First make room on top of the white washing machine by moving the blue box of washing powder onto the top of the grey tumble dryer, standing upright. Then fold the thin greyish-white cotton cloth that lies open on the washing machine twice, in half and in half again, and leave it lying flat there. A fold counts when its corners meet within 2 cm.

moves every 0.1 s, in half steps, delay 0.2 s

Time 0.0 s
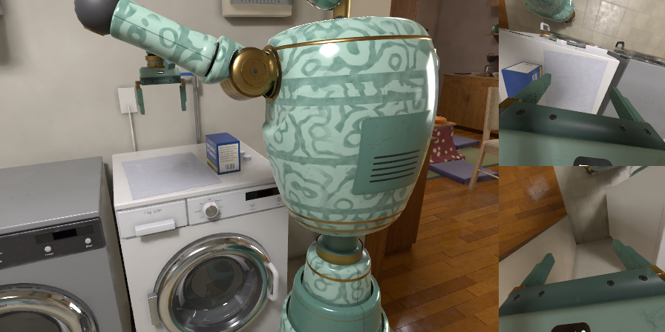C520 R597562602501600500407501464110e649521556 L434547505499600501407500464110e428484433

hold
L499500498
L497500497501496497500
L492502494503492495500
R501498497 L486504490504486492500
L482506489505482490500
L481510487506478487500
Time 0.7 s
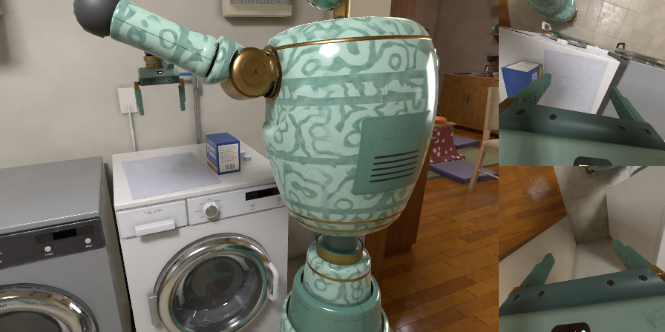C520 R597562602501600500407501464110e649521556 L434547504501600501408502461110e427485431

L481516487507474483500
L484524490510474478500
L490530495509474476500
L499536503508474472500e491568484
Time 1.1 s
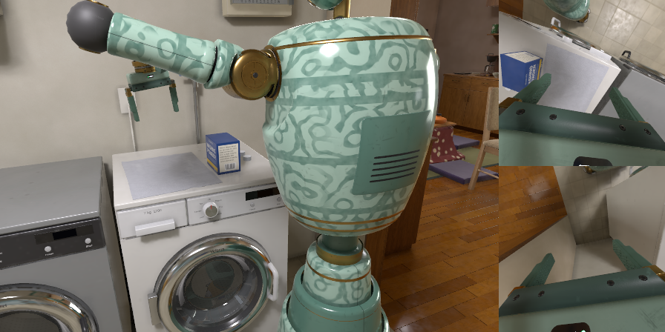C520 R597562602501600500407501464110e649521556 L429550501511599508417513446110e425493425

L511540513507476468500e490578495
Re498500501 L524544528506480465500e488588510
L536546541503486463500e489590531
L551542555502492466500e492590547
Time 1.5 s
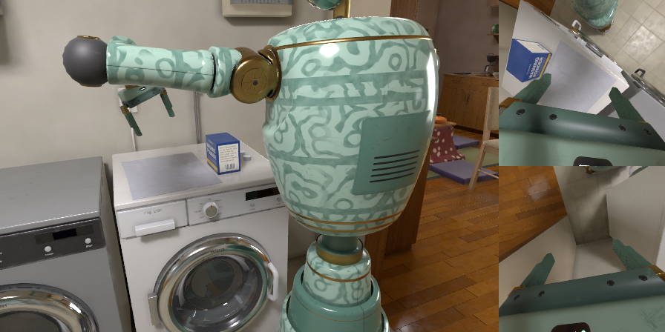C520 R597562602501600500407501464110e649521556 L429557502530594518434534433110e423510421

R500500500 L565536565499500469500e494582567
L576530574497506471500e497566583
L582524581495512478500e501550596
L586520580494518487500e507536607
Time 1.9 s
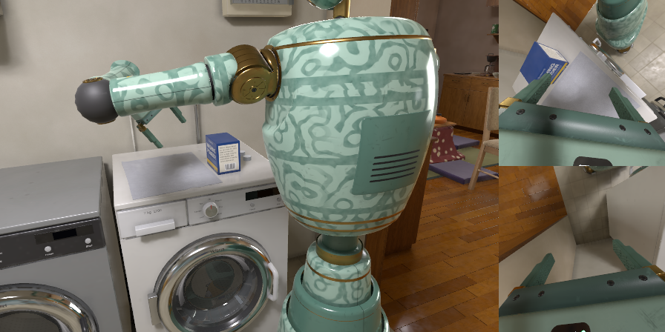C520 R597561602501600500407501464110e649521556 L439567514552583521449550430110e421529431

L585516576492524496500e512516616
L579514571491528505500e518496622
L572510567492530513500e525480618
L561506558494530521500e529464610
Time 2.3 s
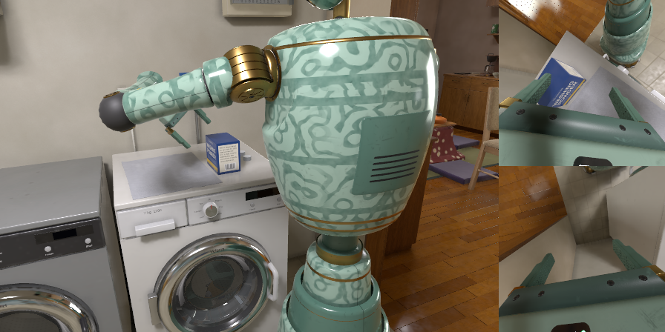C520 R597561602501600500407501464110e649521556 L458572531564577509446552434110e422537455

L548500552494528527500e534454600
L534496546495524531500e537444589
L520490542496520535500e539440576
L508484537498518534500e538440561
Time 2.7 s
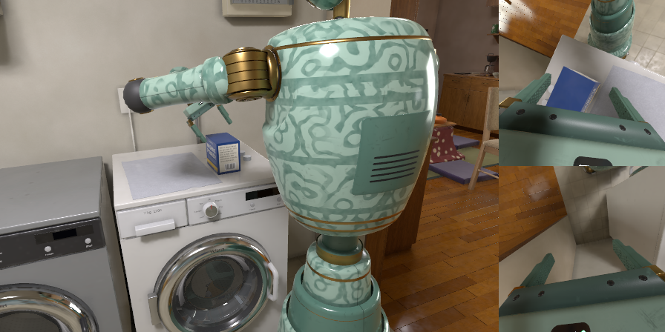C520 R597562602501600500407501464110e649521556 L471574545552585490426539446110e429530480

L500480532500514534500e537442549
L494480527501510531500e537444543
L493480523500508527500e534454533
L491480518501506523500e527464525
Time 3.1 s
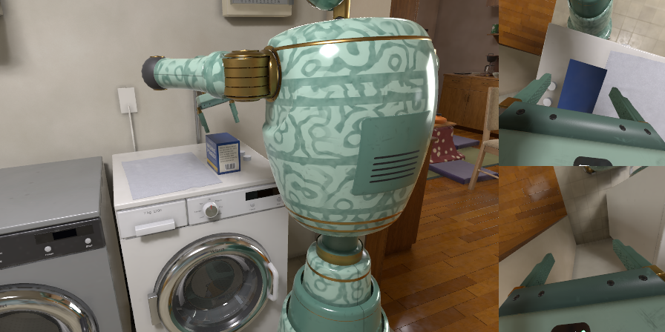C520 R597562602501600500407501464110e649521556 L474571554527595482412517456110e437517495

L492484513501504516500e516474512
L494490508501502508500e511484507
hold
hold
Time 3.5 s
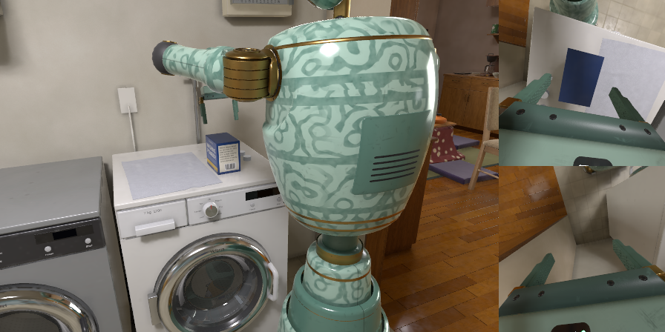C520 R597562602501600500407501464110e649521556 L472567558509598481408501460110e443509500

hold
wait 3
L501498497
L501496497501500502500
hold
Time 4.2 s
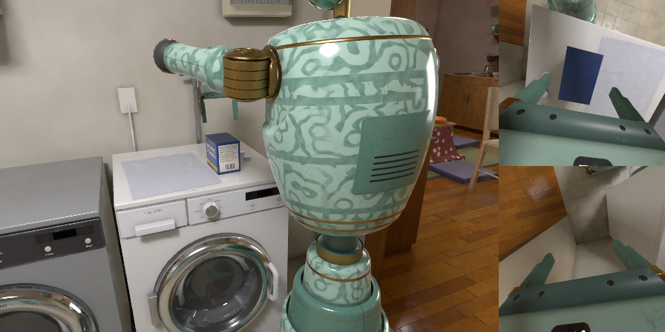C520 R597562602501600500407501464110e649521556 L472567559508598481408500461110e444508501

hold
hold
L501518497
L501538497
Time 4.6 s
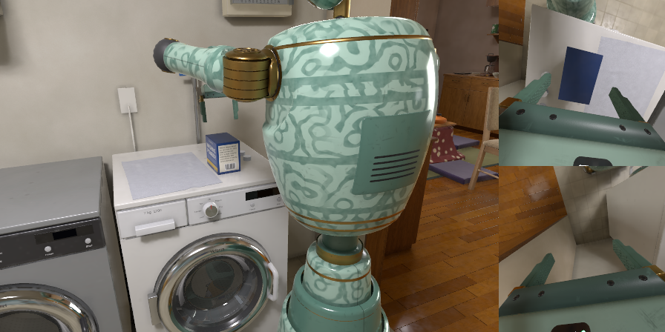C520 R597562602501600500407501464110e649521556 L472566558507598482408500461110e444508501

L501556497
L502570499
L502574499502502499500
L501574497
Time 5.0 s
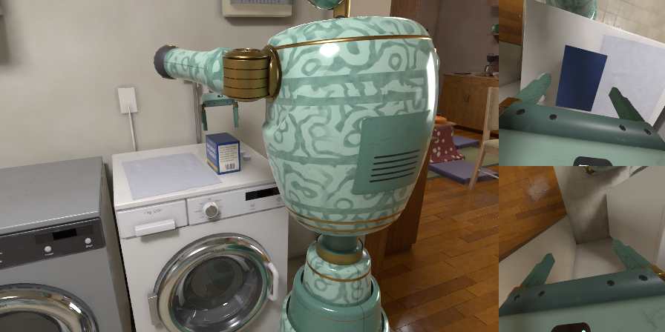C520 R597562602501600500407501464110e649521556 L472576558508598481408500460110e444512501

L501566497
L501558497500500500500
L501546497
L501532497
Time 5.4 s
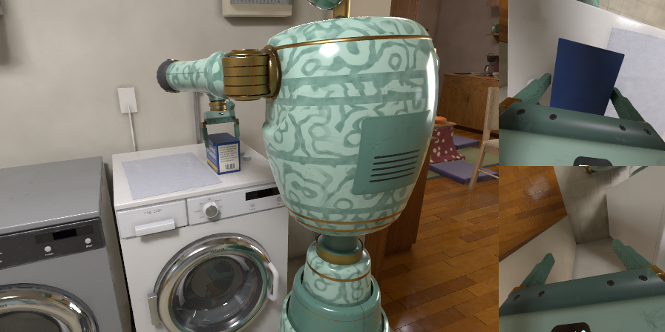C520 R597561602501600500407501464110e649521556 L472592558508598482408500461110e444522502

L502516499
L500504500
hold
L499498498500500500494
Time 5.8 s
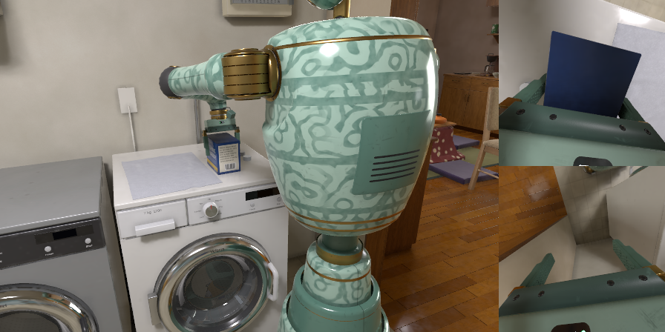C520 R597561602501600500407501464110e649521556 L473598558508598481408500461110e445526502

hold
hold
L500498500500500500494
hold
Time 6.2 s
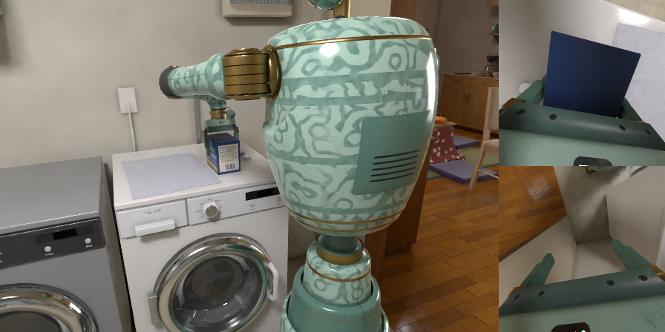C520 R597562602501600500407501464110e649521556 L473598558508598481408500461104e445526502

L502498499500500500494
hold
L499500498500500500494
hold
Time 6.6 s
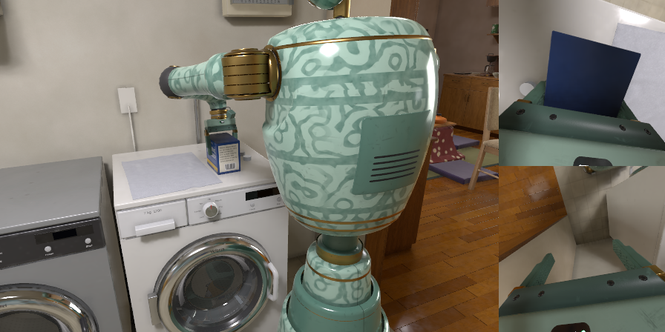C520 R597562602501600500407501464110e649521556 L473598558508598481408500461092e446526502

L500500500500500500494
hold
L500500500500500500494
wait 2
L499480498
L495458497500502500500
L485434492500506500500
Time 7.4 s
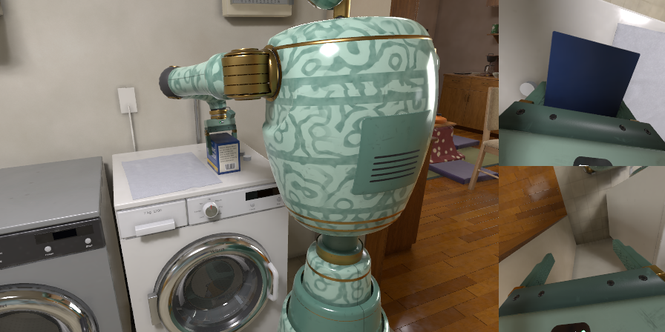C520 R597562602501600500407501464110e649521556 L473598558508598482408501461089e445526502

L471420482500512500500
L454432473502518499500
L440454469502522499500
L447474473500518500500
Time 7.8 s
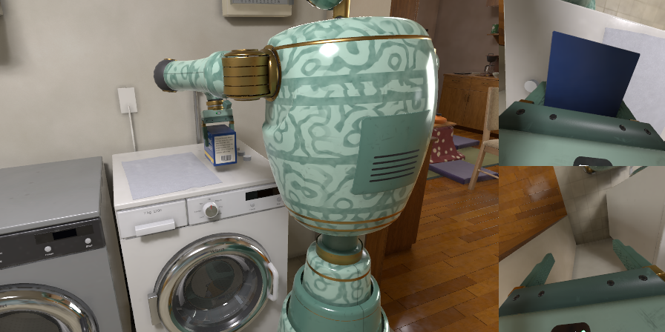C520 R597562602501600500407501464110e649521556 L469587556507598481406500466089e442520499

L467482481500512500500
L487488492
hold
hold
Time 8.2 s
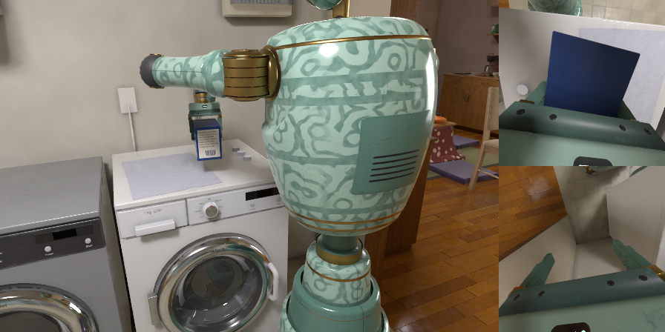C520 R596562602501600500407501464110e649521556 L458581550505598481402501478089e436517492

hold
R501498497 L499492498
R501496497e501502502 L499490498e498496501
Re501506504 Le496500501
Re501510504 L502492499e494508502
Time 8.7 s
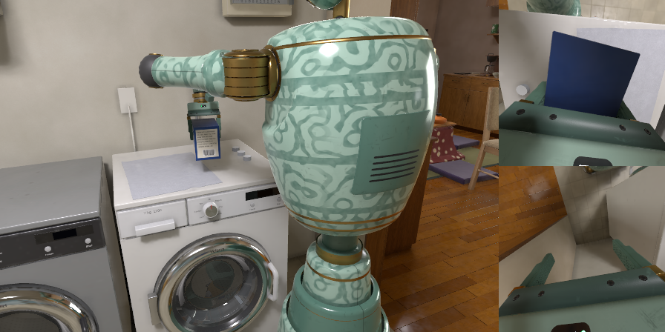C520 R597562602501600500407501464110e649521556 L458581550505598481402501479089e435517492

Re502514506 Le494510502
Re500516506 Le492510502
Re500514506 L499494498e492510502
R501500497e499512504 Le494508502
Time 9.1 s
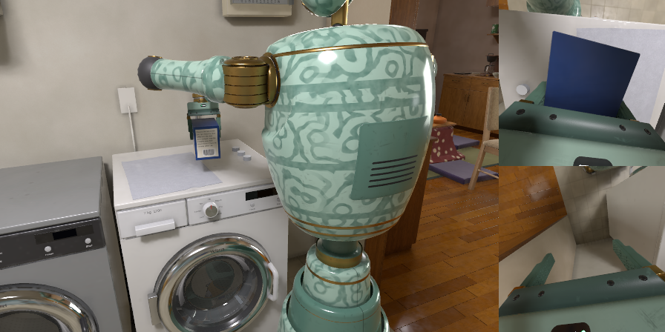C520 R597561602501600500407501464110e650523557 L458581550505598481402501479089e434519492

Re499508504 L502494499e499506503
hold
hold
hold
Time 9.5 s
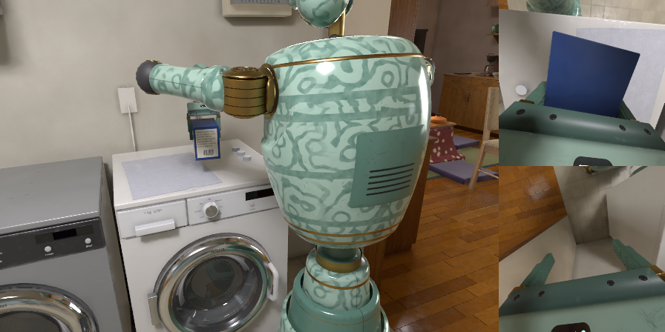C520 R597562602501600500407501464110e650526558 L458581550505598481402500479089e433521492

hold
L479492486500508500500
L455492472500518500500
L430490459500526500500
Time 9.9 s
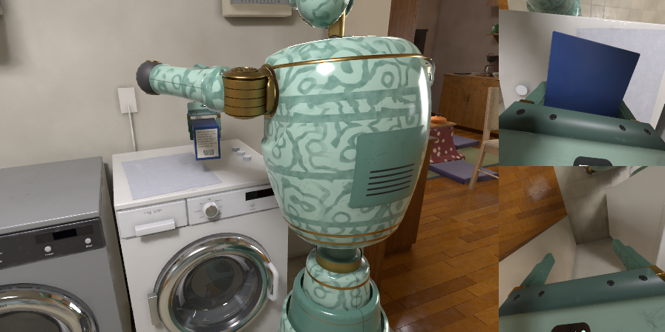C520 R597562602501600500407501464110e650526558 L458581550505598480402501480089e433521492

L415490451500530500500
L410490449500532500500
L410492449500534500500
L409492451500534500500
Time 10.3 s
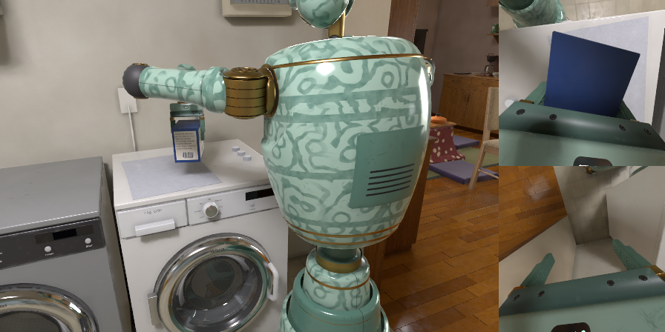C520 R597562602501600500407501464110e650526558 L441580541501598480400501500089e427523483

L409492451500532500500
L408492449499532503500
L410492449499532503500
L410492449500532500500
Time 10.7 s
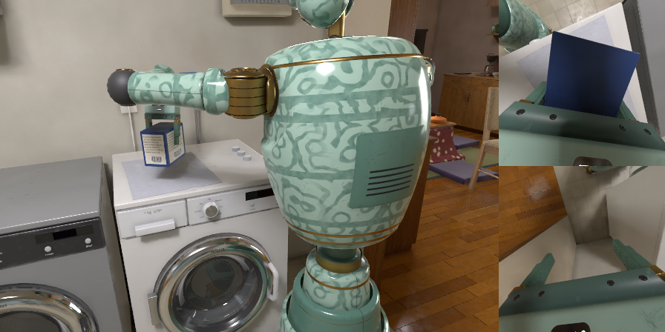C520 R597562602501600500407501464110e650526558 L421580530496598481403501526089e421525470

L411492451500534500500
L409494451500534500500
L409494451500532500500
L411494451501532502500
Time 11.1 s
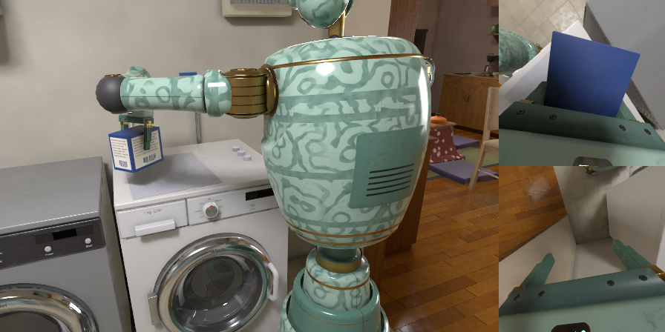C520 R597562602501600500407501464110e650526558 L401580519491598482414501550089e419528459

L411496451501532502500
L411496451500532500500
L411496451500534500500
L409496451501534502500
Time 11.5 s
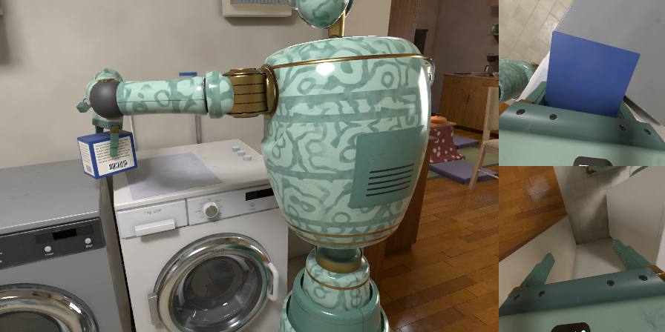C520 R597562602501600500407501464110e650526558 L380580508487598485429501570089e418529451

L411498453501532502500
L414506454501532502500
L419520457501530502500
L439538467501522502500
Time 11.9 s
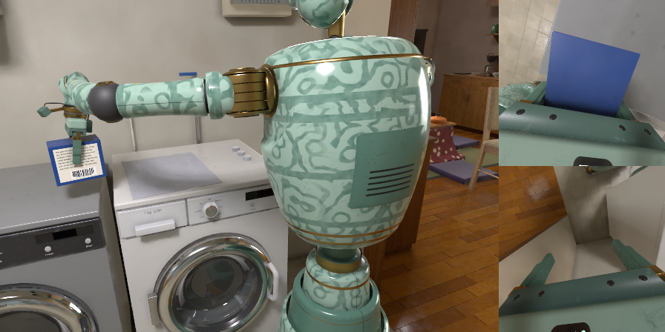C520 R597562602501600500407501464110e650526558 L360582497484598490449501586089e418531449

L464552480499514503500
L485548492
L497536499500502500500
L503524501
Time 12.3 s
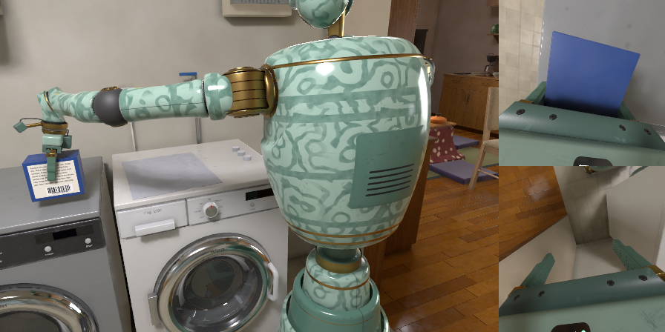C520 R596562602501600500407501464110e650526558 L348592491481598492463501593089e419534454

L503514501
L502504499
L504500499
hold
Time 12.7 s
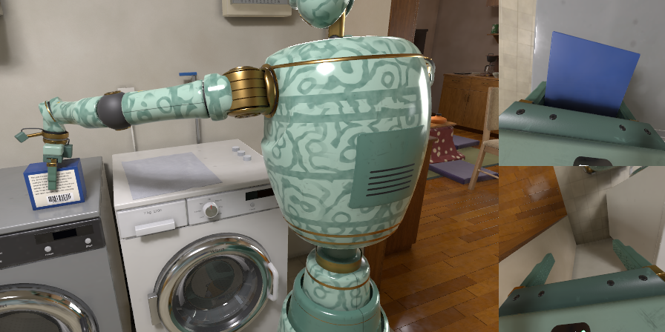C520 R597561602501600500407501464110e650526558 L348598491481598493463500593089e419537456

hold
L502494499500500500500
hold
hold
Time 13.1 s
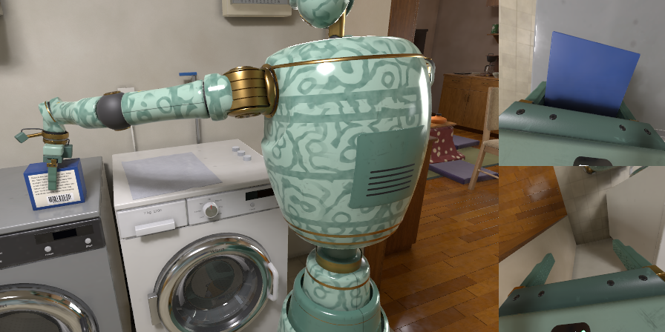C520 R597562602501600500407501464110e650526558 L348598491481598493463499593089e419537455

R502498499
L502492499
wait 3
R502500499500500500460 L502492499500500500522
R502500499500500500460 L502498499
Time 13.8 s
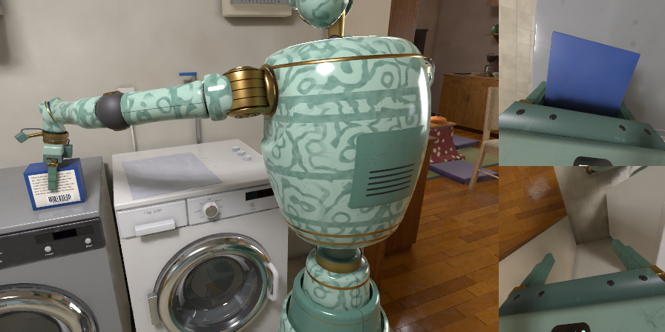C520 R597561602501600500407501464110e650526558 L348598491481598493463499593089e419537455

R504500499500500500460
R501498497500500500462
R499498498
hold
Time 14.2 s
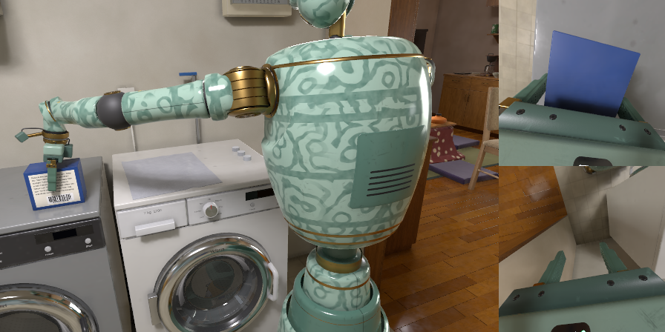C520 R597562602501600500407501464049e650526558 L348598491481598493463499593110e419537455

hold
L502490499498500501500
L504476501
L509458503
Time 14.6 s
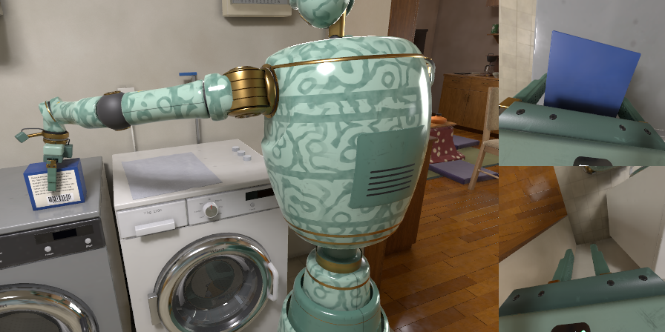C520 R597562602501600500407501464033e650526558 L348597491481598493463500593110e419537455

L511440503
L511430503
L511428503
R494502494500492500500 L520446510499500498500
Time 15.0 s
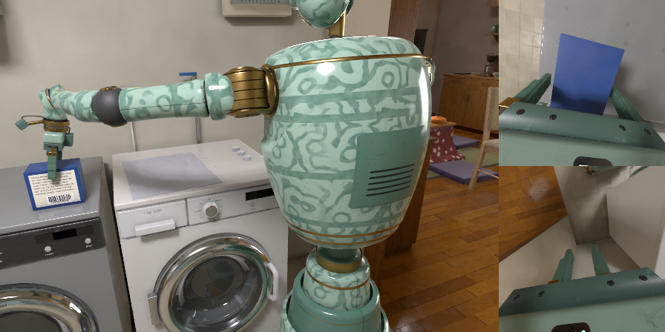C520 R597561602501600500407501464033e650526558 L350587491481598493463500593110e418534452

R482504485500480500500 L535476525
R471508474500466500500 L554496537501498496500
R461512462500454500500 L570502549
R457514457500450500500 L579500557503498495500
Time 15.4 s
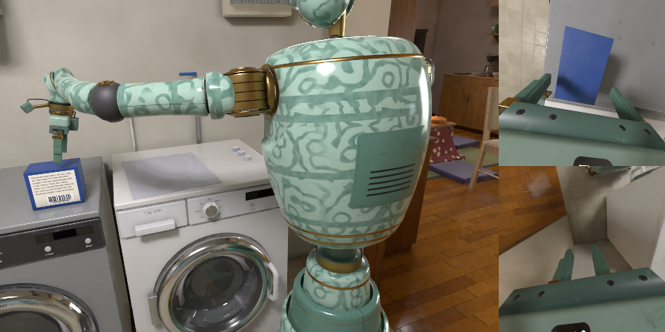C520 R594562600501600500411501455033e649526558 L356578495482598493463500593110e418531450

R457514457501448502500 L584500559502498493500
R455514458499448503500 L585500561502500493500
R455514458498448501500 L585500561503500495500e501496516
R455514458500448500500 L582502560503498495500
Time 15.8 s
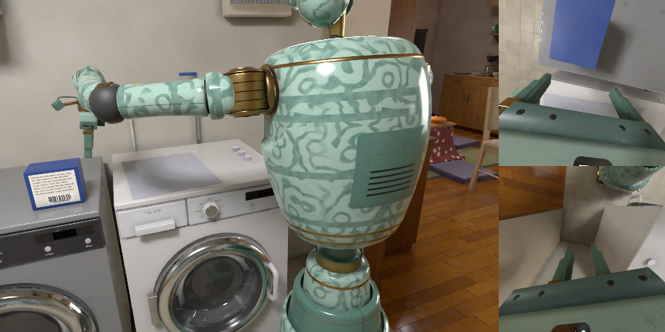C520 R585566591501600500435501424033e647529559 L373578508485599493462500592110e418531449

R454514456500448500500 L582504560502498493500
R455516458500448500500e468526512 L584508559502498493500
R456514460500448500500e464530512 L582512560502498493500
R455514458498448501500e466526511 L581518558
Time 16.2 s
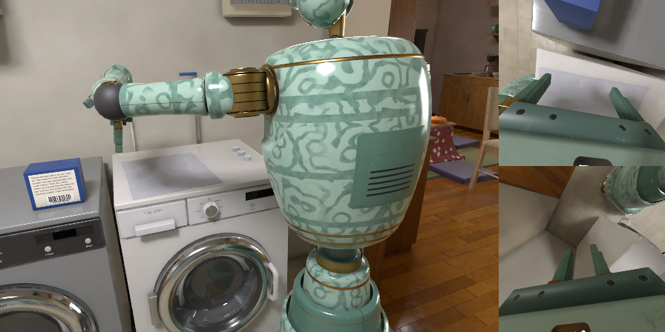C520 R574569581501600500470500405033e641533562 L391579521488599495461500592110e418531454

R454514456499448503500 L581522556503500495500
R454514456501448502500 L578526555503500495500
R455514458500448500500e461508510 L576530555503498495500
R455514458500448500500 L576532555503498495500
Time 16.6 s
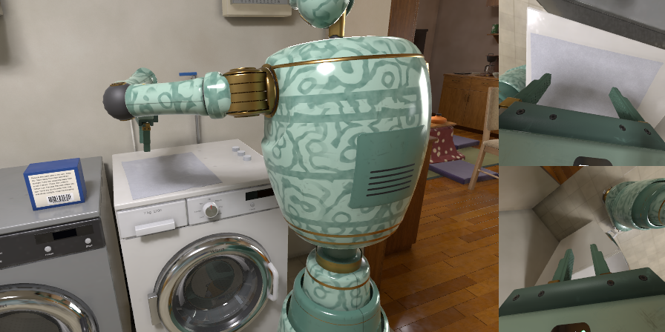C520 R564572572500600500510500400033e633539564 L409583534492600496460500592110e420533464

R455514458500448500500 L576534555503500495500
R457514457501448502500 L578534553503500495500
R457514457501448502500e456512506 L576534554503498495500
R454514456500448500500 L576534555
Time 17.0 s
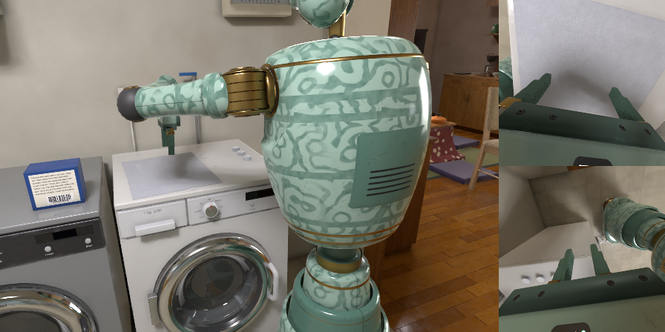C520 R554576563501600500548500412033e624541566 L426591547496600497460501591110e424537475

R455514458500448500500 L576534555503500495500
R458512461499450503500e454512500 L565540546
R463510463501456502500e460508498 L548548533501498497500
R469508470500466500500 L529550518
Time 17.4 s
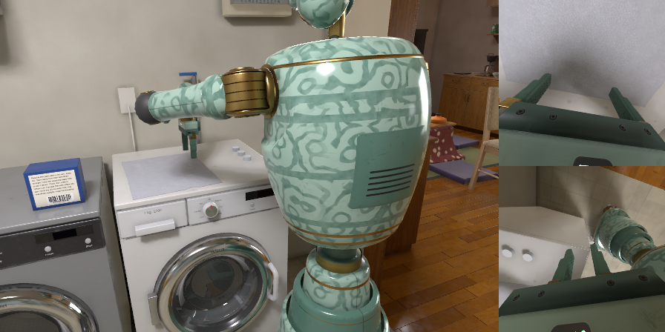C520 R544579554500600500579500438033e613545567 L442598559499600498459501591110e431541487

R476508478500474500500 L511544507502500499500
R487504485500484500500 L502530499
R496500493
hold
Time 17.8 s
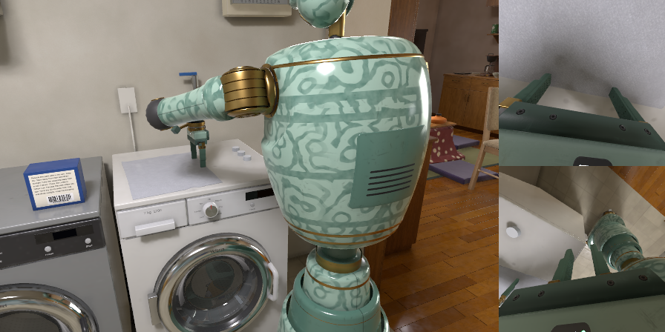C520 R538581548500600500592500460033e605547567 L447609563500600498458502591110e436547493

hold
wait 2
L502500499
L502506499502500499500
L499512498
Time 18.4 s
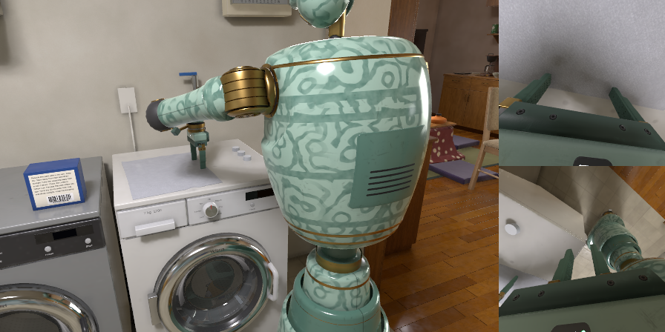C520 R538581548500600500592500461033e604547567 L447609563500600499458501591110e436548492

L497510499502500499500
L500506500
L502504499
hold
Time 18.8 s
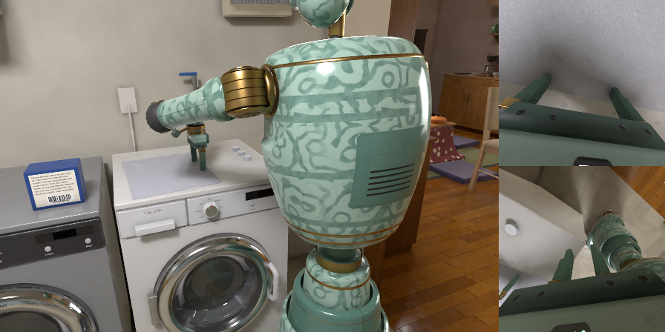C520 R538581548500600500592500460033e604547567 L447611563500600500458500591110e436549492

L499502498
L502504499
L511504503
L523502507
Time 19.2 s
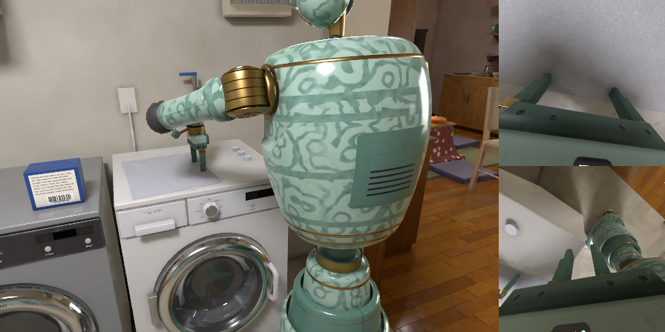C520 R538581548500600500592500460033e604547567 L447612563500600500458500591110e436549492

L542502514500502500500
L559502519500504500500
L565502521500504500500
L565502521500504500500
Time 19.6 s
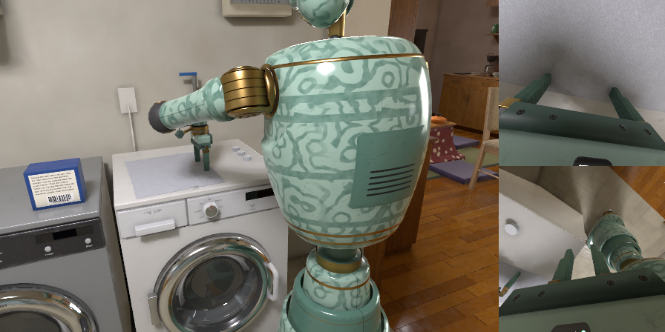C520 R538581548500600500592500460033e604547567 L452612565500600501458500591110e438550494

L559502519500504500500
L551502515500504500500
L540502513
L528502510
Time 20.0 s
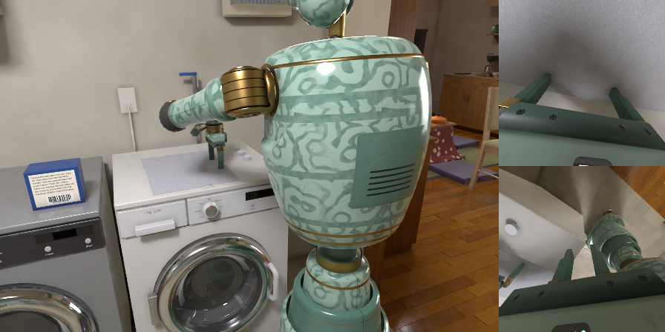C520 R538581548500600500592500460033e604547567 L465612569500600500461500592110e444550500

L516502505
hold
hold
hold
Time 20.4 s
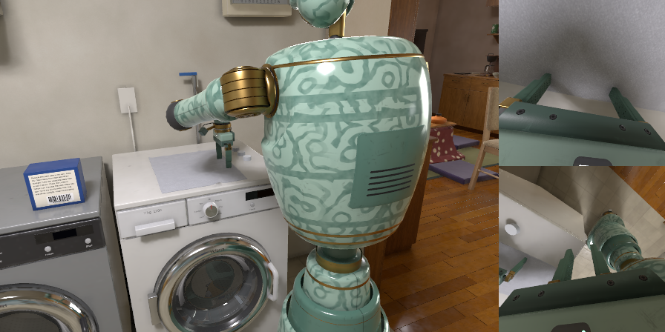C520 R538581548500600500592500460033e604547567 L471612572500600500462500592110e448551504

L502490499
L502474499
L500456500
R499500498 L498448494500502500460
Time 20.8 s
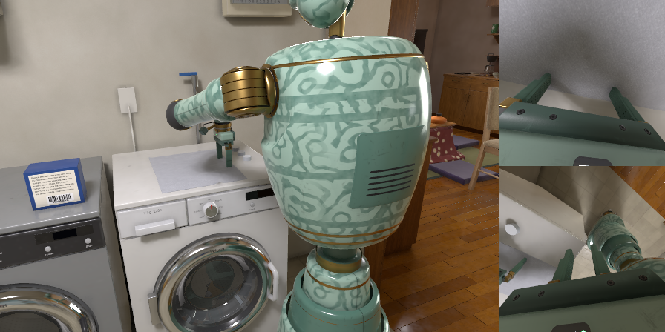C520 R538581548500600500592500460033e604547567 L472611572500600500462500593110e448550504

R487502494 L487464479500508500460
R473506488 L475488462498512501460
R458510482 L460498441497518499462
R449514478 L451500425499524498500
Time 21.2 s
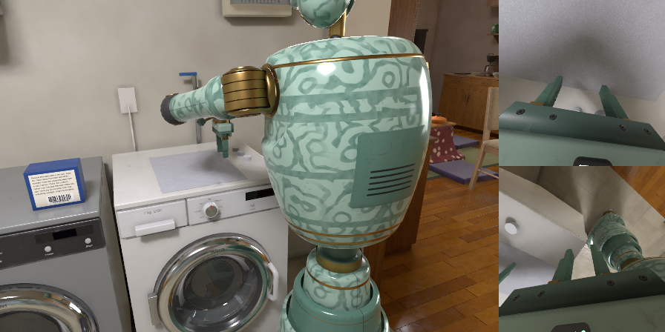C520 R536582547500600500592500461033e603547566 L470602569500600501466499594056e444546502

R446514475499498503500e446522483 L449500418500528500500
R446516475e448524481 L449500418500528500500
R448518477e447520479 L449500420498526501500
R449520478e448520477 L447498420498526501500
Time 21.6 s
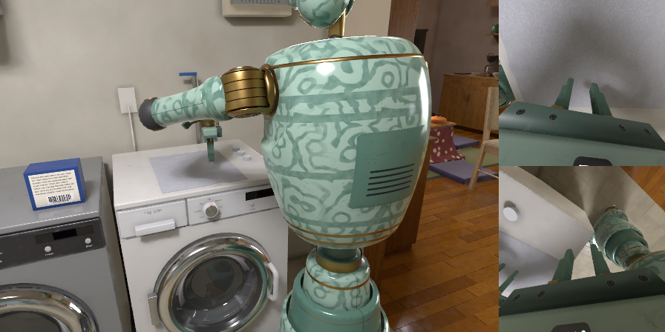C520 R525585543500600500592500461033e592550564 L459602553500600501484499599032e433546488

R449522478e450520474 L447498418497528499500
R448524477e451522472 L447500418497528499500
R449524478e455522470 L449500418500526500500
R452526480e456524468 L449500420500526500500
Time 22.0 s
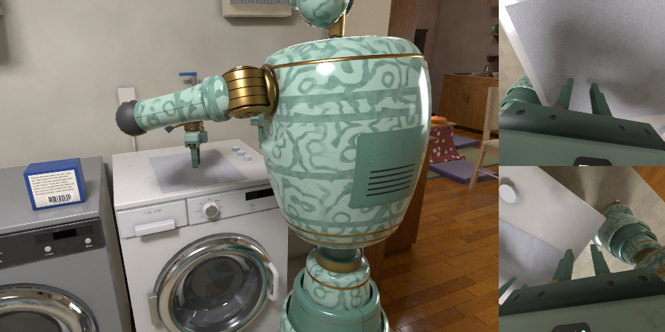C520 R513590538500600500592500461033e581554559 L448602535500600500504500600032e424545470

R453528479e459526465 L447498420498526501500
R453530479e461526462 L450498422497526499500
R456526480e465522463 L454498429499524498500
R464524484 L459500437500522500500
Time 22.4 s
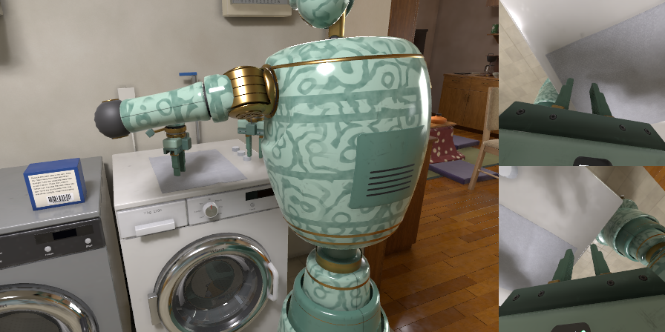C520 R502596533500600500592500462033e571559552 L436602517499600500524500597032e419541450

R474520490 L468498451500516500500
R483514493 L478498465498512501500
R490508495 L490498482
L498500492
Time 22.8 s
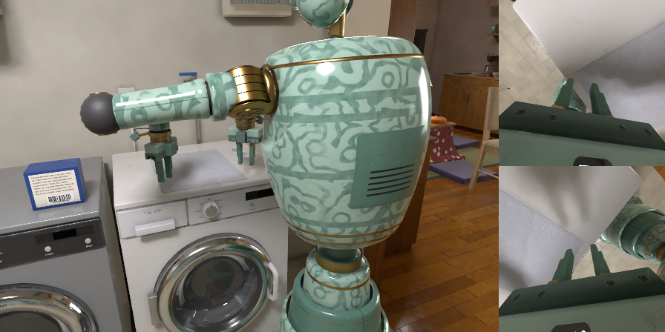C520 R495601530500600500592500462033e564563545 L428602505500600500538500592032e419535435

L499500498500500500500
hold
hold
R502502499 L502502499
R505520494500502500500 L498520494
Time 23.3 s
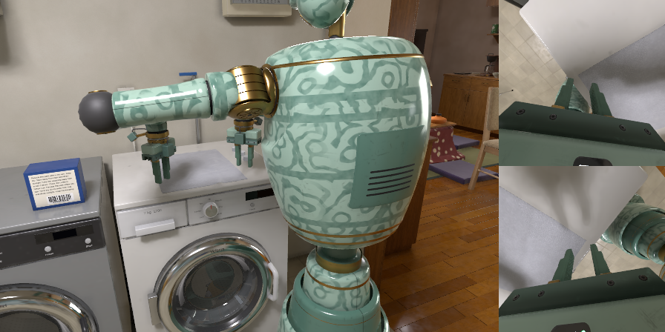C520 R494602530499600500592501462033e563563543 L427602503500600500540500592032e420534433

R508538491499504498500 L494538489
R506540494 L496540493502498499500
R503534497 L499534496
R502524499 L502522499500500500500
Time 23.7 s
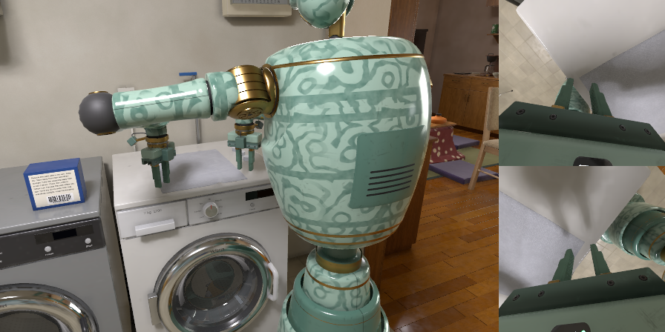C520 R495606529500600500592500460033e564566542 L427607502500600500540500592032e420535433

R500516500 L502512499
R500508500 L500508500
R500506500 L499506498
R500506500
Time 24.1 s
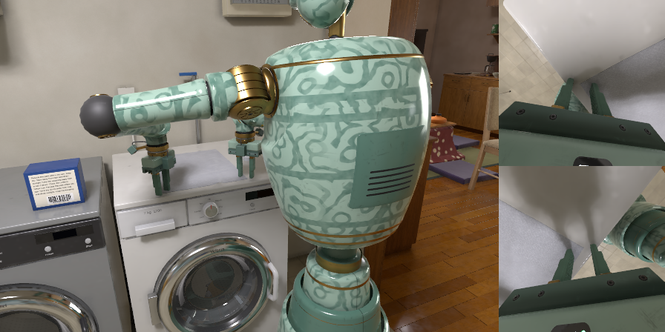C520 R495612529500600500592500460033e565569540 L427612502500600500539500592032e420536433

R500506500
R500506500
R500504500
R500504500
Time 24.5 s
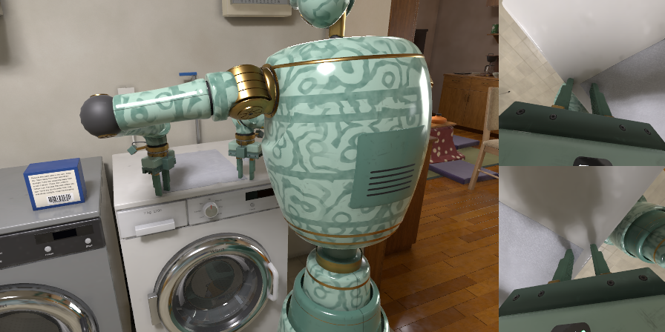C520 R495614529500600500592500460033e565570540 L427612502500600501539499592032e420536433

hold
L499504498
hold
R500504500500500500492 L500504500498500501492
R498504501 L501504502
R494504502499500498486 L502504506498500501491
R493504504 L502504508
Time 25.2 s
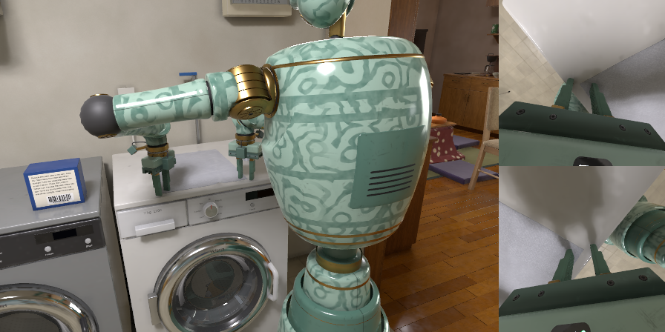C520 R495614529500600500592500460031e565570540 L427612502500600501539499592025e420536433

R493504504500500500492 L502504508500500500492
R491504505 L505504509
R493504504500500500495 L504504507500500500495
R491504505 L503504510
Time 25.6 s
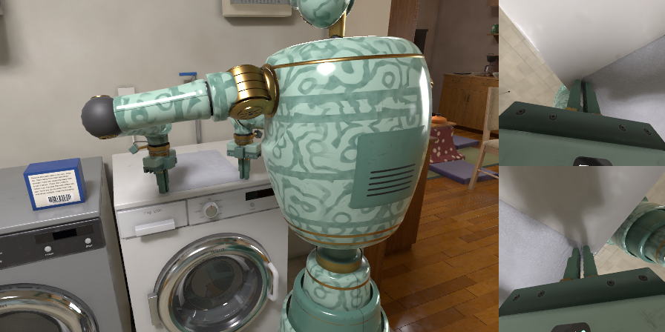C520 R493614529500600500592500460007e564570539 L427612504500600500539500592006e420537435

R491504505 L502504508
L502504506
hold
hold
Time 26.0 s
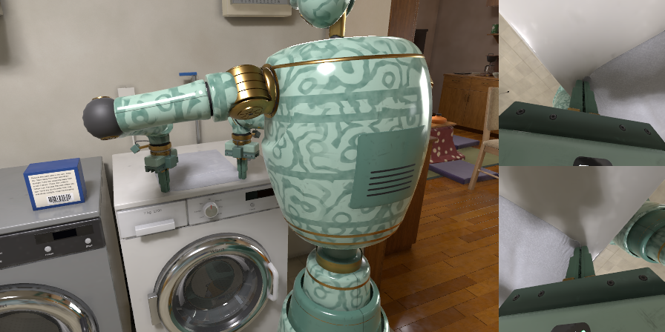C520 R492614530500600500592500460002e563569538 L428612505500600501539500592002e419538436

hold
R501490496499502498500 L503490495499498498500
R503472491499506498500 L505472490499494498500
R508442481500514500500 L507444483500486500500
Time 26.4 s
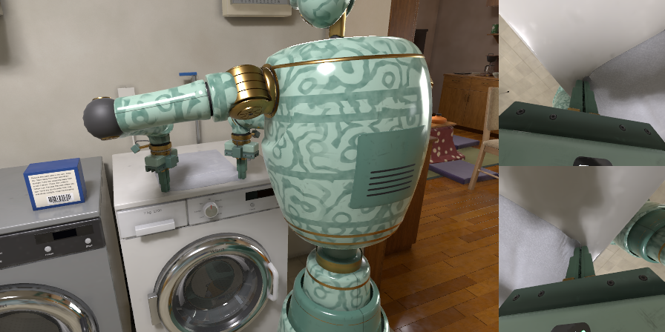C520 R492613530500600500592500460002e562569538 L428612505500600500539500592002e419538436

R512424473500522500500 L510424474498476501500
R514424470500528500500 L512422471498470501500
R512432471497532499500 L512432471500468500500
R510438474497534499500 L510440474500468500500
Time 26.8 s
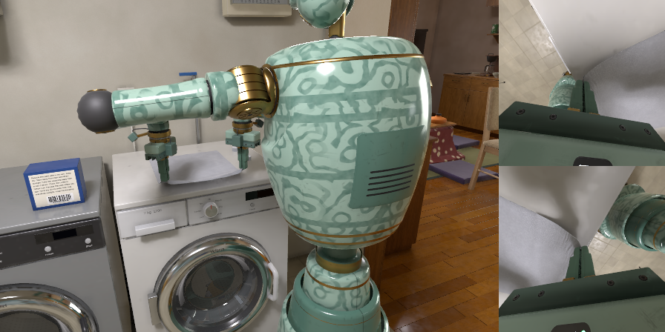C520 R493601526500600500586501448002e562563542 L430599501500600500526500596002e420533431

R511442475499534498500 L509442476497466499500
R511444475499532498500e492446515 L511444475497466499500
R510444474497532499500e491444511 L511444475500466500500
R510444474497534499500e493440511 L509444476500466500500
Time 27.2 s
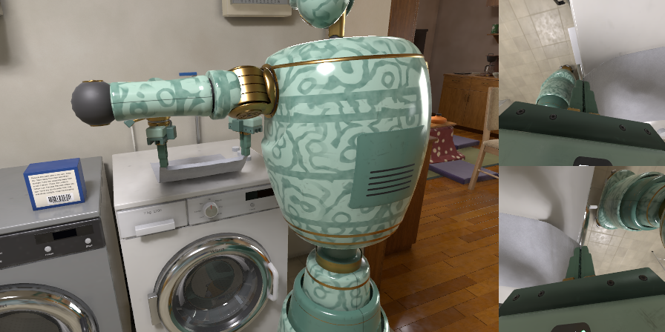C520 R496587520500600500570500428002e560550548 L432586495500600500502500600002e421528425

R511446475499534498500e494440508 L509446476497468499500
R510450478500530500500e495446504 L510452478497470499500
R508456481500526500500 L508458481498474501500
R507466483499520498500 L506466486500480500500
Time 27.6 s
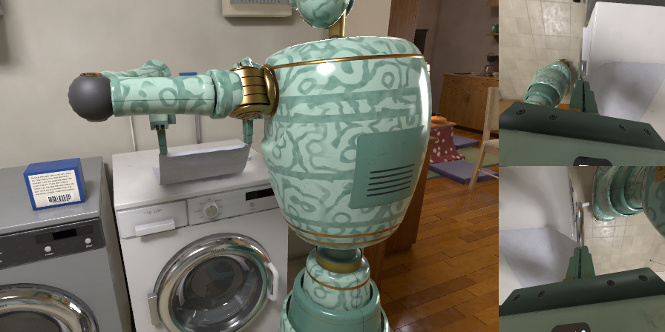C520 R498576515500600500550500413002e559537550 L434574490501600500477500597002e423524419

R506476487499514498500 L505476488500486500500
R503488495500508500500 L502486493500492500500
R502496499
hold
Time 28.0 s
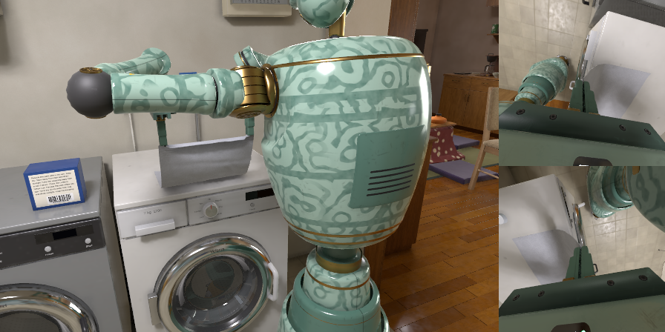C520 R499569512500600500537500407002e558528550 L436567487500600500464500593002e424522416

hold
hold
hold
hold
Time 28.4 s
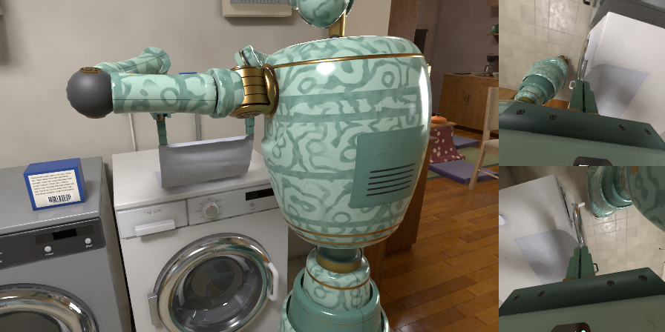C520 R499569512500600500537500407002e558527550 L436567487500600500463500593002e424521416

hold
R494500514501506502500 L495500516498492501500
R487500531501516502500 L486502536498484501500
R478502555501526504500 L478504557500476500500
R471502572504532505500e509508508 L471504572500468500500
R468502577504534507500e506510506 L469504581500466500500
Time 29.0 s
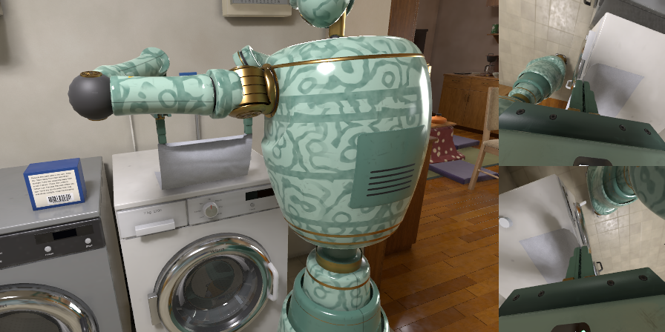C520 R497569517499600500529500404002e559527551 L433567492500600500456501590002e423523421

R468502577504536507500e506506505 L470506583501464502500
R470510577505536509500e505512503 L469514581501464502500
R472522572506534511500e505522503 L470526577501466502500
R473542567506534513500e507538502 L474546569501466502500
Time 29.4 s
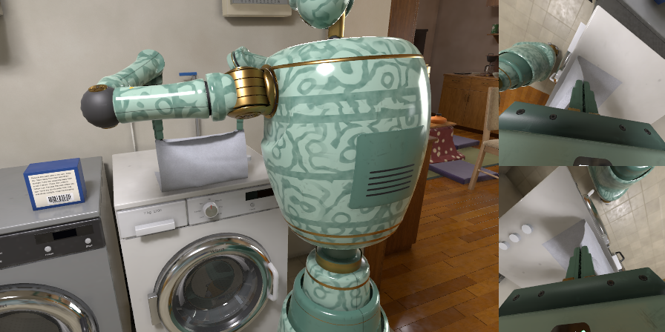C520 R490570534495600504503504400002e560529552 L426569510501600500434501575002e418532439

R474558565507534515500 L476562564501468502500
R476568562507532517500 L477570560501470504500
R477574560508530518500 L478572557501472504500e511532549
R477576560505526517500 L478572557501478502500
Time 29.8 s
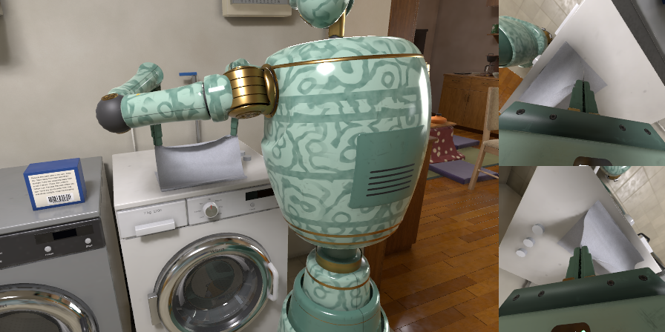C520 R484580549487599510478507403002e561536552 L420580525501600499418502556002e419539453

R479574559505520515500 L478570557503482501500
R481568552506512511500 L480566550503488501500
R484560541504508507500 L484558541501494504500
R486546530 L488542529
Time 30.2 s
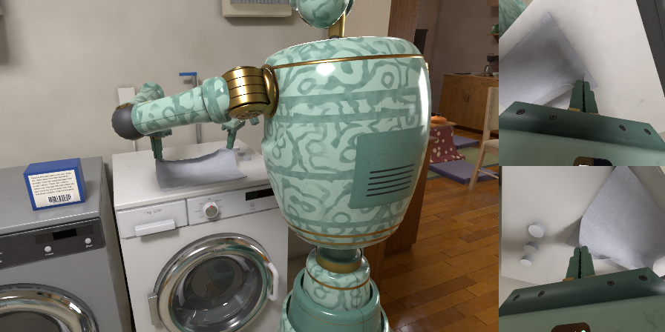C520 R479596562479596517460507408002e563547551 L416596538502600499409502542002e422546465

R492532519 L492528519
R497514509 L495514510503500501500
R498504501
hold
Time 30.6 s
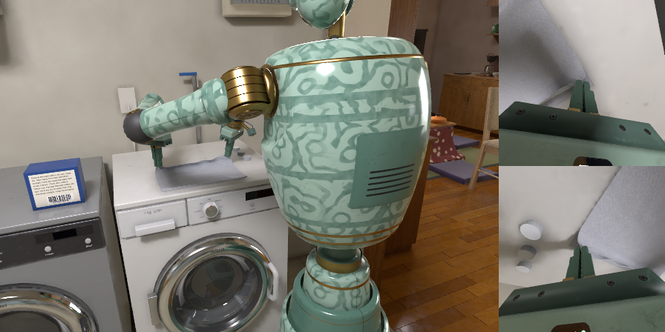C520 R477605568477596518458507410002e561551548 L413605544500600499409501541002e426551473

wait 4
R501498497
hold
hold
hold
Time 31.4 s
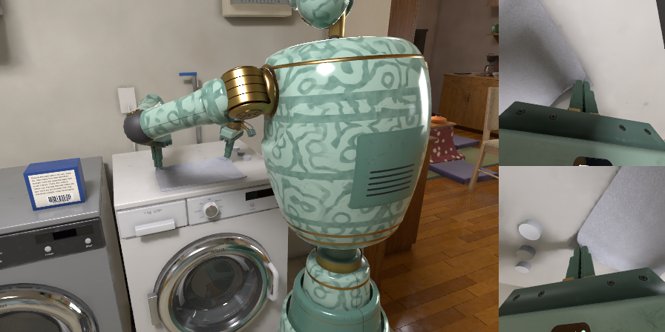C520 R477605568477596518458507409002e561552548 L413605544500600500409500541002e426552473

R497514511 L499514509
R492528521 L495530518
R492530519501500502500 L497532518
R495522512501500502516 L497522509500500500517
R500510506 L497510503
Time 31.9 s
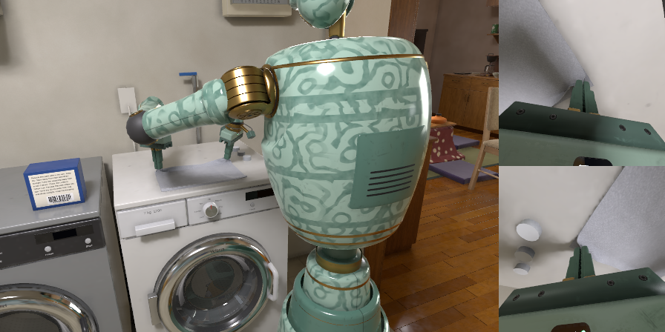C520 R476609570477596518458507409002e559552546 L413608546500600500409500541002e428553476

R504500505 L496502501
R503498503
hold
hold
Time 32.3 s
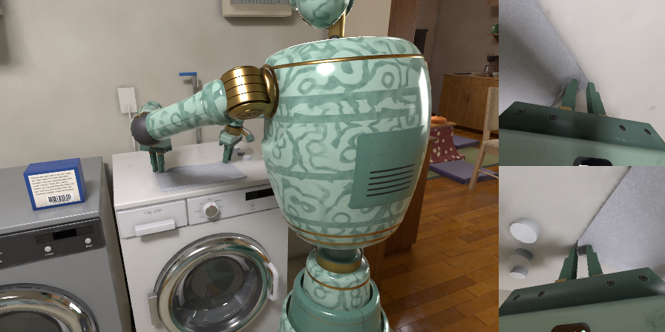C520 R475612572477596518458507409018e558553545 L412611547501600499409501541019e429554478

hold
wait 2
R507498515500500500514 L485498507500500500513
R514498531 L469498514
R515498535 L467498515
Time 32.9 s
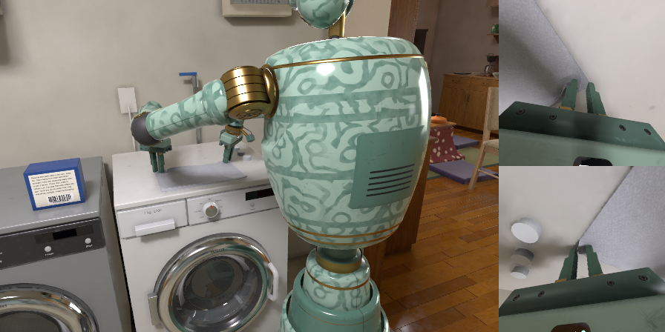C520 R475612573477596518458507409018e558553545 L412611548500600500409501541019e429554478

R512494525 L476494512501500502506
R510476505500504500500 L494476508
R510460484498510501500 L518458509500504500500
R513460462492524501500 L547456515500520500500
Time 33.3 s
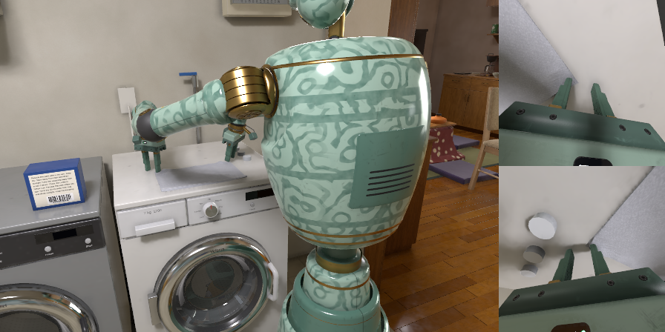C520 R478611579477596518458507409032e559552547 L405611550501600499409501541038e432553483

R517470448486538502500 L568462522498536501500
R517484446484546501500 L577480524498544501500
R517496448484548501500e508500506 L579492525497548499500
R517500448485548500500 L579500523497550499500
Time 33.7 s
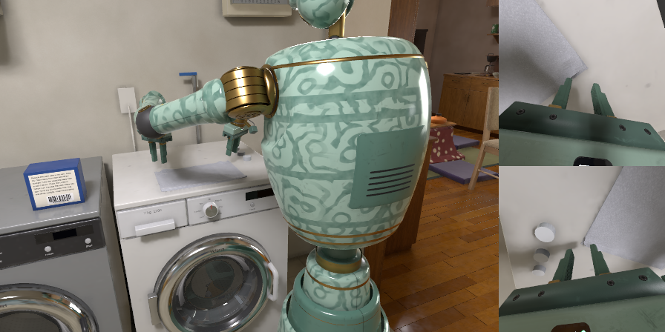C520 R481603572478596517443502418032e564552550 L414602554500600499416500554038e432551484

R517498448485548499500 L579498525497552499500
R517500448485548499500 L579500523497552499500
R515500449485548499500 L577498524497550499500
R516500451487548498500 L577500524497550499500
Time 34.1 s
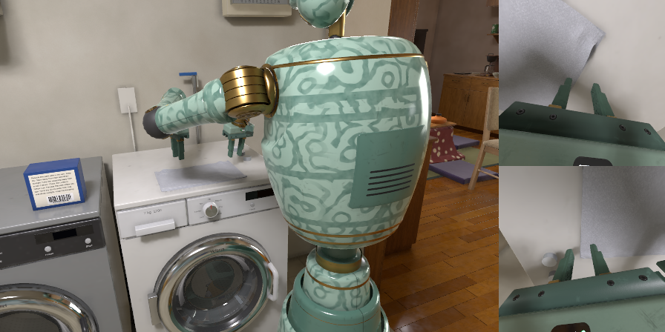C520 R485603561483598513417493444032e566552551 L431602560499600498442502581038e435552489

R516500451487548498500 L577498526497550499500
R518500450489548497500 L579498525497550499500
R517498448489548497500 L579498523497550499500
R515498449489548497500 L577498524497548499500
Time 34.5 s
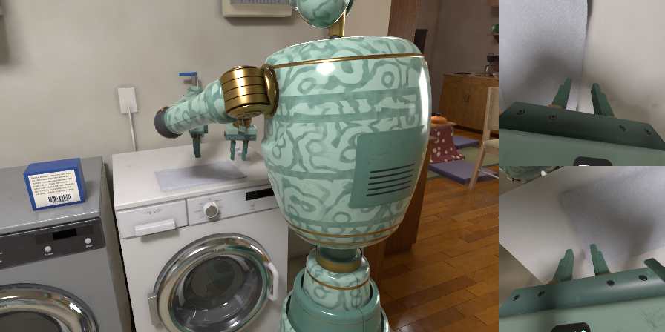C520 R488603550488599509403490478032e566553551 L448602565499600496477504597038e442554496

R516498451491548497500 L575498524497548499500
R515500455492544496500 L570498522497544499500
R513498460492538496500 L560498519497540499500
R509498468493530498500 L547500515497530499500
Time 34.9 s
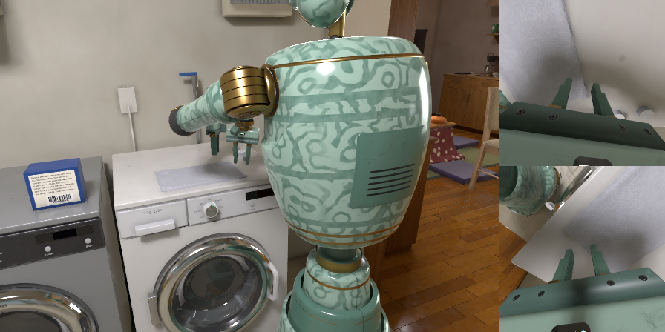C520 R492603539492600505402492516032e566551552 L465602571498600494515506599038e451555504

R507498477495522497500 L535500510499520498500
R505500488 L518498505499512498500
hold
hold
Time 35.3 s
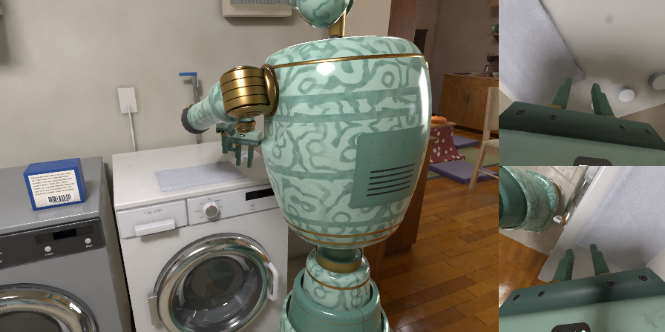C520 R494603533495600502408495539032e565549552 L476602575497600493538508592038e458555509

hold
R504508501 L499510496502498499500
R513526500500496500500 L499530492502494499500
R513538500 L499540490501494502500
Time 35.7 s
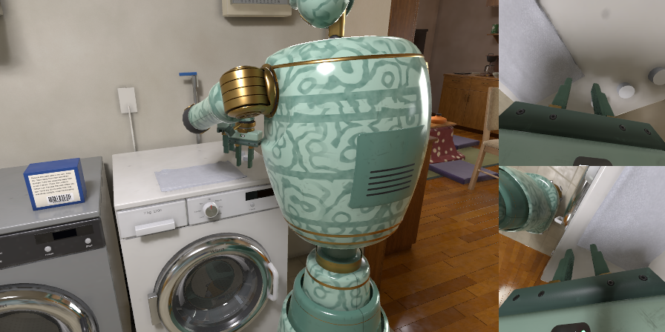C520 R494603532496600502408495539032e565549552 L477602575497600493540507591038e458555510

R506538500 L500536494
R502528499 L501528497
R501518497 L502518499
R500510500 L501512497
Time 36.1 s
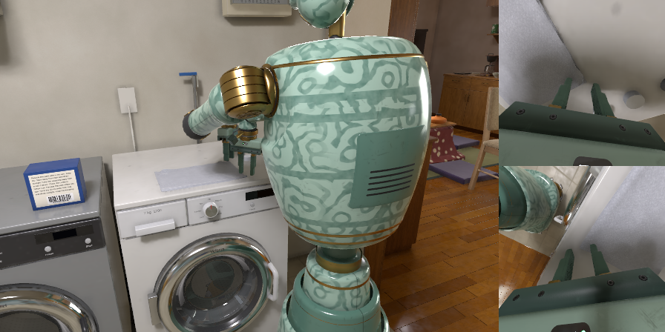C520 R496611532496600502408495538032e567554552 L476610573497600493537507593038e458559508

R500506500 L499508498
R499506498 L499506498
R499506498 L499506498
R500506500
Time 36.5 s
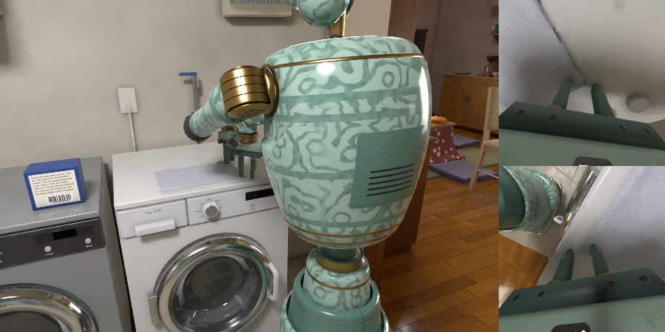C520 R496613532496600502408495538032e567556551 L476612573497600494537507593037e459560507

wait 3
R496506501500500500493 L496506495498500501490
R494506502500500500484 L495506491498500501481
R492506502 L494506487
R492506502498500501492 L494506487498500501491
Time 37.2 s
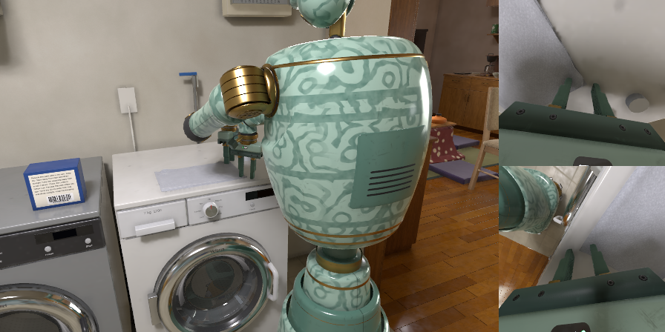C520 R496614532495600502408495538025e567556551 L476612573497600494537506593036e459561507

R490506503 L494506489
R492508502499500498495 L494506489500500500495
R492508502 L494506487500500500495
R492508502 L494506489
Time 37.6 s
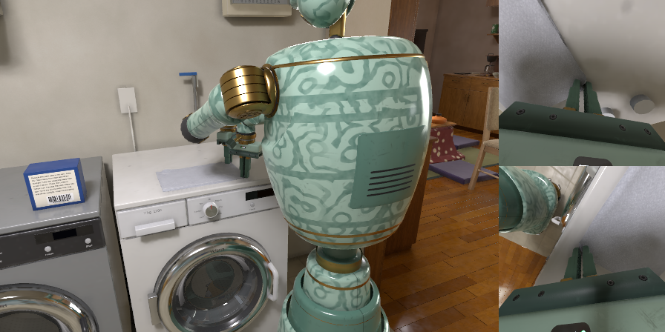C520 R494614533495600502408494538006e566556550 L476612571497600494537507593010e457561505

R495508504 L496506493
hold
hold
hold
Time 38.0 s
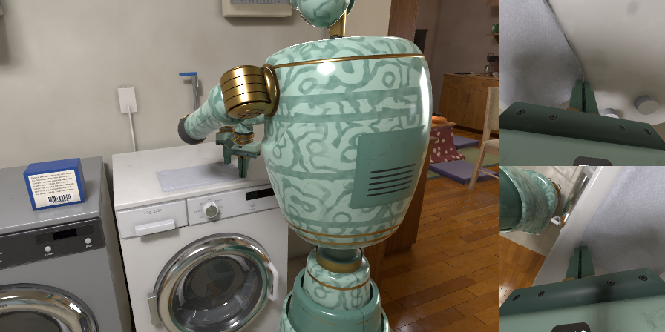C520 R492613533496600502407495538002e564556549 L475612569497600494537507593003e455562504

R499508503500500500500
hold
R503500501500498500500 L502498499
R509486503500496500500 L506486500500504500500
R517464507500488500500 L516464505499512498500
R526442509499478498500 L526440509501522497500
R531438511501470497500 L531434511501530497500
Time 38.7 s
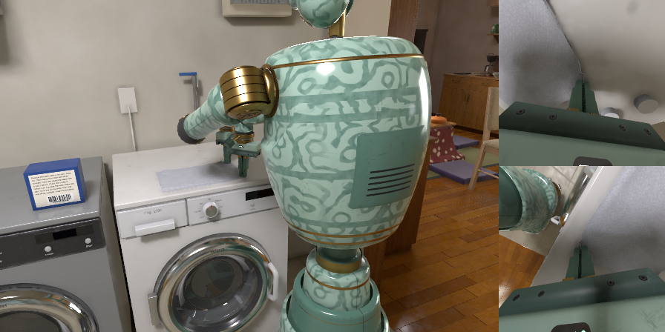C520 R493612534495600502407495536002e565555550 L475611569497600494538507592003e455561504

R531446511501468497500 L529446512501532497500
R528454510501468496500 L526456510501532497500
R526458509501468496500 L526458509501532497500
R523460507499468498500 L524460509501532497500
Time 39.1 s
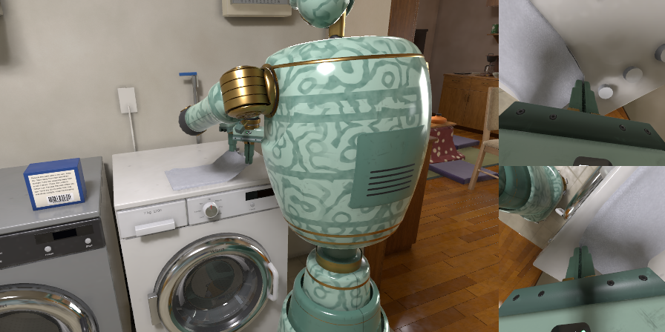C520 R499600536496600501402496517002e570548556 L481599572498600495556505583003e456555508

R524460509499466498500e516486512 L524462509501532497500
R526462509499466498500e516486512 L524460509501532497500
R526462509501468497500e514482512 L524460509503532497500
R523464507501470497500 L524464509503530497500
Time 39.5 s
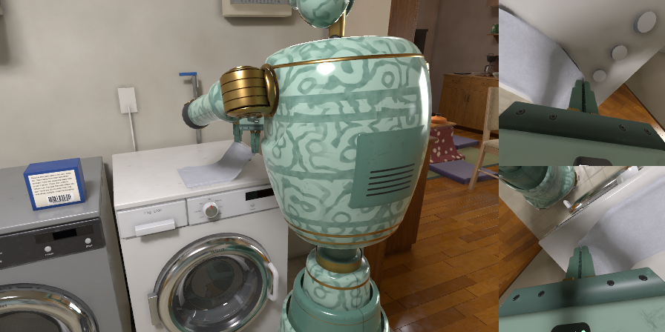C520 R504591538498600501400498492002e574543559 L487590574499600497575503566003e459551511

R521468506499472496500 L521468506502528499500
R516472505499478496500 L516472505502522499500
R512480505499484498500 L512478505502516499500
R509488501500490500500 L508488504500510500500
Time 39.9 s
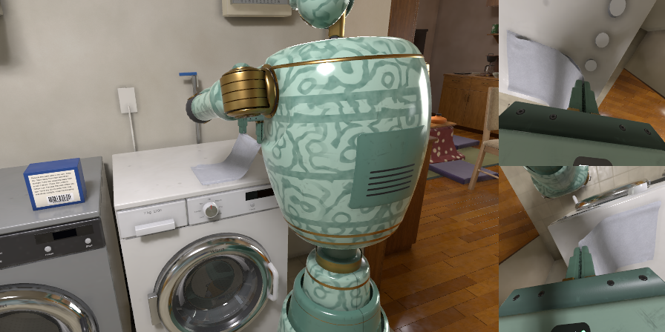C520 R509583540499600500405499469002e577539562 L492582576500600499588501547003e461547514

R504494499 L504494501
R501498497500498500500
hold
hold
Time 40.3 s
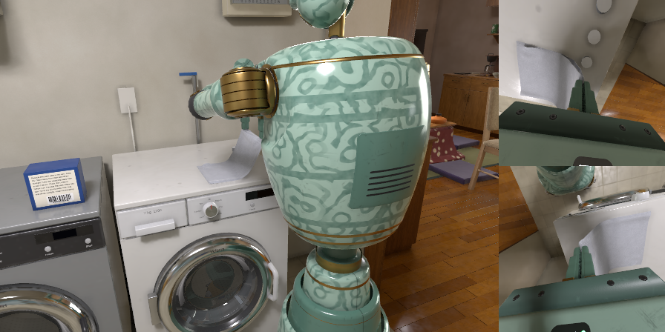C520 R511580541500600500408500461002e579537563 L494579577500600499592501540003e463545515

hold
R487498494499494503500 L489500497502506499500
R473496488497486505500 L477500493502514499500
R454496481498478507500 L460498486500522500500e467496483
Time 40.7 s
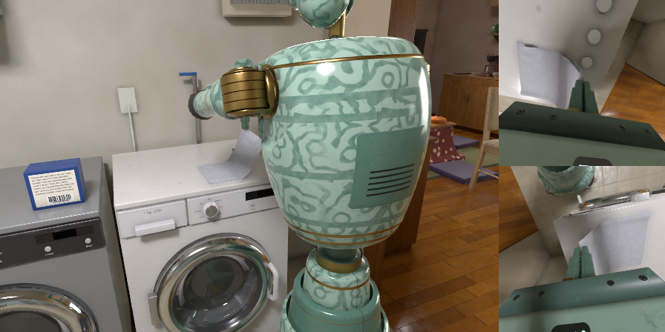C520 R511580541499600500408500460002e579537563 L493579577500600499592500539003e463545515

R440494477497470509500e455526472 L450498482500528500500
R435494474497466511500e452530467 L444498482500530500500
R435496474500468513500e454528466 L444498482500530500500e462504474
R437500474499468515500 L446500482500530500500e460498473
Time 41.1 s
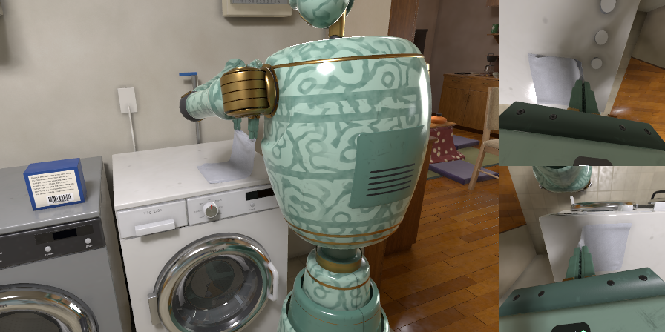C520 R500579537494600497417494444002e572540559 L484579574500600500597500522003e456545512

R440506475499468517500 L448506481500530500500
R449516478500470519500 L450516482500530500500
R457528482498472521500 L454528481500530500500
R462538485497474524500 L458540482500530500500e480530469
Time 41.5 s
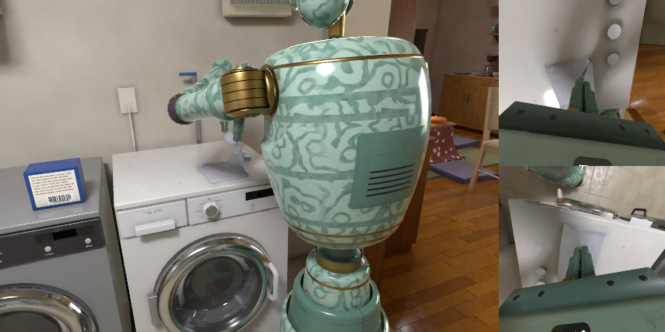C520 R486580532485599494434485426002e562547551 L472580570500600500600500500003e449546506

R464544484500474525500 L461548483502530499500e481532468
R464548484500476527500 L458556482502530499500
R463552482500478527500 L456560480500528500500
R464554484500482525500 L461556483500520500500
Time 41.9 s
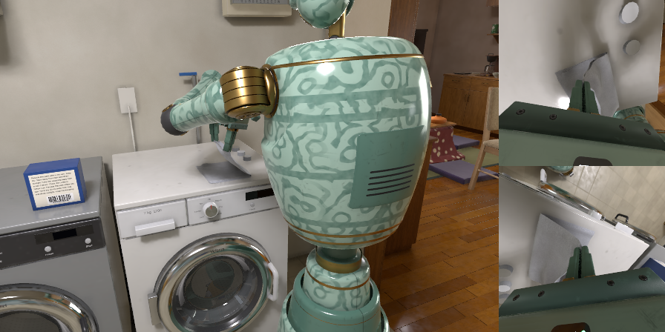C520 R478589528470595488454475415002e562559544 L463589566500600500597500477003e444553500

R464552486500486521500 L468548485500512500500
R473542488500492513500 L477538488500506500500
R482530489500498506500 L485526492503504501500
R490516495 L492512496
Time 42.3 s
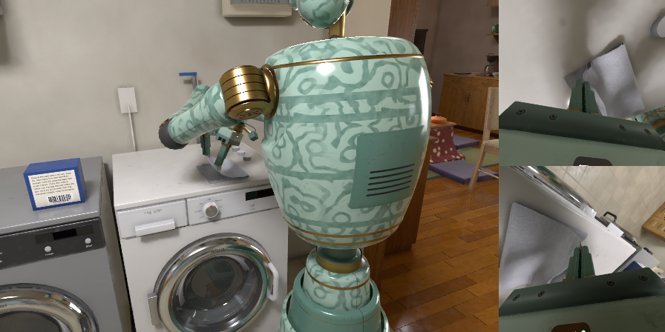C520 R470601525457589483470468410002e563571538 L455601562501600500593499464003e443562493

R497506499 L499504498500500500500
hold
hold
R502500499500498500500
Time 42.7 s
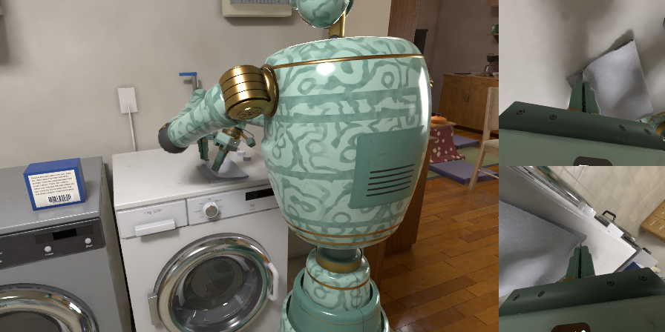C520 R468604524456588483470468410002e562572535 L453604561501600500593500463003e443564491

hold
R495506497 L495506497
R485520492 L485520492
R482528489 L482528489
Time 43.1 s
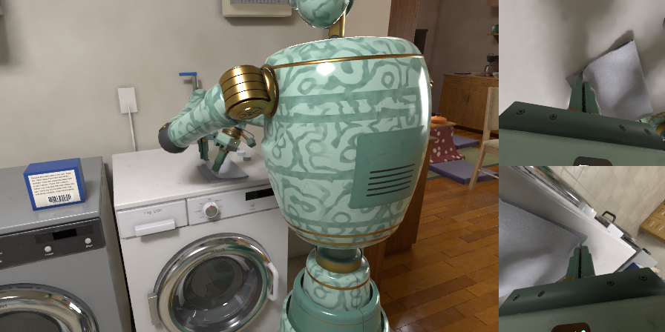C520 R468604524456588483471468410002e563572535 L453604562500600501593500463003e443564491

R487526492 L487526492
R492516496501500502516 L493516498500500500516
R496502495 L496506501
R498494494 L496500501
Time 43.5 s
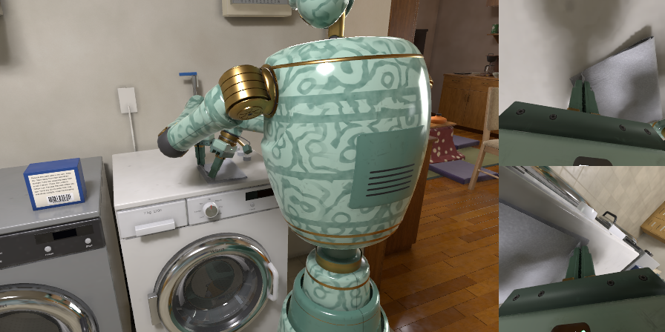C520 R465610523456588483471468410002e560573532 L450609560501600500593500463003e443567489

hold
hold
hold
hold
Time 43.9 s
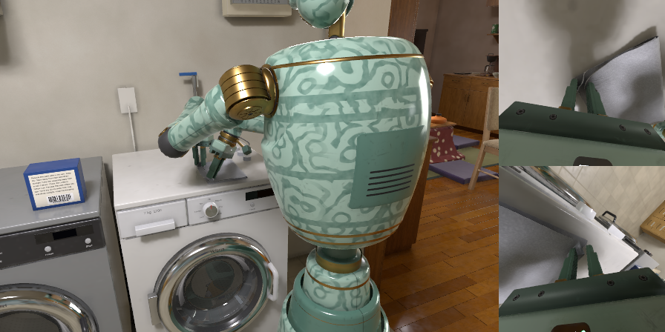C520 R464609522456588483471468410018e560573532 L449610560501600500593500463019e444567489

hold
R496498487500500500514 L483500505500500500519
R492496475 L466500513
R490494474 L464498513
R493492479499500498486 L470492512501500502481
R503478489501500496500e492484507 L478476505501498502500
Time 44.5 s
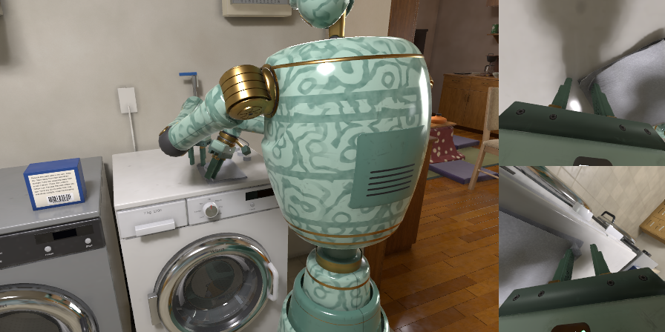C520 R463609519456588483471468410032e559573531 L445610562501600500593499463038e444566490

R513458500502500493500e496470527 L484458497500494500500
R530440509506500487500e497460537 L475440489500490500500
R546434513508500481540e497454537 L465430482500486500540
R562440516509500476540 L450436476500482500540
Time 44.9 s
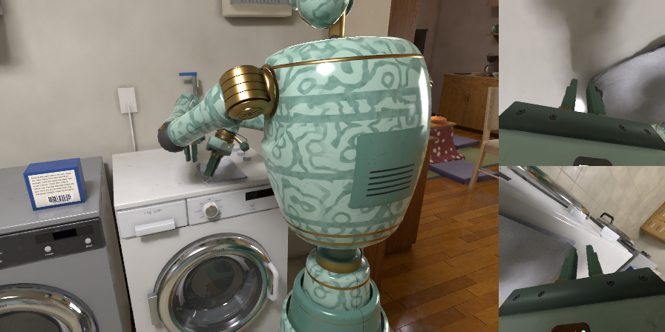C520 R464604517458589483470469410018e557569532 L440605563500600500594500465019e443563491

R574450521510500472540 L438446469500480500540
R579456523511498469540 L433452467498478501540
R579458525511498469540 L433454467499478503534
R574462523510500472517 L438460469501480502500
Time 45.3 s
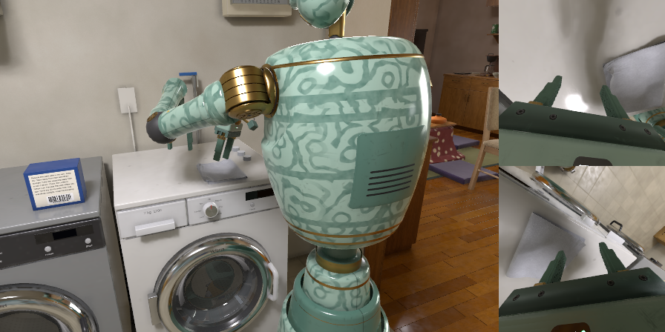C520 R476591521473596490465481408063e558560541 L429592558500600501597500477076e435555488

R565466519509500474500 L445466473500482500500
R549472516506500479500 L458472480500486500500
R535480512503500484500 L470480486500490500500
R521490506 L485488492
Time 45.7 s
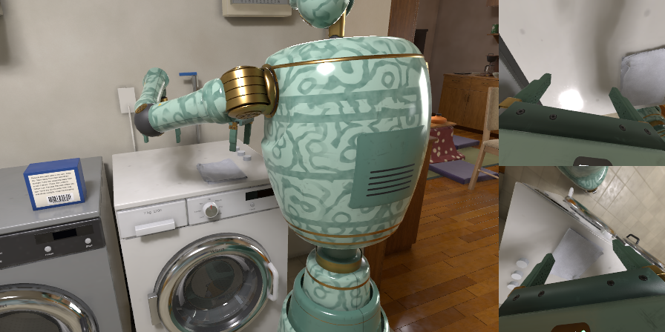C520 R492583526493600498463496407110e561546550 L416583551500600500600500493110e430549483

hold
hold
hold
hold
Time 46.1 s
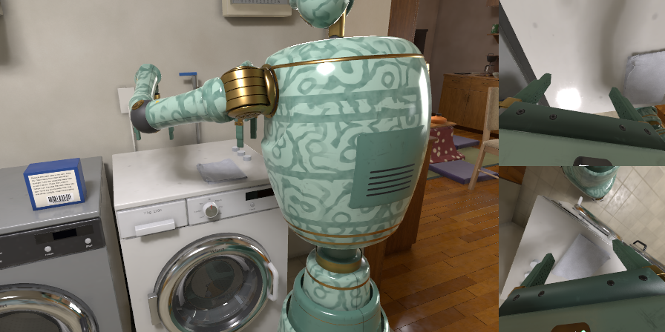C520 R497580528500600500463499407110e563541553 L412580549500600501600500497110e429547482

hold
hold
hold
hold
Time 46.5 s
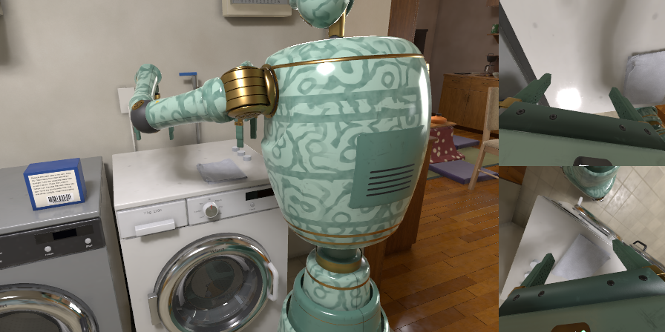C520 R497580528500600499463499407110e563541553 L412580549500600500600500497110e429547482

hold
hold
hold
hold
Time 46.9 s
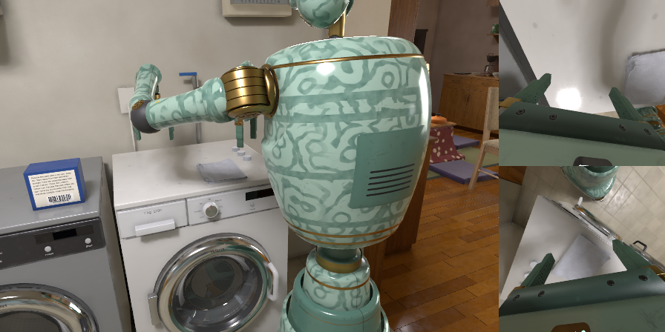C520 R497580528500600499463499407110e563541553 L412580549500600500600500497110e429547482

done
